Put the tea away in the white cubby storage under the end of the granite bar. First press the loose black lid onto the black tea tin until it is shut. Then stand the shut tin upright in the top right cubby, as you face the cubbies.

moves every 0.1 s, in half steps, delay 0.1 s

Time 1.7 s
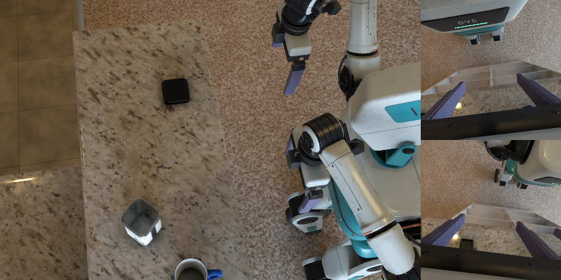C565 R552778426500600500517500401128e598740478 L558790355500600500517500401128e596737292

hold
R498502501498502501500
R497506502497506502500
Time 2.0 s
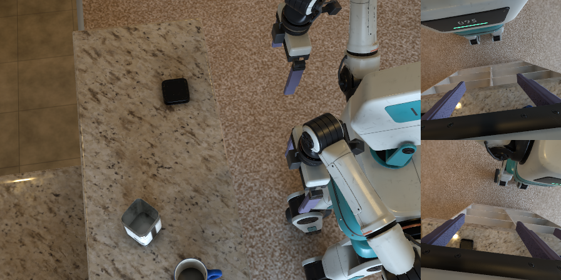C565 R552778426500600500516500401128e598740478 L558790355500600500517500401128e596737292

R494510506490510504500
R489516509485516507500
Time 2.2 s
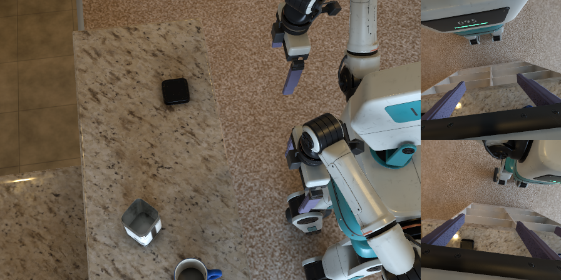C565 R551779426499600498513498401128e598740478 L558790355500600500517500401128e596737292

R484522512481522507500
R480524513478526507500
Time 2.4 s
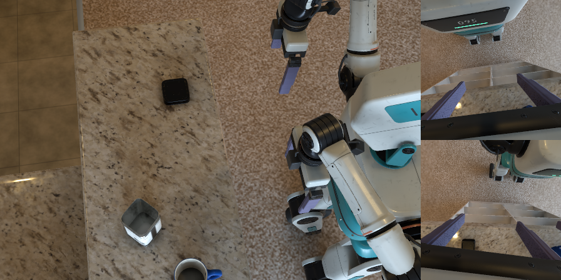C565 R550781427496600492507492401128e599743482 L558790355500600500517500401128e596737292

R478526514478528507500
R476526515477528505500
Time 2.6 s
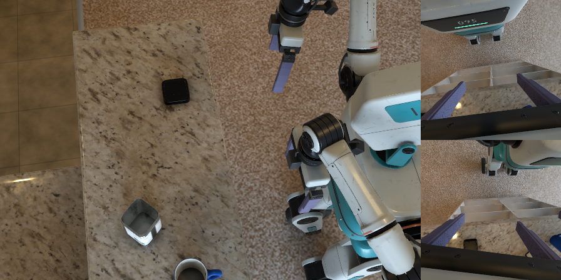C565 R547784429492598484497483401128e600747487 L558790355500600500517500401128e596737292

R475524513475528506500
R473524513476528503500
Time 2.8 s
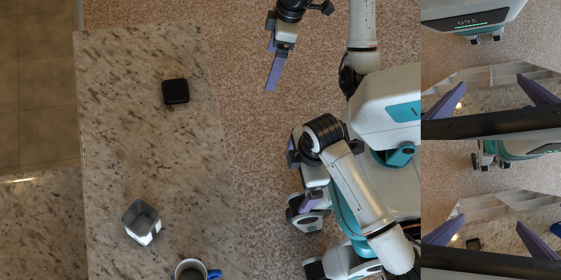C565 R545787430488596476486474404128e602752492 L558790355500600500517500401128e596737292

R473524513478528502500
R470524512477528501500
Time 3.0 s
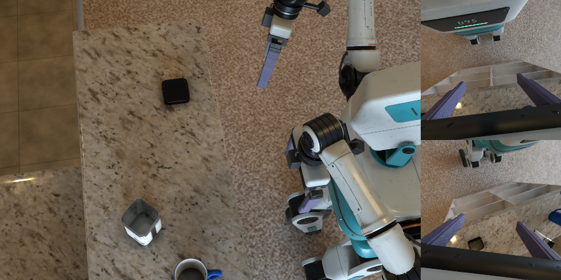C565 R542789432484594469476465409128e602758497 L558790356500600500517500401128e596737292

R470524512477530501500
R467522511477530498500
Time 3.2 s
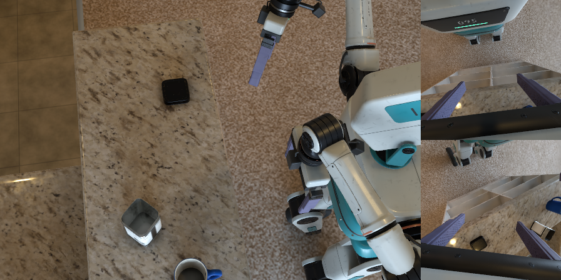C565 R538792433480590462467457416128e603764501 L558790355500600500517500401128e596737292

R466520510479530497500
R466520510479530497500
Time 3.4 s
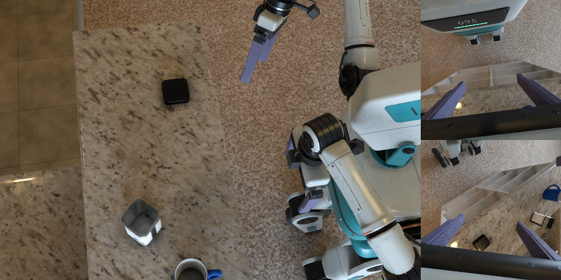C565 R535794434476587457457450425128e602770504 L558790356500600500517500401128e596737292

R466520510479530497500
R464520511480530494500
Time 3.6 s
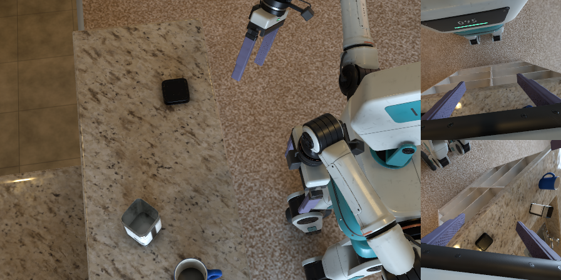C565 R531797435472583453448445434128e602776507 L558790355500600500517500401128e596737292

R463520509480530494500
R464520506481530493500
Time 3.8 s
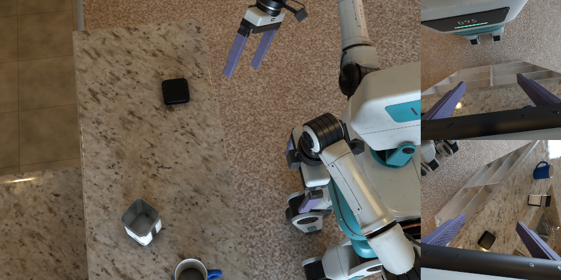C565 R527799437468580450440442445128e600782509 L558790356500600500517500401128e596737292

R464518506481530493500
R464516506481532493500e485548507
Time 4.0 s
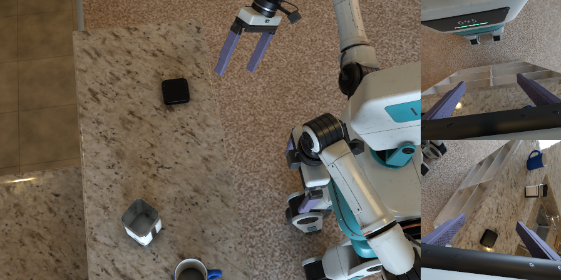C565 R523801437464577448432440457128e599787510 L558790355500600500517500401128e596737292

R465516505481532493500e464566504
R465516505483532492500e442588494
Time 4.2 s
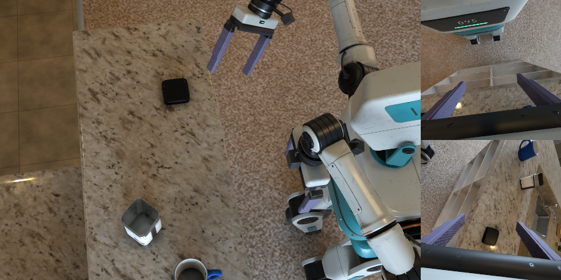C565 R519803438460574446426439471128e597793511 L558790355500600500517500401128e596737292

R464518504483532492500e448582488
R465516505483532492500e469558489
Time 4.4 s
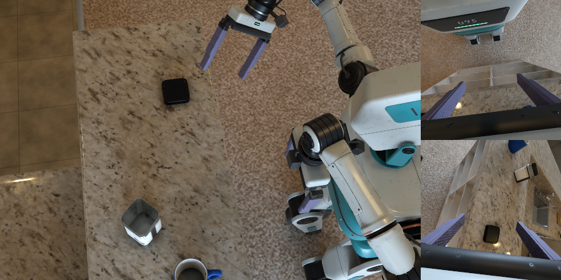C565 R515804438456572446422440484128e591803510 L558790355500600500517500401128e596738292

R470516505484532494500e486544492
R470514505482534495500
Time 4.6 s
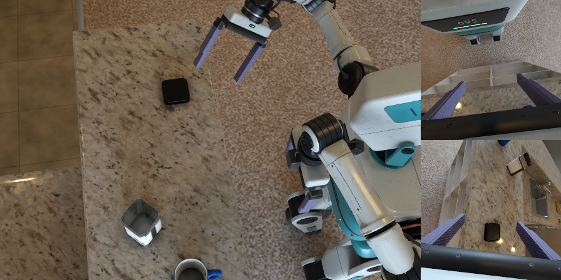C565 R511806439452570447419442498128e587810509 L558790355500600500517500401128e596738292

R469516503481532493500
R469514503483532492500
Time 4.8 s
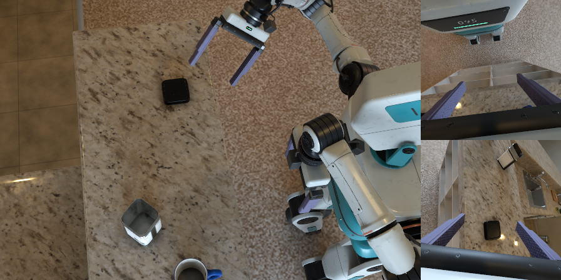C565 R508808439446567449418444513128e586814508 L558790355500600500517500401128e596737292

R473514503484532494500
R473514503483532496500
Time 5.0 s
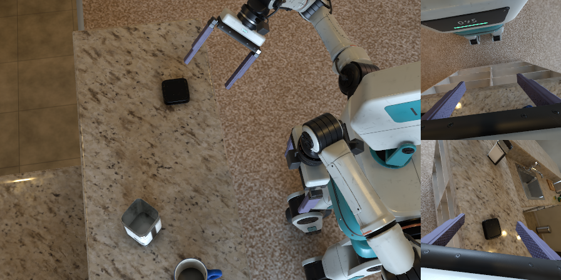C565 R504810440442566452419448526128e585816508 L558790355500600500517500401128e596737292

R473514503481532496500
R476514503482532495500
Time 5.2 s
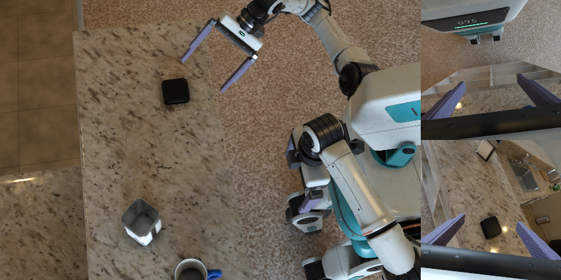C565 R501811440438563454422452540128e585819507 L558790355500600500517500401128e596737292

R478512502482532495500
R478512502481532496500
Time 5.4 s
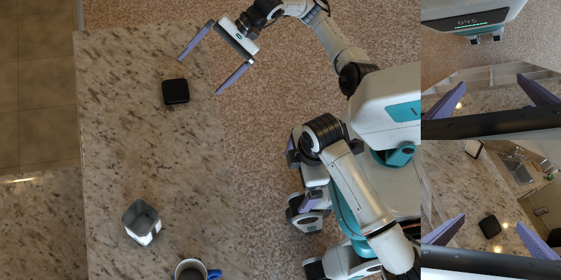C565 R499813440434562458427456552128e585820507 L558790355500600500517500401128e596737292

R481514503481532496500
R482516505481532496500
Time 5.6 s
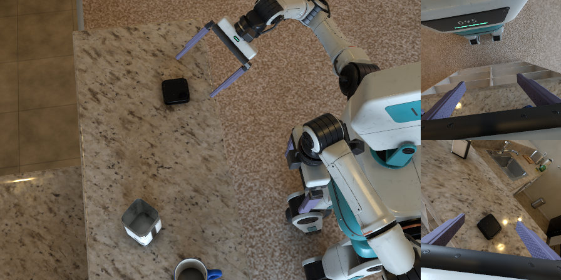C565 R496814440430560462433462564128e585821506 L558790355500600500517500401128e596737292

R482514502482532497500
R482514502481532496500
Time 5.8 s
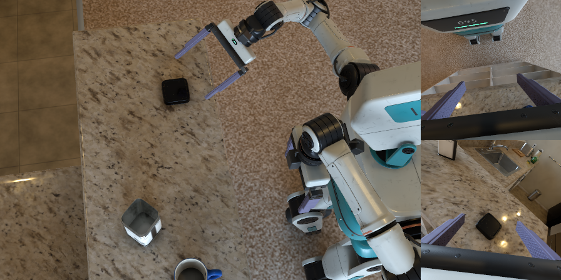C565 R494816441426558466441468574128e585823506 L558790355500600500517500401128e596737292

R486514504479532497500
R486514504479530497500
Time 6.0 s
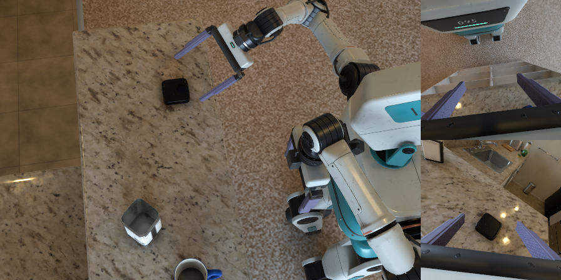C565 R492817441423557472451475583128e585822506 L558790355500600500517500401128e596737292

R488514503479530497500
R488512503480530498500
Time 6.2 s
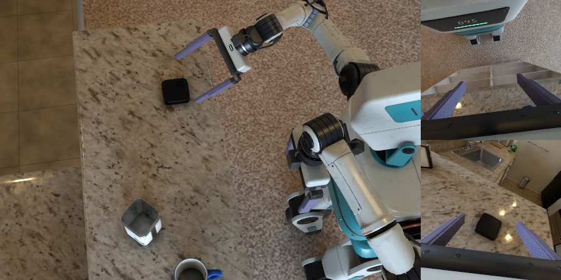C565 R491819442421556476460483590128e585823506 L558790355500600500517500401128e596737292

R489514502480528498500
R492512503482526497500
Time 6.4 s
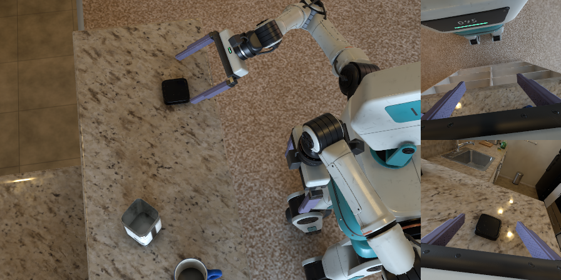C565 R490820442419555481471490595128e583824505 L558790355500600500517500401128e596737292

R494510502486520497500
R497506502492512498500
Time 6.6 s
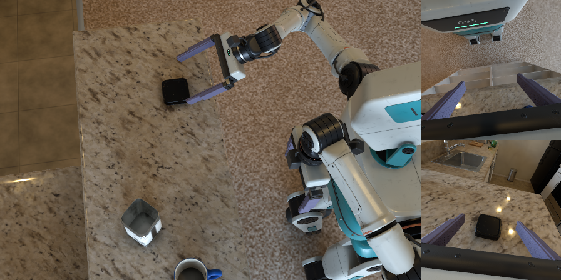C565 R489822442418555485480497598128e582825504 L558790355500600500517500401128e596737292

R500504500496506500500
R500502500
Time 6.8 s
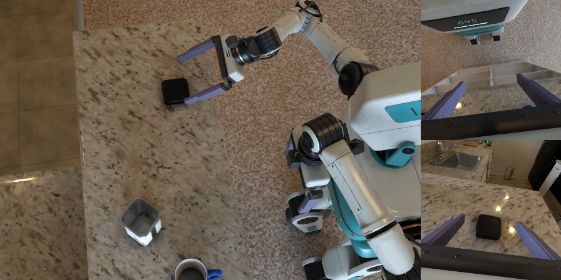C565 R489822442417555487484500599128e581826503 L558790355500600500517500401128e596737292

hold
hold
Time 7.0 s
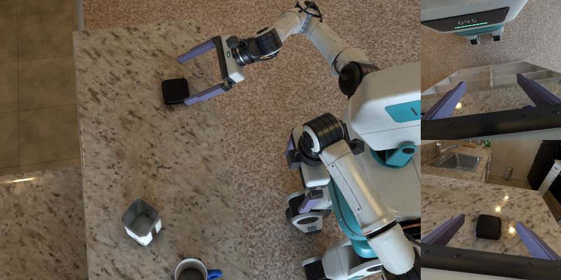C565 R489822442417554487484500599128e581826503 L558790355500600500517500401128e596737292

R500502500500500500492
R493510500
R486522497499498498478
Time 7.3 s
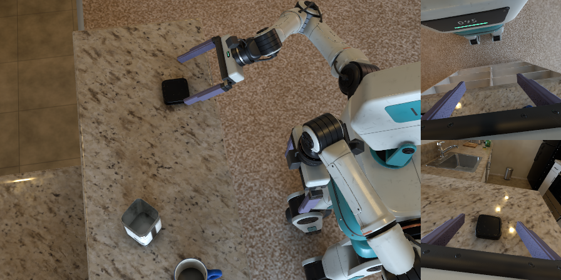C565 R489822442417554487484500599128e581826503 L558790355500600500517500401128e596737292

R478536495
R473544496500498500476
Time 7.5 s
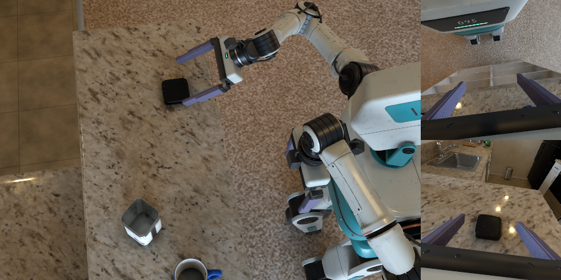C565 R487825442417555486484500599128e581827503 L558790355500600500517500401128e596737292

R476540496
R486532497
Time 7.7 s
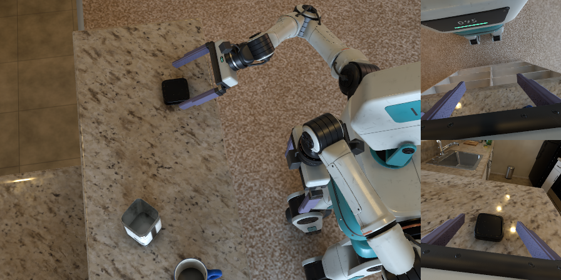C565 R484829442418555486483500599128e581830502 L558790355500600500517500401128e596737292

R492522498
R494514499
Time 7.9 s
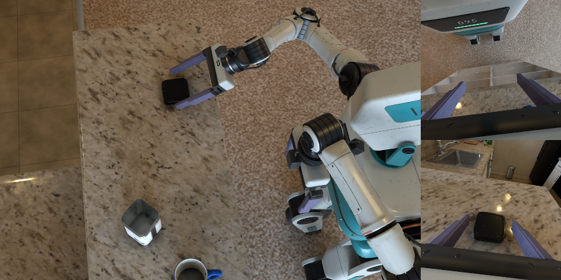C565 R482833441417555486483500599104e581832501 L558790355500600500517500401128e596737292

R497506499
hold
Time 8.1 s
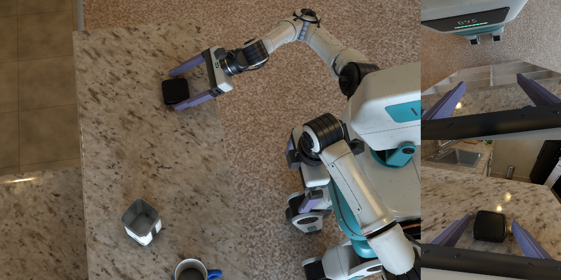C565 R482835441417555486483500599104e581833501 L558790355500600500517500401128e596737292

hold
R500500500500500500464
R500500500
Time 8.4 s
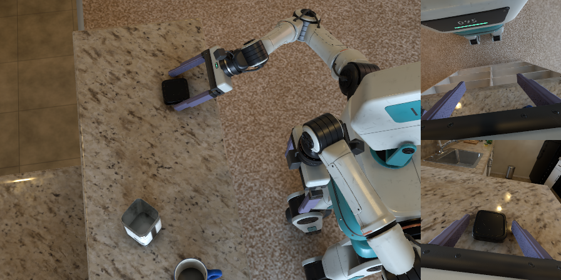C565 R482835441417555486483500599104e581833501 L558790355500600500517500401128e596737292

hold
hold
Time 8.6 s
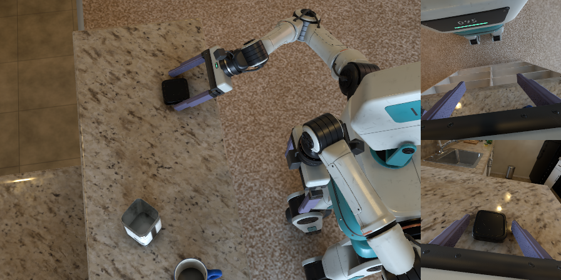C565 R482835441417555486483500599094e581833501 L558790355500600500517500401128e596737292

hold
hold
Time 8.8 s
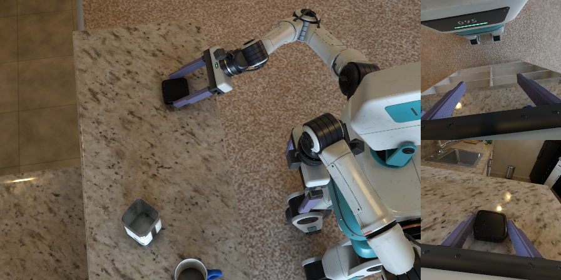C565 R482835441417555486483500599081e581833501 L558790355500600500517500401128e596737292

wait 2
R498490494500498500500
R496478483500496500500
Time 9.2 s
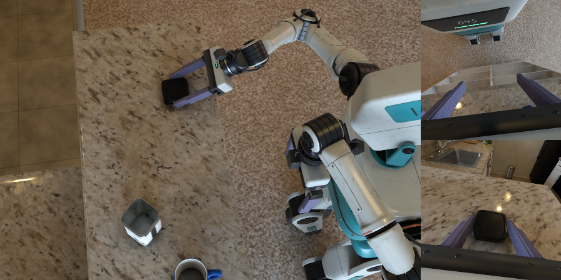C565 R482835441418555485483500598081e581833501 L558790355500600500517500401128e596737292

R493462462500492500500
R490450443500488500500
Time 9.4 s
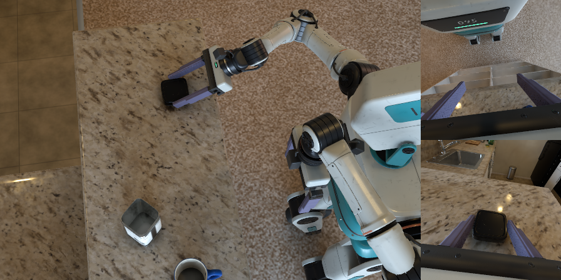C565 R481832438418555484481500598081e579833500 L558790355500600500517500401128e596737292

R486440426500482500500
R485436413498478501500
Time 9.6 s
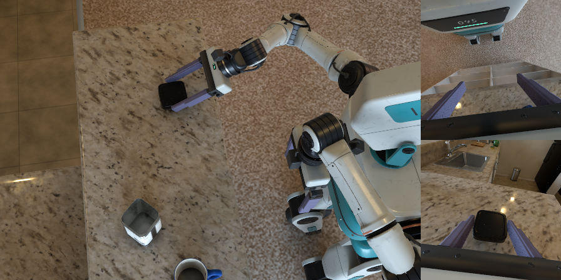C565 R480826431419555480476500597081e572833496 L558790355500600500517500401128e596737292

R484434408498478501500
R486434407500478500500
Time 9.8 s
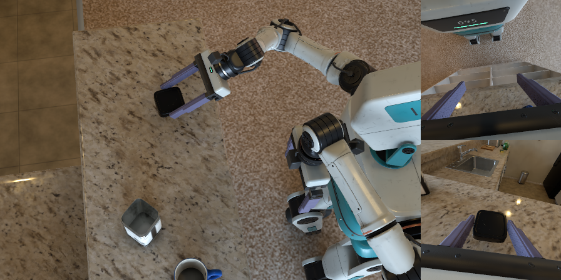C565 R478819421421555473468500595081e562832490 L558790355500600500517500401128e596737292

R485434410500478500500
R485436410498478501500
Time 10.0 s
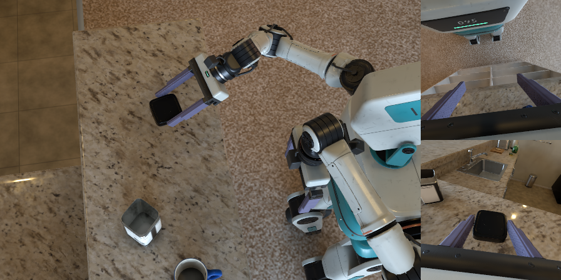C565 R476811411424555466460500591081e553829483 L558790355500600500517500401128e596737292

R486442407498478501500
R486452403499478503500
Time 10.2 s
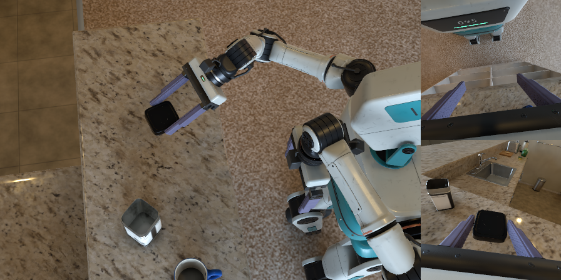C565 R475804401427555460452500588081e546825475 L558790355500600500517500401128e596737292

R482470398499478503500e461480428
R482486393498478501500e467488426
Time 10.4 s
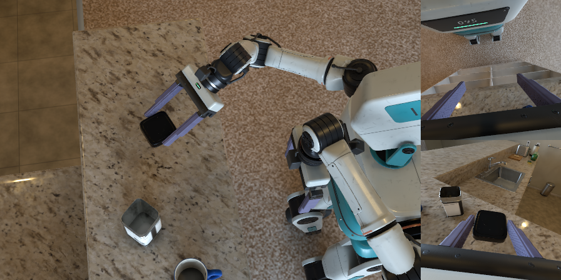C565 R473800390430555454445500583081e541821467 L558790355500600500517500401128e596737292

R482494390498478501500
R482496390498478501500
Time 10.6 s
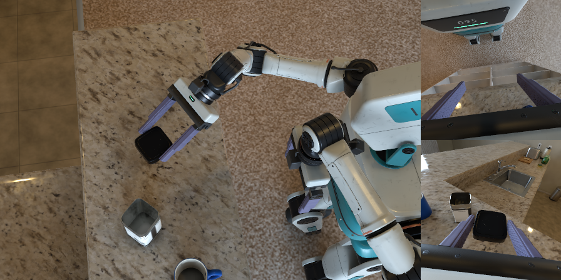C565 R471799378435555448438500578081e537819459 L558790355500600500517500401128e596737292

R482498390498478501500
R482500390498478501500
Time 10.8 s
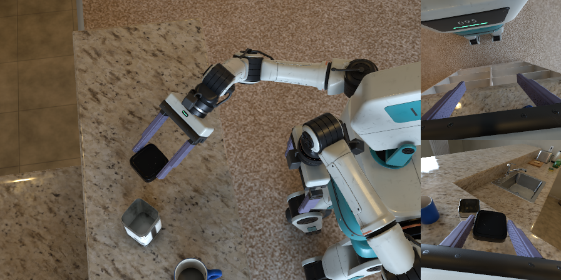C565 R469799366440555443431500573081e534817451 L558790355500600500517500401128e596738292

R484500392498480501500
R485502398498482501500
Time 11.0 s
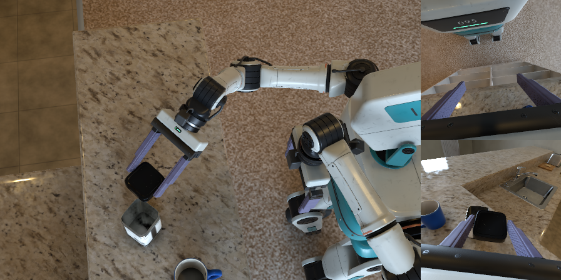C565 R467799353445555438425500567081e532815443 L558790355500600500517500401128e596738292

R487510420498486501500
R490516447498490501500
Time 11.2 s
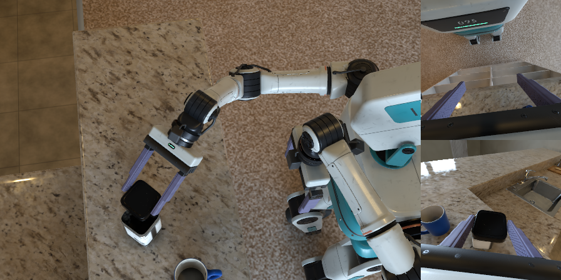C565 R466799343449555434421500561081e532812435 L558790355500600500517500401128e596738292

R495520473498494501500
R497518492
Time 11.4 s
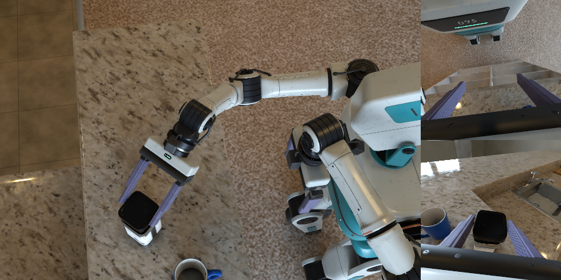C565 R465801338451555432419500559081e532811431 L558790355500600500517500401128e596738292

hold
hold
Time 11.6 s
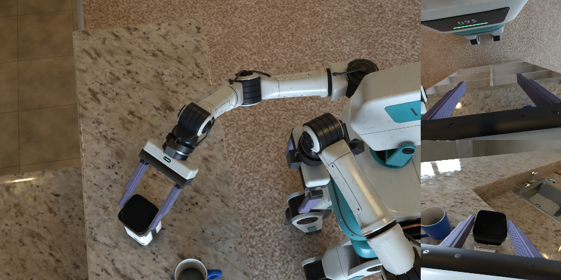C565 R465803337451555432419500558081e532813431 L558790355500600500517500401128e596738292

R500500500
hold
R500502500
R502506503
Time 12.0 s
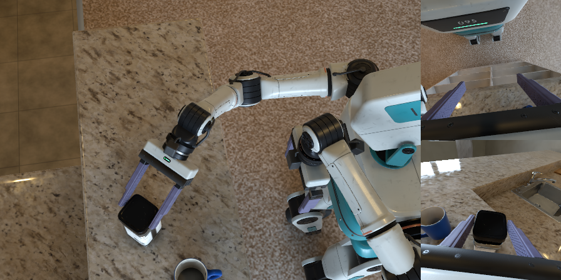C565 R465803337451555432419500559081e532813431 L558790355500600500517500401128e596738292

R505512504
R504514502
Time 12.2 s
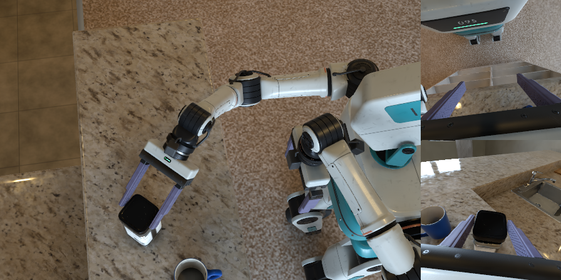C565 R465804338451554432419500559081e532814431 L558790355500600500517500401128e596738292

R501514502e502512499
R498512501e502512496
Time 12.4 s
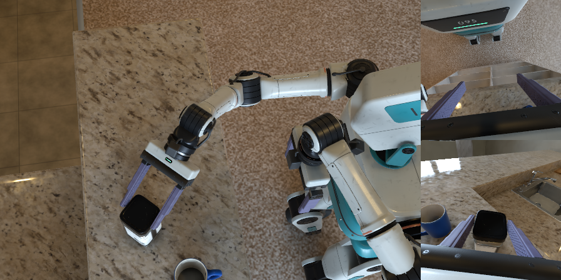C565 R465805338451554432419500559081e532815432 L558790355500600500517500401128e596738292

R500508500
R500508500
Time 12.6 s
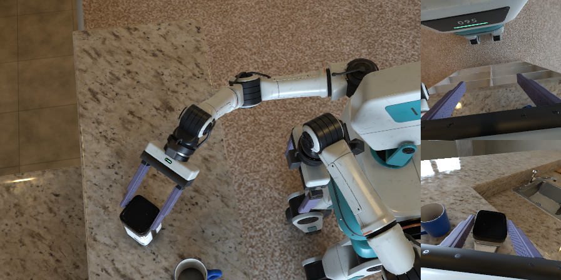C565 R465806338451555432419501559081e532816432 L558790355500600500517500401128e596737292

R500506500
R500508500
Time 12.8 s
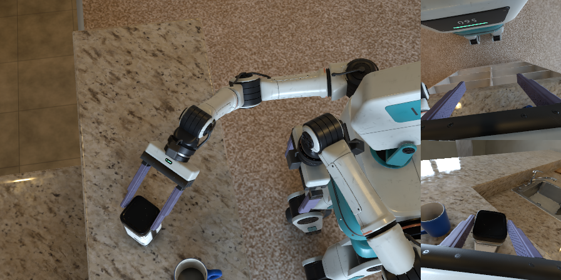C565 R465807338451554432419500559081e532817432 L558790355500600500517500401128e596737292

R500510500
hold
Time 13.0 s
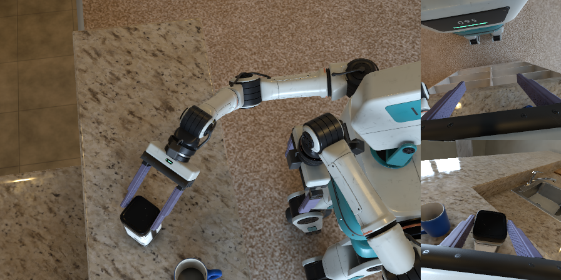C565 R465807338450554432419500559081e532817432 L558790355500600500517500401128e596737292

hold
R500504500502500496500
R500498500503500493500
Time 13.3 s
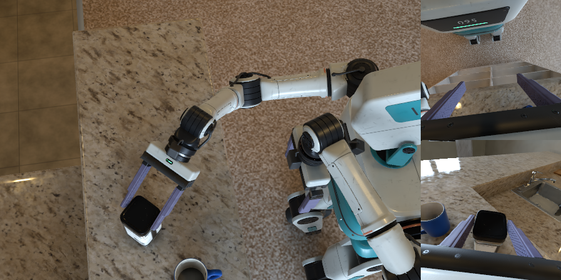C565 R465807338450553432419500559081e532818432 L558790355500600500517500401128e596737292

R500490500
R500486500
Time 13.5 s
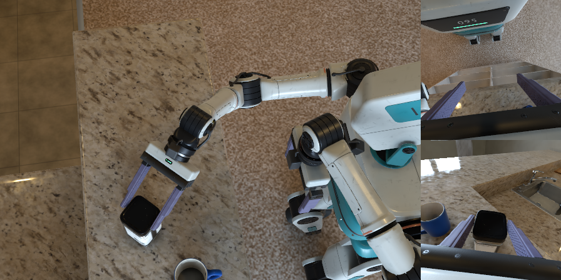C565 R465807338451555432419501559081e532816432 L558790355500600500517500401128e596737292

hold
hold
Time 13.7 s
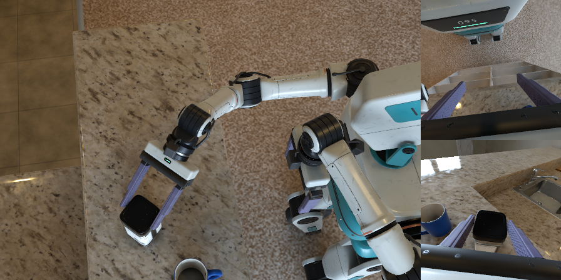C565 R465805338452556432419501559081e532815431 L558790355500600500517500401128e596737292

R499500498
hold
hold
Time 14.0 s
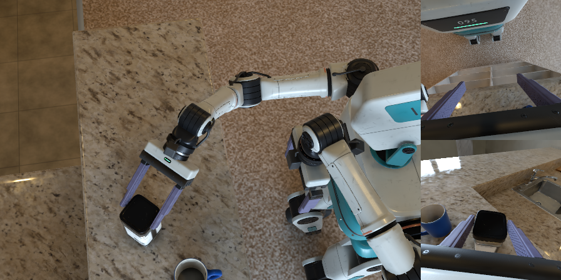C565 R465805338452556432419501559081e532815431 L558790355500600500517500401128e596737292

R500500500
hold
R500502500
R500504500
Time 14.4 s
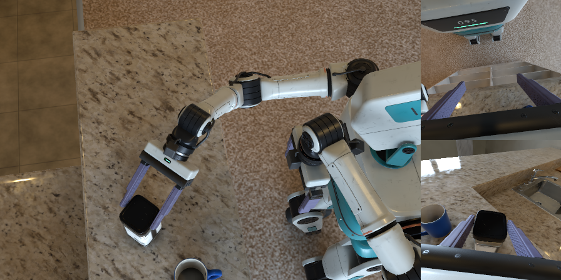C565 R465805338452556432419501559081e532815431 L558790355500600500517500401128e596737292

R500504500
R500504500
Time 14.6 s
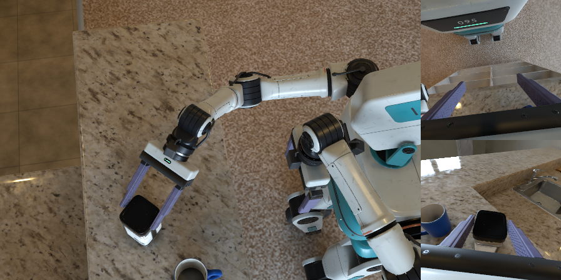C565 R465806338452556432419501559081e532815431 L558790355500600500517500401128e596737292

R500506500
R500506500
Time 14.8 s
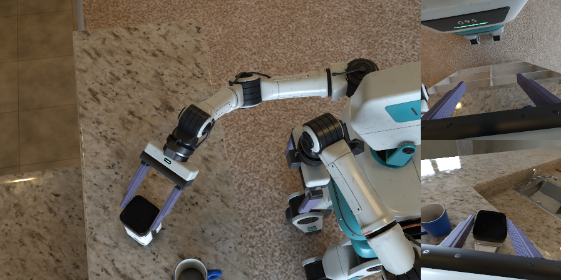C565 R465806338452556432419501559081e532815431 L558790355500600500517500401128e596737292

R500506500
R500508500
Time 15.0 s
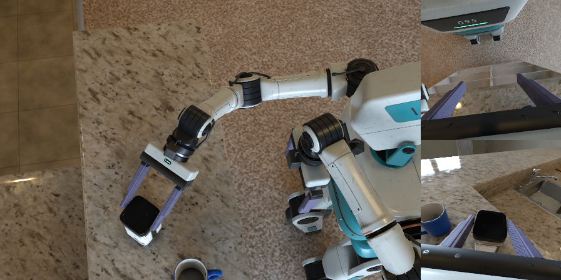C565 R465807338452556432419501559081e532816431 L558790355500600500517500401128e596737292

R500510500500498500500
R500512500
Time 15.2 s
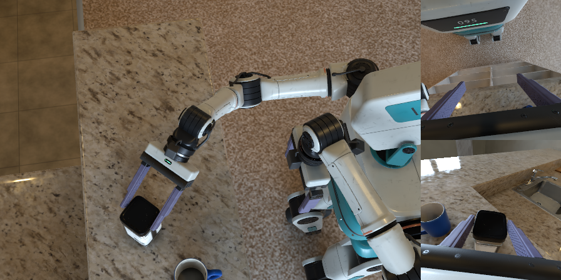C565 R465807338451555432419501559081e532816431 L558790355500600500517500401128e596737292

R500512500
hold
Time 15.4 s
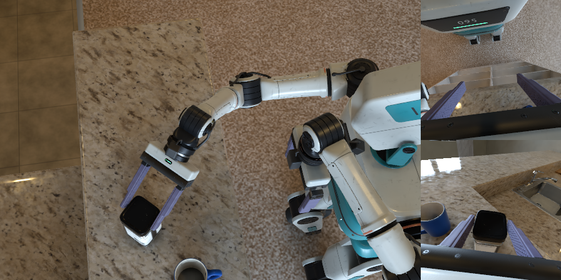C565 R465807338451554431419500558081e532817432 L558790356500600500517500401128e596737292

hold
R500502500501502497500
R498494501500502500500
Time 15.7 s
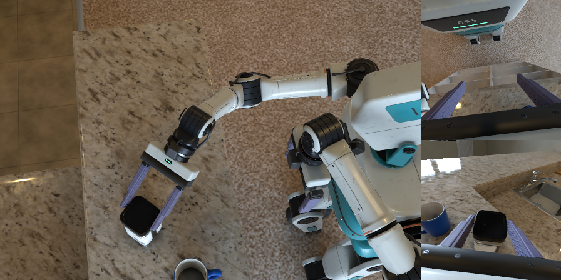C565 R465807338451554431419500558081e532817432 L558790355500600500517500401128e596737292

R498492501
hold
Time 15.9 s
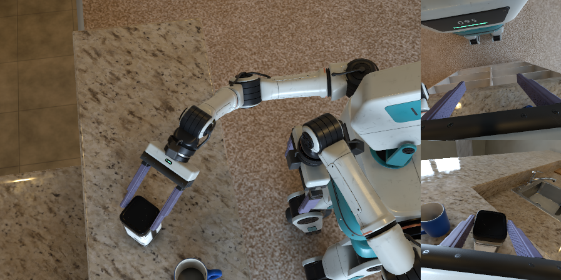C565 R465806338451554432419500559081e532817432 L558790355500600500517500401128e596737292

R500500500
R500504500
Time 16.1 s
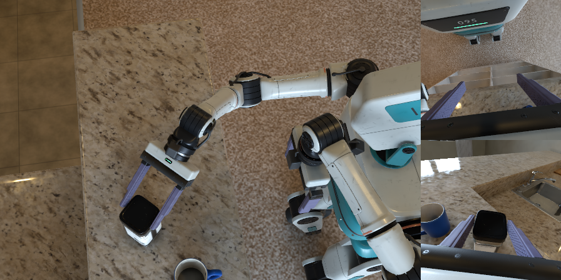C565 R465806338451554432419500559081e532816432 L558790355500600500517500401128e596737292

R500508500
R500508500
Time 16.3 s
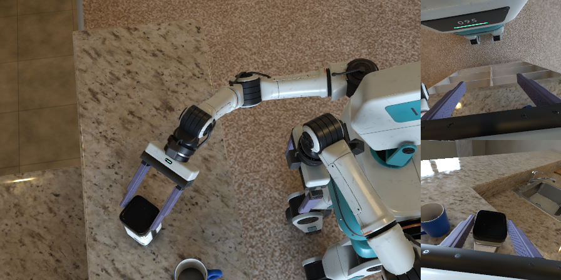C565 R465806338451554432419500559081e532816432 L558790355500600500517500401128e596737292

R500508500
R500506500
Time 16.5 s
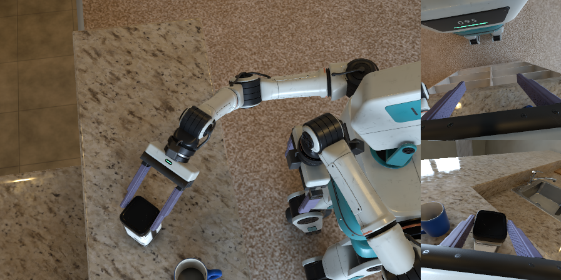C565 R465807338451554432419500559081e532817432 L558790355500600500517500401128e596737292

R498504501
hold
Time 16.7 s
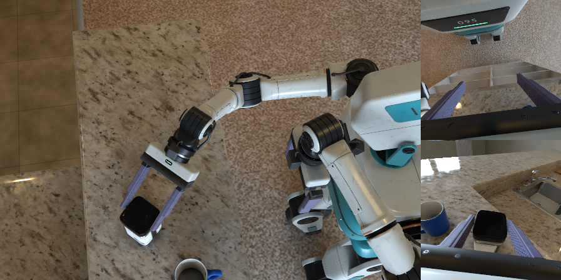C565 R465808338451554432419500559081e532818432 L558790355500600500517500401128e596737292

hold
hold
R500508500
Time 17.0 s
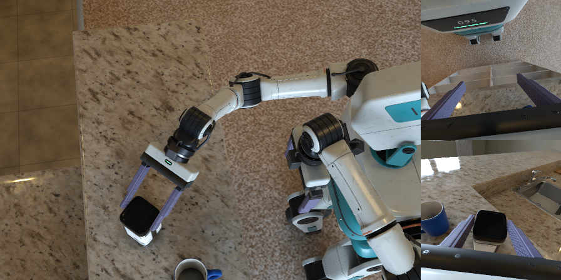C565 R465808338451554432419500559081e532818432 L558790355500600500517500401128e596737292

R502516499
R500520500
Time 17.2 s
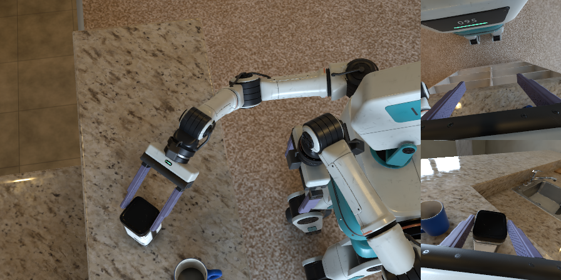C565 R465809338451554432419500559081e533818433 L558790355500600500517500401128e596737292

R500520500
R500524500
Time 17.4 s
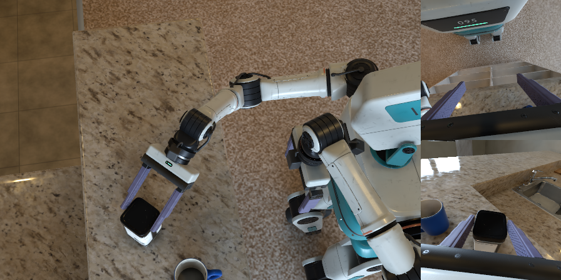C565 R465810338450553431419500559081e533820433 L558790355500600500517500401128e596737292

R500528500
R500530500
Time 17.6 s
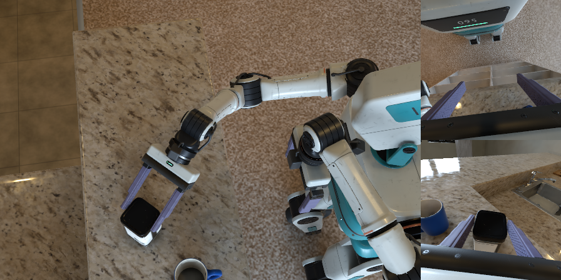C565 R465810338450552431419499559081e533821434 L558790356500600500517500401128e596737292

R500526500
R500518500
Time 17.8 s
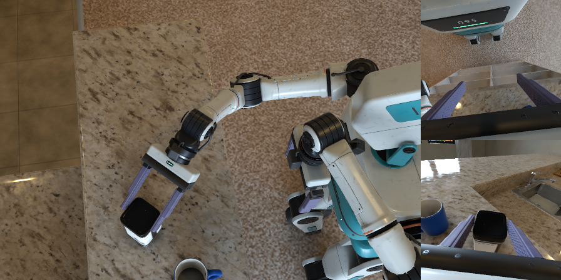C565 R465810338449551431419500559081e533821434 L558790356500600500517500401128e596737292

R500510500
R500504500
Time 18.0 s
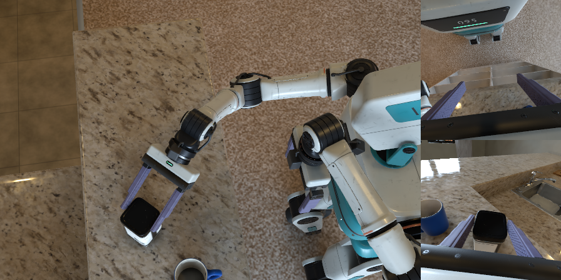C565 R465811338450552431419500559081e533821434 L558790355500600500517500401128e596737292

R500500500503500498500
hold
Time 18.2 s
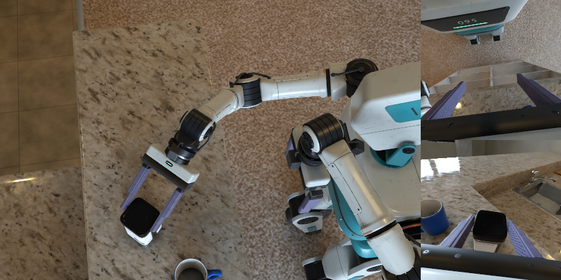C565 R465811338450553431419500559081e533820434 L558790355500600500517500401128e596737292

hold
R501500502502500499523
hold
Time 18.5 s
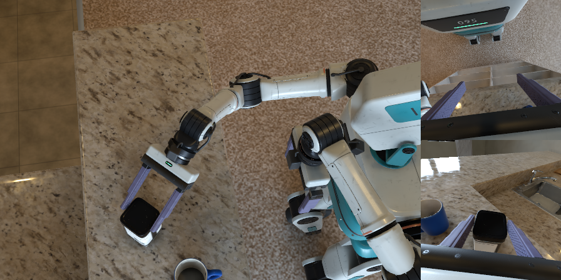C565 R465810338450553431419500559081e533820433 L558790355500600500517500401128e596737292

hold
hold
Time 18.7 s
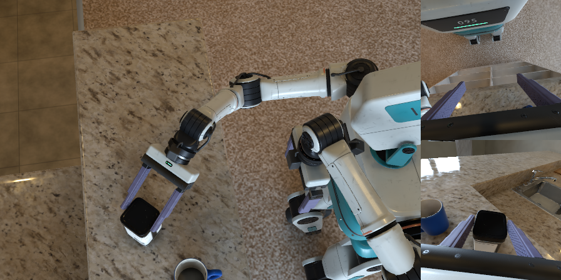C565 R465811338450553432419500559086e533820433 L558790355500600500517500401128e596737292

hold
hold
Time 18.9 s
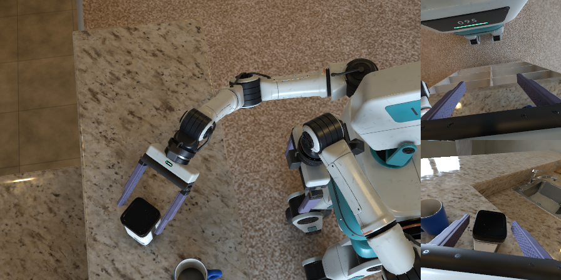C565 R465810338450554432419500559104e533820433 L558790355500600500517500401128e596737292

R499506498
R498516497
R496532493498500501500
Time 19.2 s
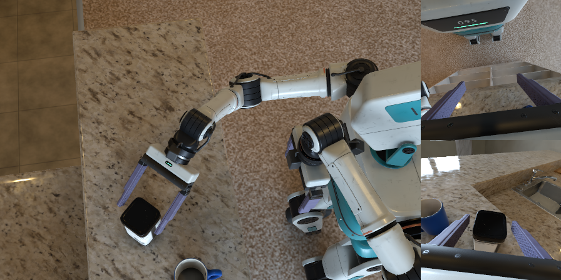C565 R465811338450554432419500559104e533820433 L558790355500600500517500401128e596737292

R494550490497500502500
R494560490497500502500
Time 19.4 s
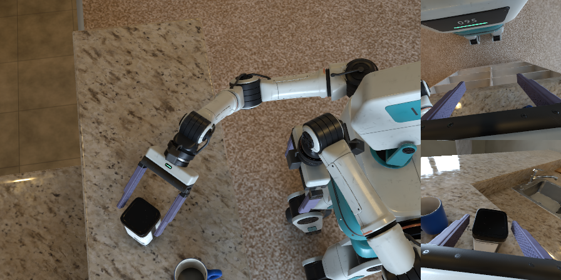C565 R465814337450553432419500559104e533822433 L558790355500600500517500401128e596737292

R495556492497500502500
R495544496
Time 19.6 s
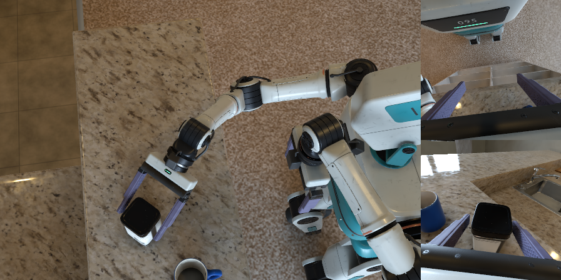C565 R464821336450552431419500559104e534826434 L558790355500600500517500401128e596737292

R499528498
R500514500
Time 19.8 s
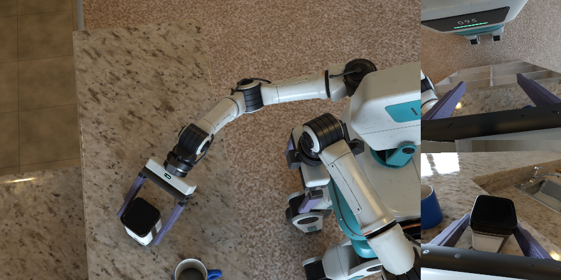C565 R463826335450551431419500559104e536829435 L558790355500600500517500401128e596737292

R500506500e502508496
hold
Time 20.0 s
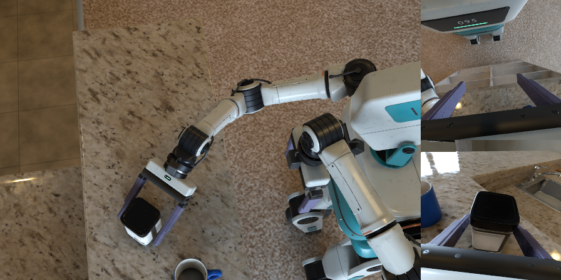C565 R463827335450551430419500559104e536830435 L558790355500600500517500401128e596737292

hold
R500498500500500500460
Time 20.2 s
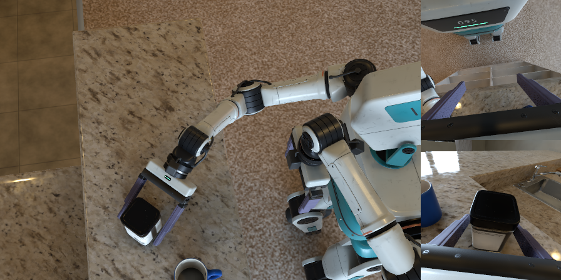C565 R463828335450551431419500559104e536831434 L558790355500600500517500401128e596737292

R500498500500500500460
R500500500500500500460
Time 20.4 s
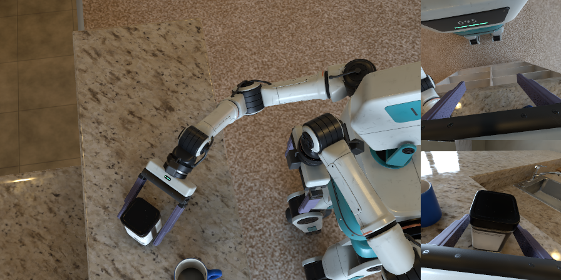C565 R463828335450551431419500559104e536831434 L558790355500600500517500401128e596737292

hold
R500500500500500500472
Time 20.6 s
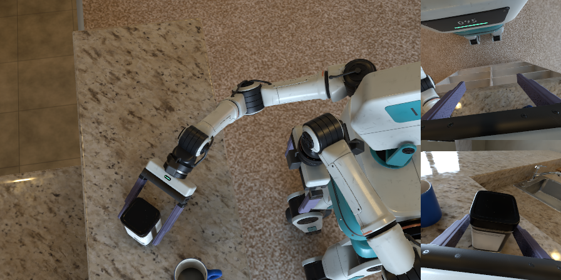C565 R463828335450551431419500559089e536831434 L558790355500600500517500401128e596737292

hold
hold
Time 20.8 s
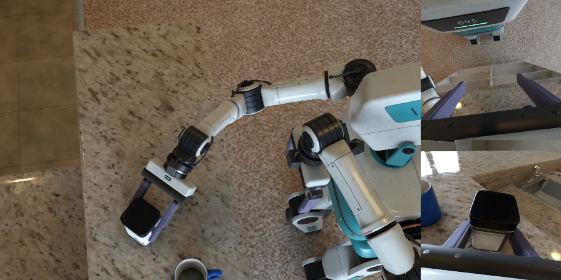C565 R463828335450551431419500559073e536831434 L558790355500600500517500401128e596737292

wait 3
R502494503
R506486506498498501500
R514476515
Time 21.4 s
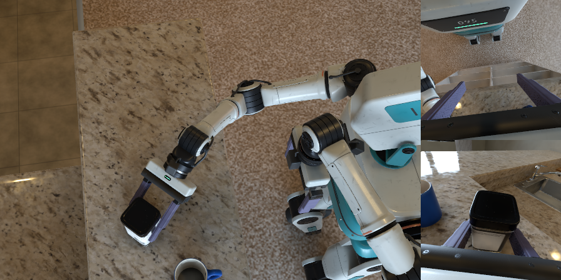C565 R463828336450551431419500559073e536831435 L558790355500600500517500401128e596737292

R524472527500496500500
R540472541500492500500
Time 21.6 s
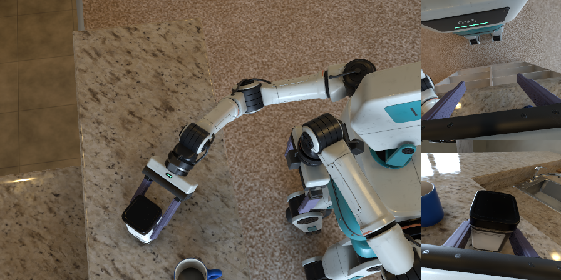C565 R465825337450551430419500558073e536831436 L558790355500600500517500401128e596737292

R550478553500488500500
R561488566500484500500
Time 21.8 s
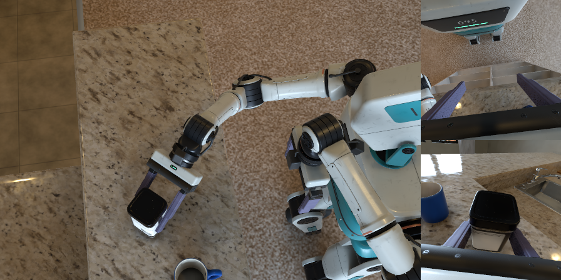C565 R469822341452551429417500556073e536831441 L558790355500600500517500401128e596737292

R570496574500482500500
R574500579502482499500
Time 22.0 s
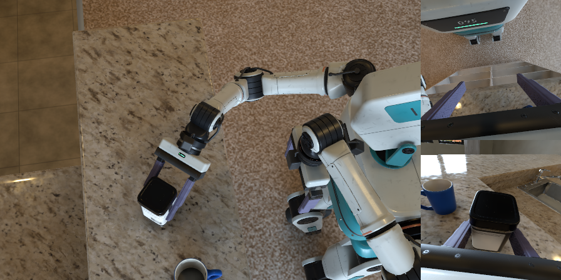C565 R475821348455551426414500551073e538832448 L558790355500600500517500401128e596737292

R574500579502482499500e534518576
R575500578499482498500e541522571
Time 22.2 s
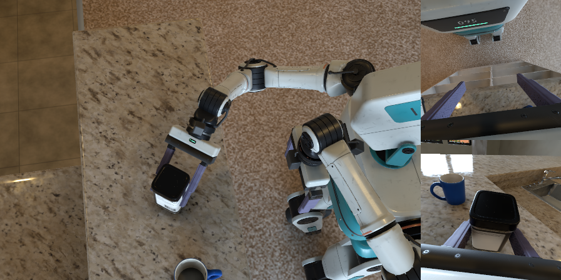C565 R483821357460551424411499546073e541835457 L558790355500600500517500401128e596737292

R575500578499482498500
R575500578502482499500
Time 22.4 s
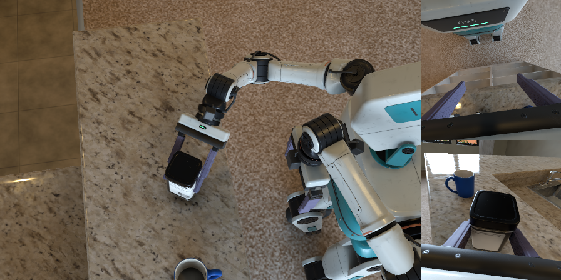C565 R491821366465550421408500540073e546837465 L558790355500600500517500401128e596738292

R577500577502482499500
R579502576502484499500
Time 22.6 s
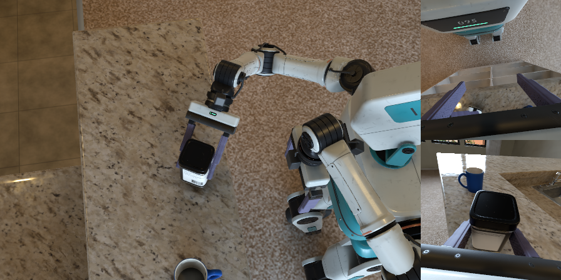C565 R500821374470551419406499534073e551838474 L558790355500600500517500401128e596737292

R577500577500484500500
R577500577499484498500
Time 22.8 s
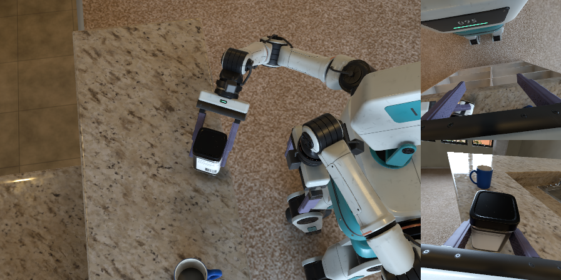C565 R508821383475551418404499529073e558838482 L558790355500600500517500401128e596737292

R579500576501484497500e571500557
R578502574502484499500e574506545
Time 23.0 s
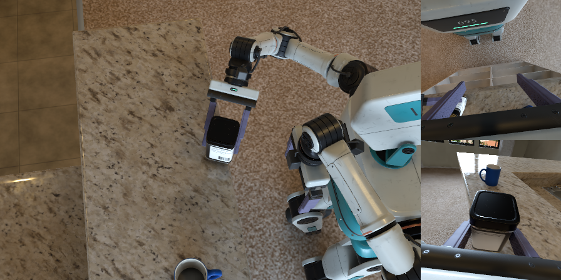C565 R517821391480551416403500523073e566838489 L558790355500600500517500401128e596737292

R573508570500486500500e574514534
R560524564500490500500e573530518
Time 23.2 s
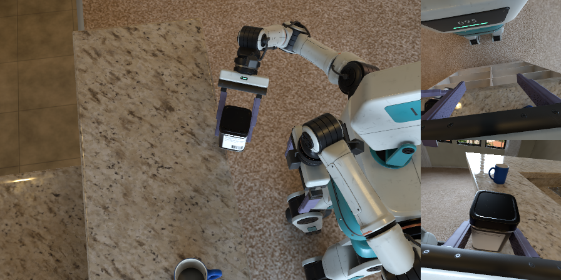C565 R525821399484551415402499518073e574839494 L558790355500600500517500401128e596737292

R544542555e568546499
R524566542501504497500
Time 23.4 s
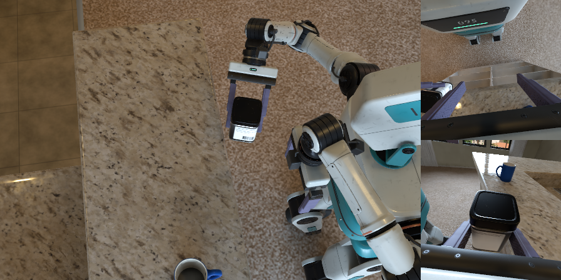C565 R532823406487551415401499514073e583842497 L558790355500600500517500401128e596738292

R509584532501510497500
R500596526502514499500
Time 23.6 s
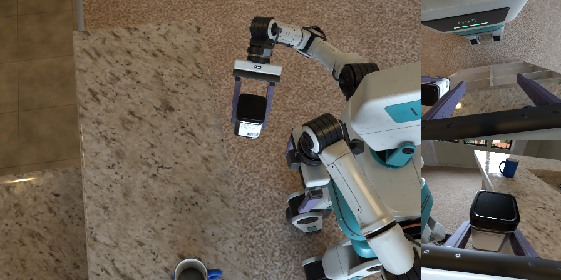C565 R535830411486551415401499515073e590849495 L558790355500600500517500401128e596738292

R493602523502516499500
R492604521502516499500
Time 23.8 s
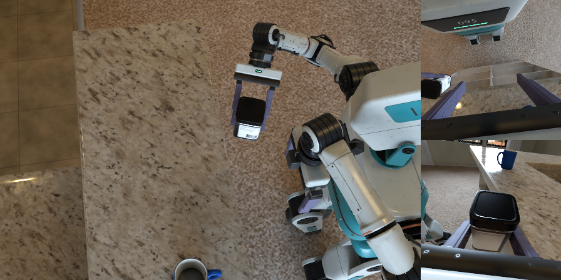C565 R535841414482551416402499521073e600856491 L558790355500600500517500401128e596738292

R492604521500516500500
R493604523500518500500
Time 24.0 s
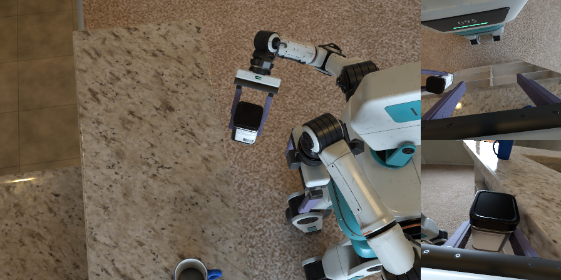C565 R534852416477551417404500526073e609862486 L558790355500600500517500401128e596737292

R493604523502518499500
R493602523502516499500
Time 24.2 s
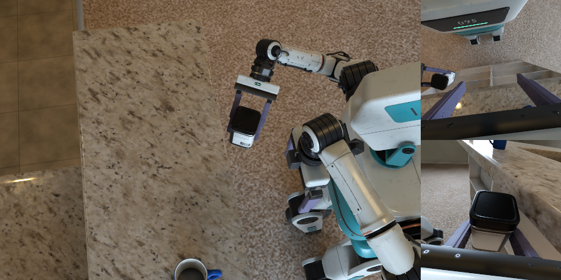C565 R533864419471550418406499533073e619865481 L558790355500600500517500401128e596737292

R492602524502516499500
R493602523502518499500
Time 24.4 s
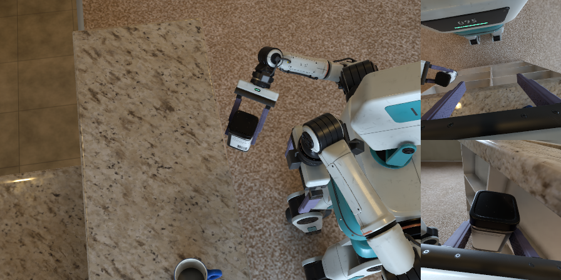C565 R532875421466551421408500539073e626867476 L558790355500600500517500401128e596737292

R493600523500518500500e538514452
R496590519500514500500e525512458
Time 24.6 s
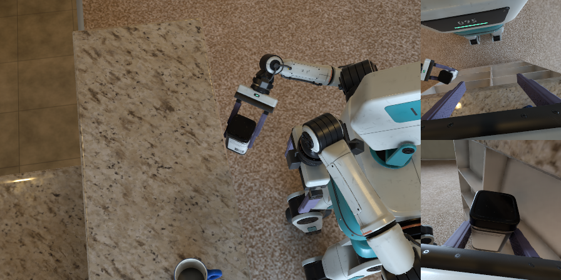C565 R531887424461551423411500545073e631868472 L558790355500600500517500401128e596737292

R495574515502512499500e516508469
R496552512502510499500
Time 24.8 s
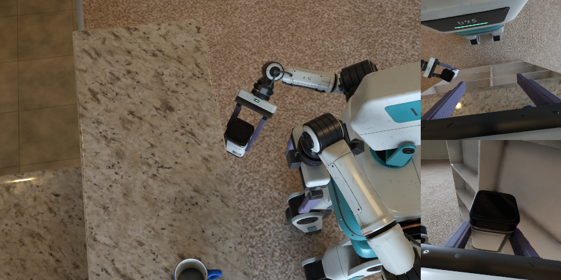C565 R531897426457550425413500549073e634870466 L558790355500600500517500401128e596737292

R498532508
R500514504500502500500
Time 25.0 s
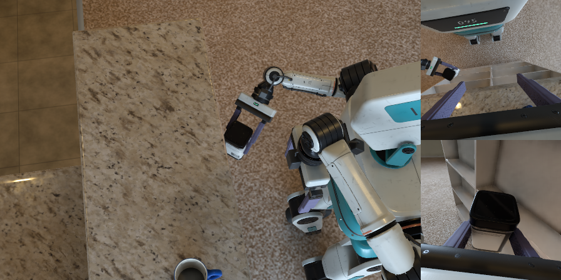C565 R530903427454551427415500553073e635870464 L558790356500600500517500401128e596737292

hold
hold
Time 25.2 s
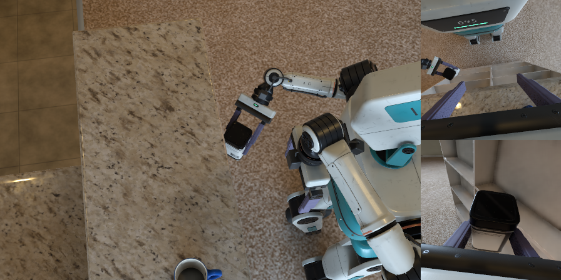C565 R530905428454551427416500553073e635871463 L558790355500600500517500401128e596737292

hold
R500500500
Re504482536
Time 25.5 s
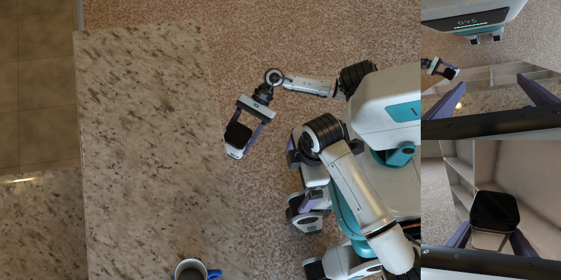C565 R530905428454551427416500554073e636871463 L558790355500600500517500401128e596737292

Re506460572
Re503450583
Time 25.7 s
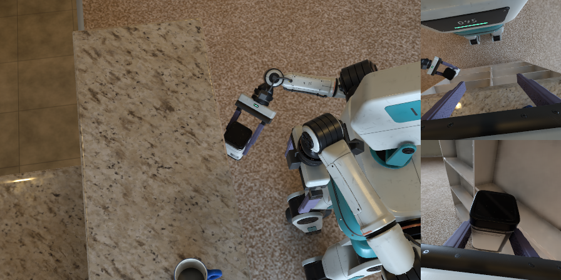C565 R530906428454551427416500554073e636869466 L558790355500600500517500401128e596737292

Re495446579
Re487444577
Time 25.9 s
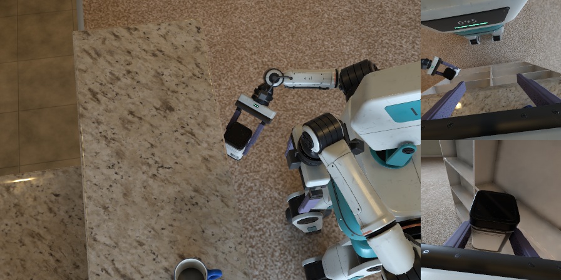C565 R530906428454551427416500554073e636864476 L558790356500600500517500401128e596737292

R500498500e481442574
Re476440567
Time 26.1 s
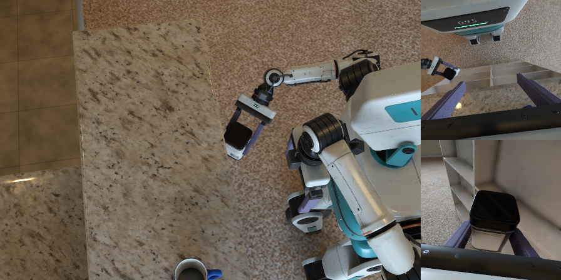C565 R530906428454551427416500554073e635857484 L558790355500600500517500401128e596737292

Re469440560
Re466440555
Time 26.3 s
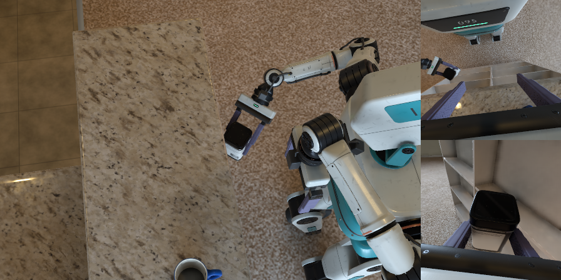C565 R530905428454551427416500554073e632851492 L558790355500600500517500401128e596738292

Re463444547
Re464448540
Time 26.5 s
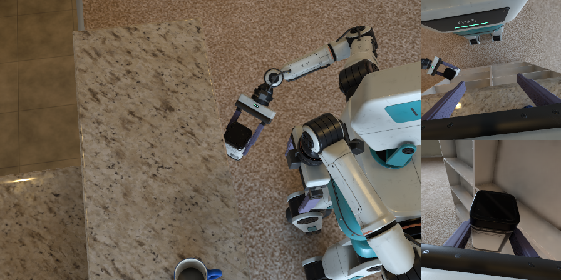C565 R530905428454551427416500554073e629844498 L558790355500600500517500401128e596737292

Re462452534
Re463456528
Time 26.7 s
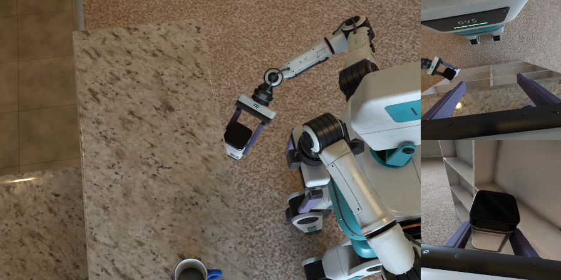C565 R530905428454551428416500554073e624839502 L558790355500600500517500401128e596737292

Re465460523
Re469466518
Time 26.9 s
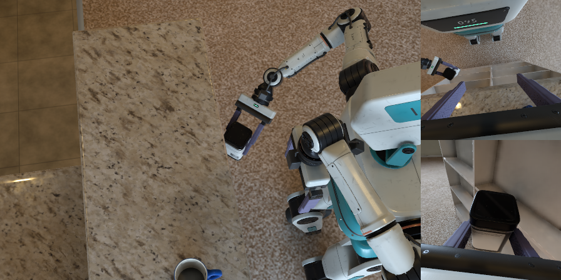C565 R530905428454551427416500554073e620834505 L558790355500600500517500401128e596737292

Re471470514
R496498500500502500500e475478509
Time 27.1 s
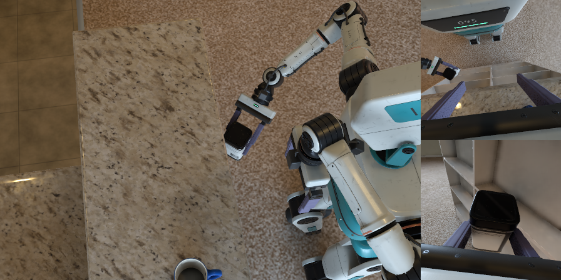C565 R530906428454551427416500554073e617830507 L558790355500600500517500401128e596737292

R483500499500506500500
R463500495500514500500
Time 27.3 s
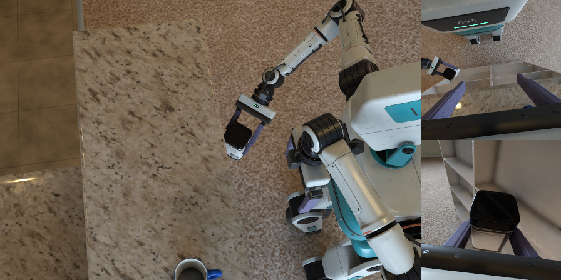C565 R530906428453551428416500554073e614827508 L558790355500600500517500401128e596737292

R441502490500522500500
R428502487500528500500
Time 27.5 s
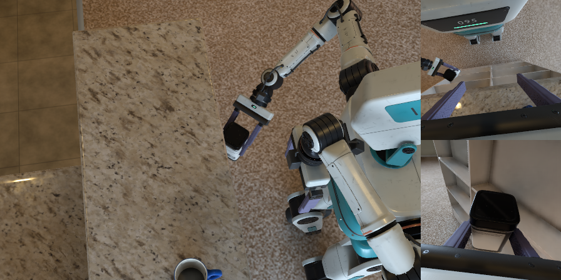C565 R526906427450551430419500558073e612828508 L558790355500600500517500401128e596737292

R421502488500530500500
R421502488500532500500
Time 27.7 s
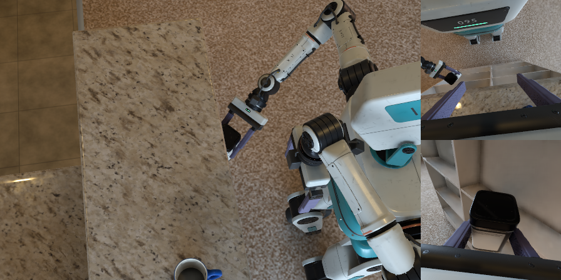C565 R518906426443551436425500567073e606830507 L558790355500600500517500401128e596737292

R418502490500534500500e437522483
R414502491500534500500e445538473
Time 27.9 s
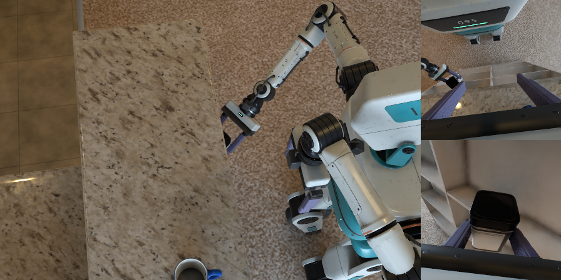C565 R509907424435551443434500575073e599832506 L558790355500600500517500401128e596737292

R414504488499534498500
R419504488500532500500
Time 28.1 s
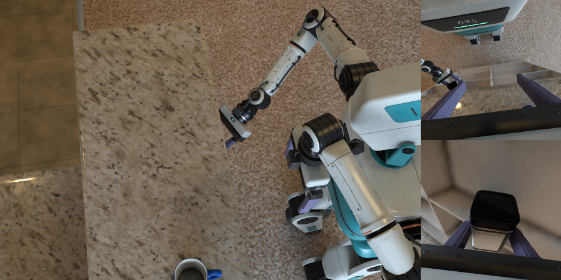C565 R500907424428551452445500583073e593836503 L558790355500600500517500401128e596737292

R433506488500526500500
R450510492500520500500
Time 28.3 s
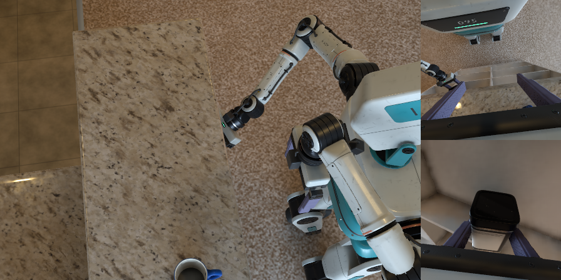C565 R491908422423551462455500589073e588841499 L558790355500600500517500401128e596737292

R472514497500512500500
R489514498500506500500
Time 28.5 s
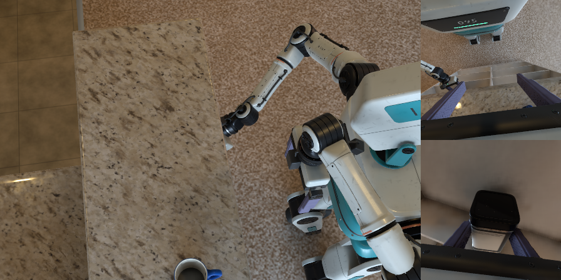C565 R485909421421552468463500593073e584846495 L558790355500600500517500401128e596737292

R499510498
R500506500
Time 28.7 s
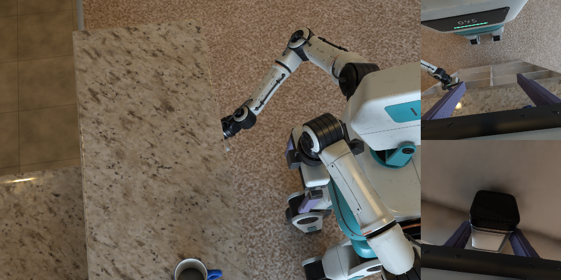C565 R483911421420552470465500594073e584848493 L558790355500600500517500401128e596737292

hold
hold
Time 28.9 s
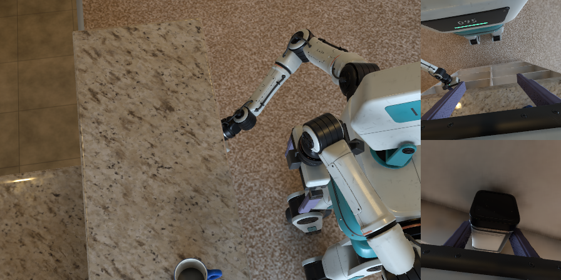C565 R483912421420551470465500594073e584849493 L558790355500600500517500401128e596737292

R500500500
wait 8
R500500500500500500530
hold
hold
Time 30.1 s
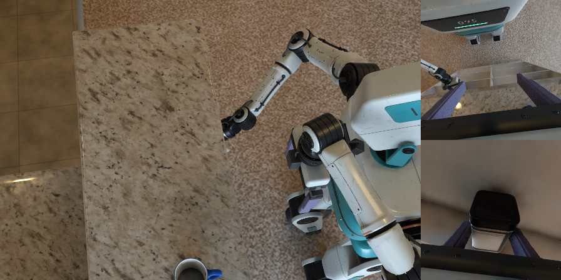C565 R483912421420551470465500594073e584849493 L558790355500600500517500401128e596737292

hold
hold
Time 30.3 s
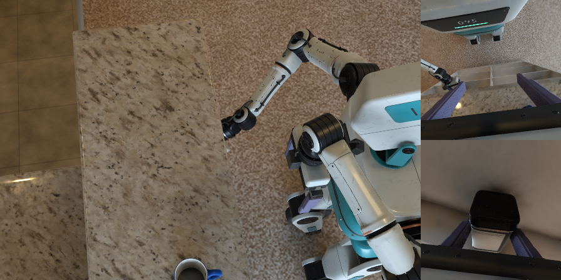C565 R483912421420552470465500594090e584849493 L558790355500600500517500401128e596737292

hold
R503500501
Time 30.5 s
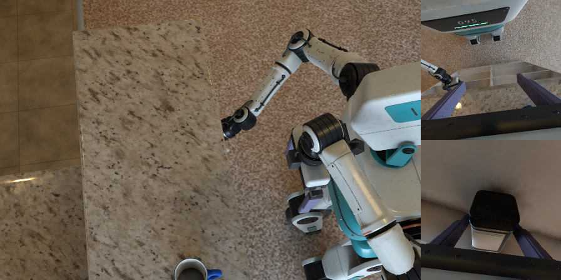C565 R483912421420552470465500594103e584848493 L558790355500600500517500401128e596737292

R512502504
R526502512
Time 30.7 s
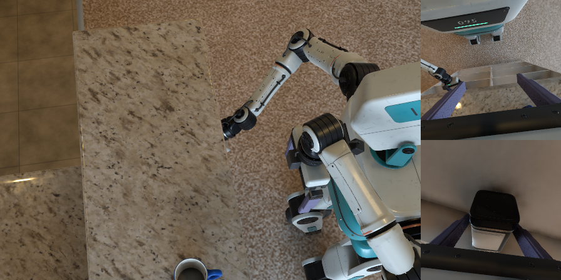C565 R484912421420552470465500594103e584848493 L558790355500600500517500401128e596737292

R544498517
R559496522
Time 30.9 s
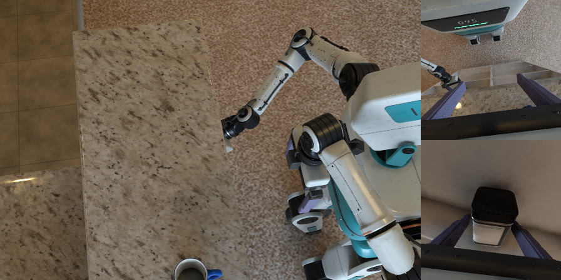C565 R487912423420552470465500594103e586848494 L558790355500600500517500401128e596737292

R565494525
R567494524
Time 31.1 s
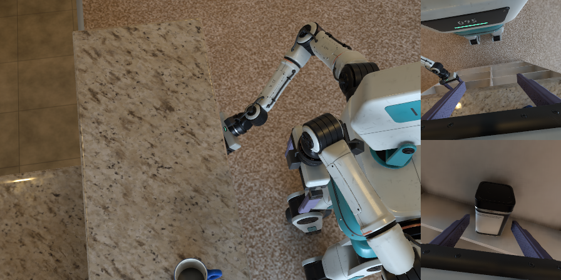C565 R494911425420552470465500594103e590845497 L558790355500600500517500401128e596737292

R564494523
R559494522
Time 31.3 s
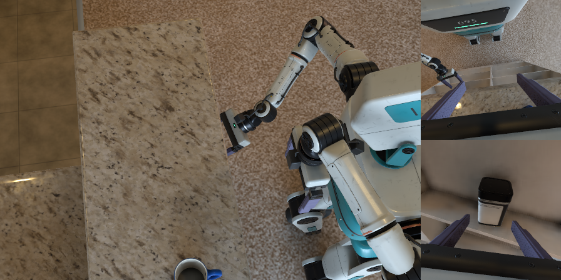C565 R502910428420552470465500594103e595842501 L558790355500600500517500401128e596737292

R543496515
R524498508
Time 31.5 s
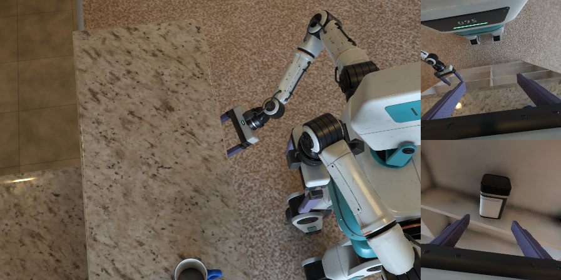C565 R508910430420552470465500594103e599838504 L558790355500600500517500401128e596737292

R510500505
hold
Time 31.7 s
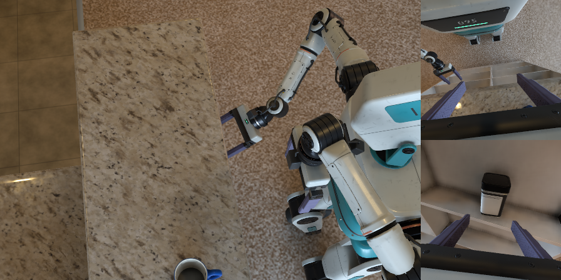C565 R510910431420552470465500594103e600836505 L558790355500600500517500401128e596737292

hold
hold
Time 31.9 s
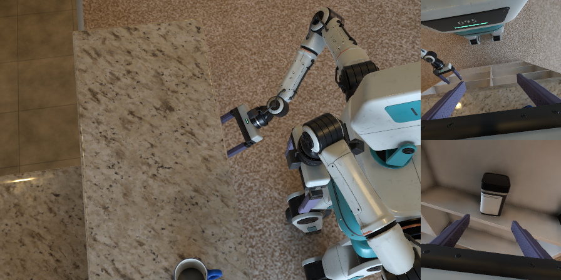C565 R510910431420551470465500594103e600836505 L558790355500600500517500401128e596737292

hold
hold
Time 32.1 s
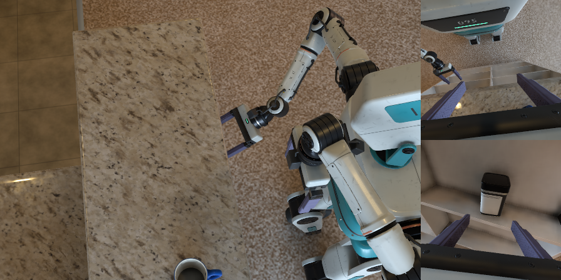C565 R510910431420552470465500594103e600836505 L558790355500600500517500401128e596737292

hold
hold
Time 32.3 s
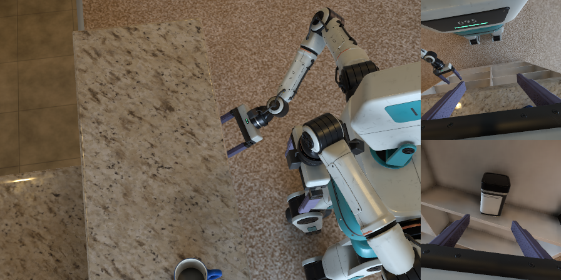C565 R510910431420552470465500594103e600836505 L558790355500600500517500401128e596737292

hold
hold
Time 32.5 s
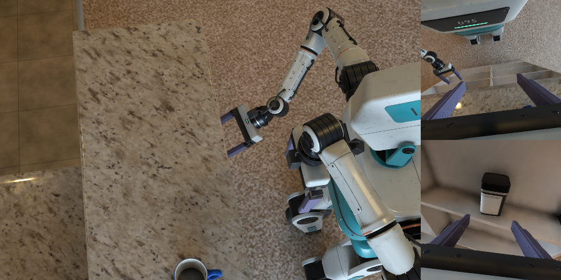C565 R510910431420552470465500594103e600836505 L558790355500600500517500401128e596737292

done
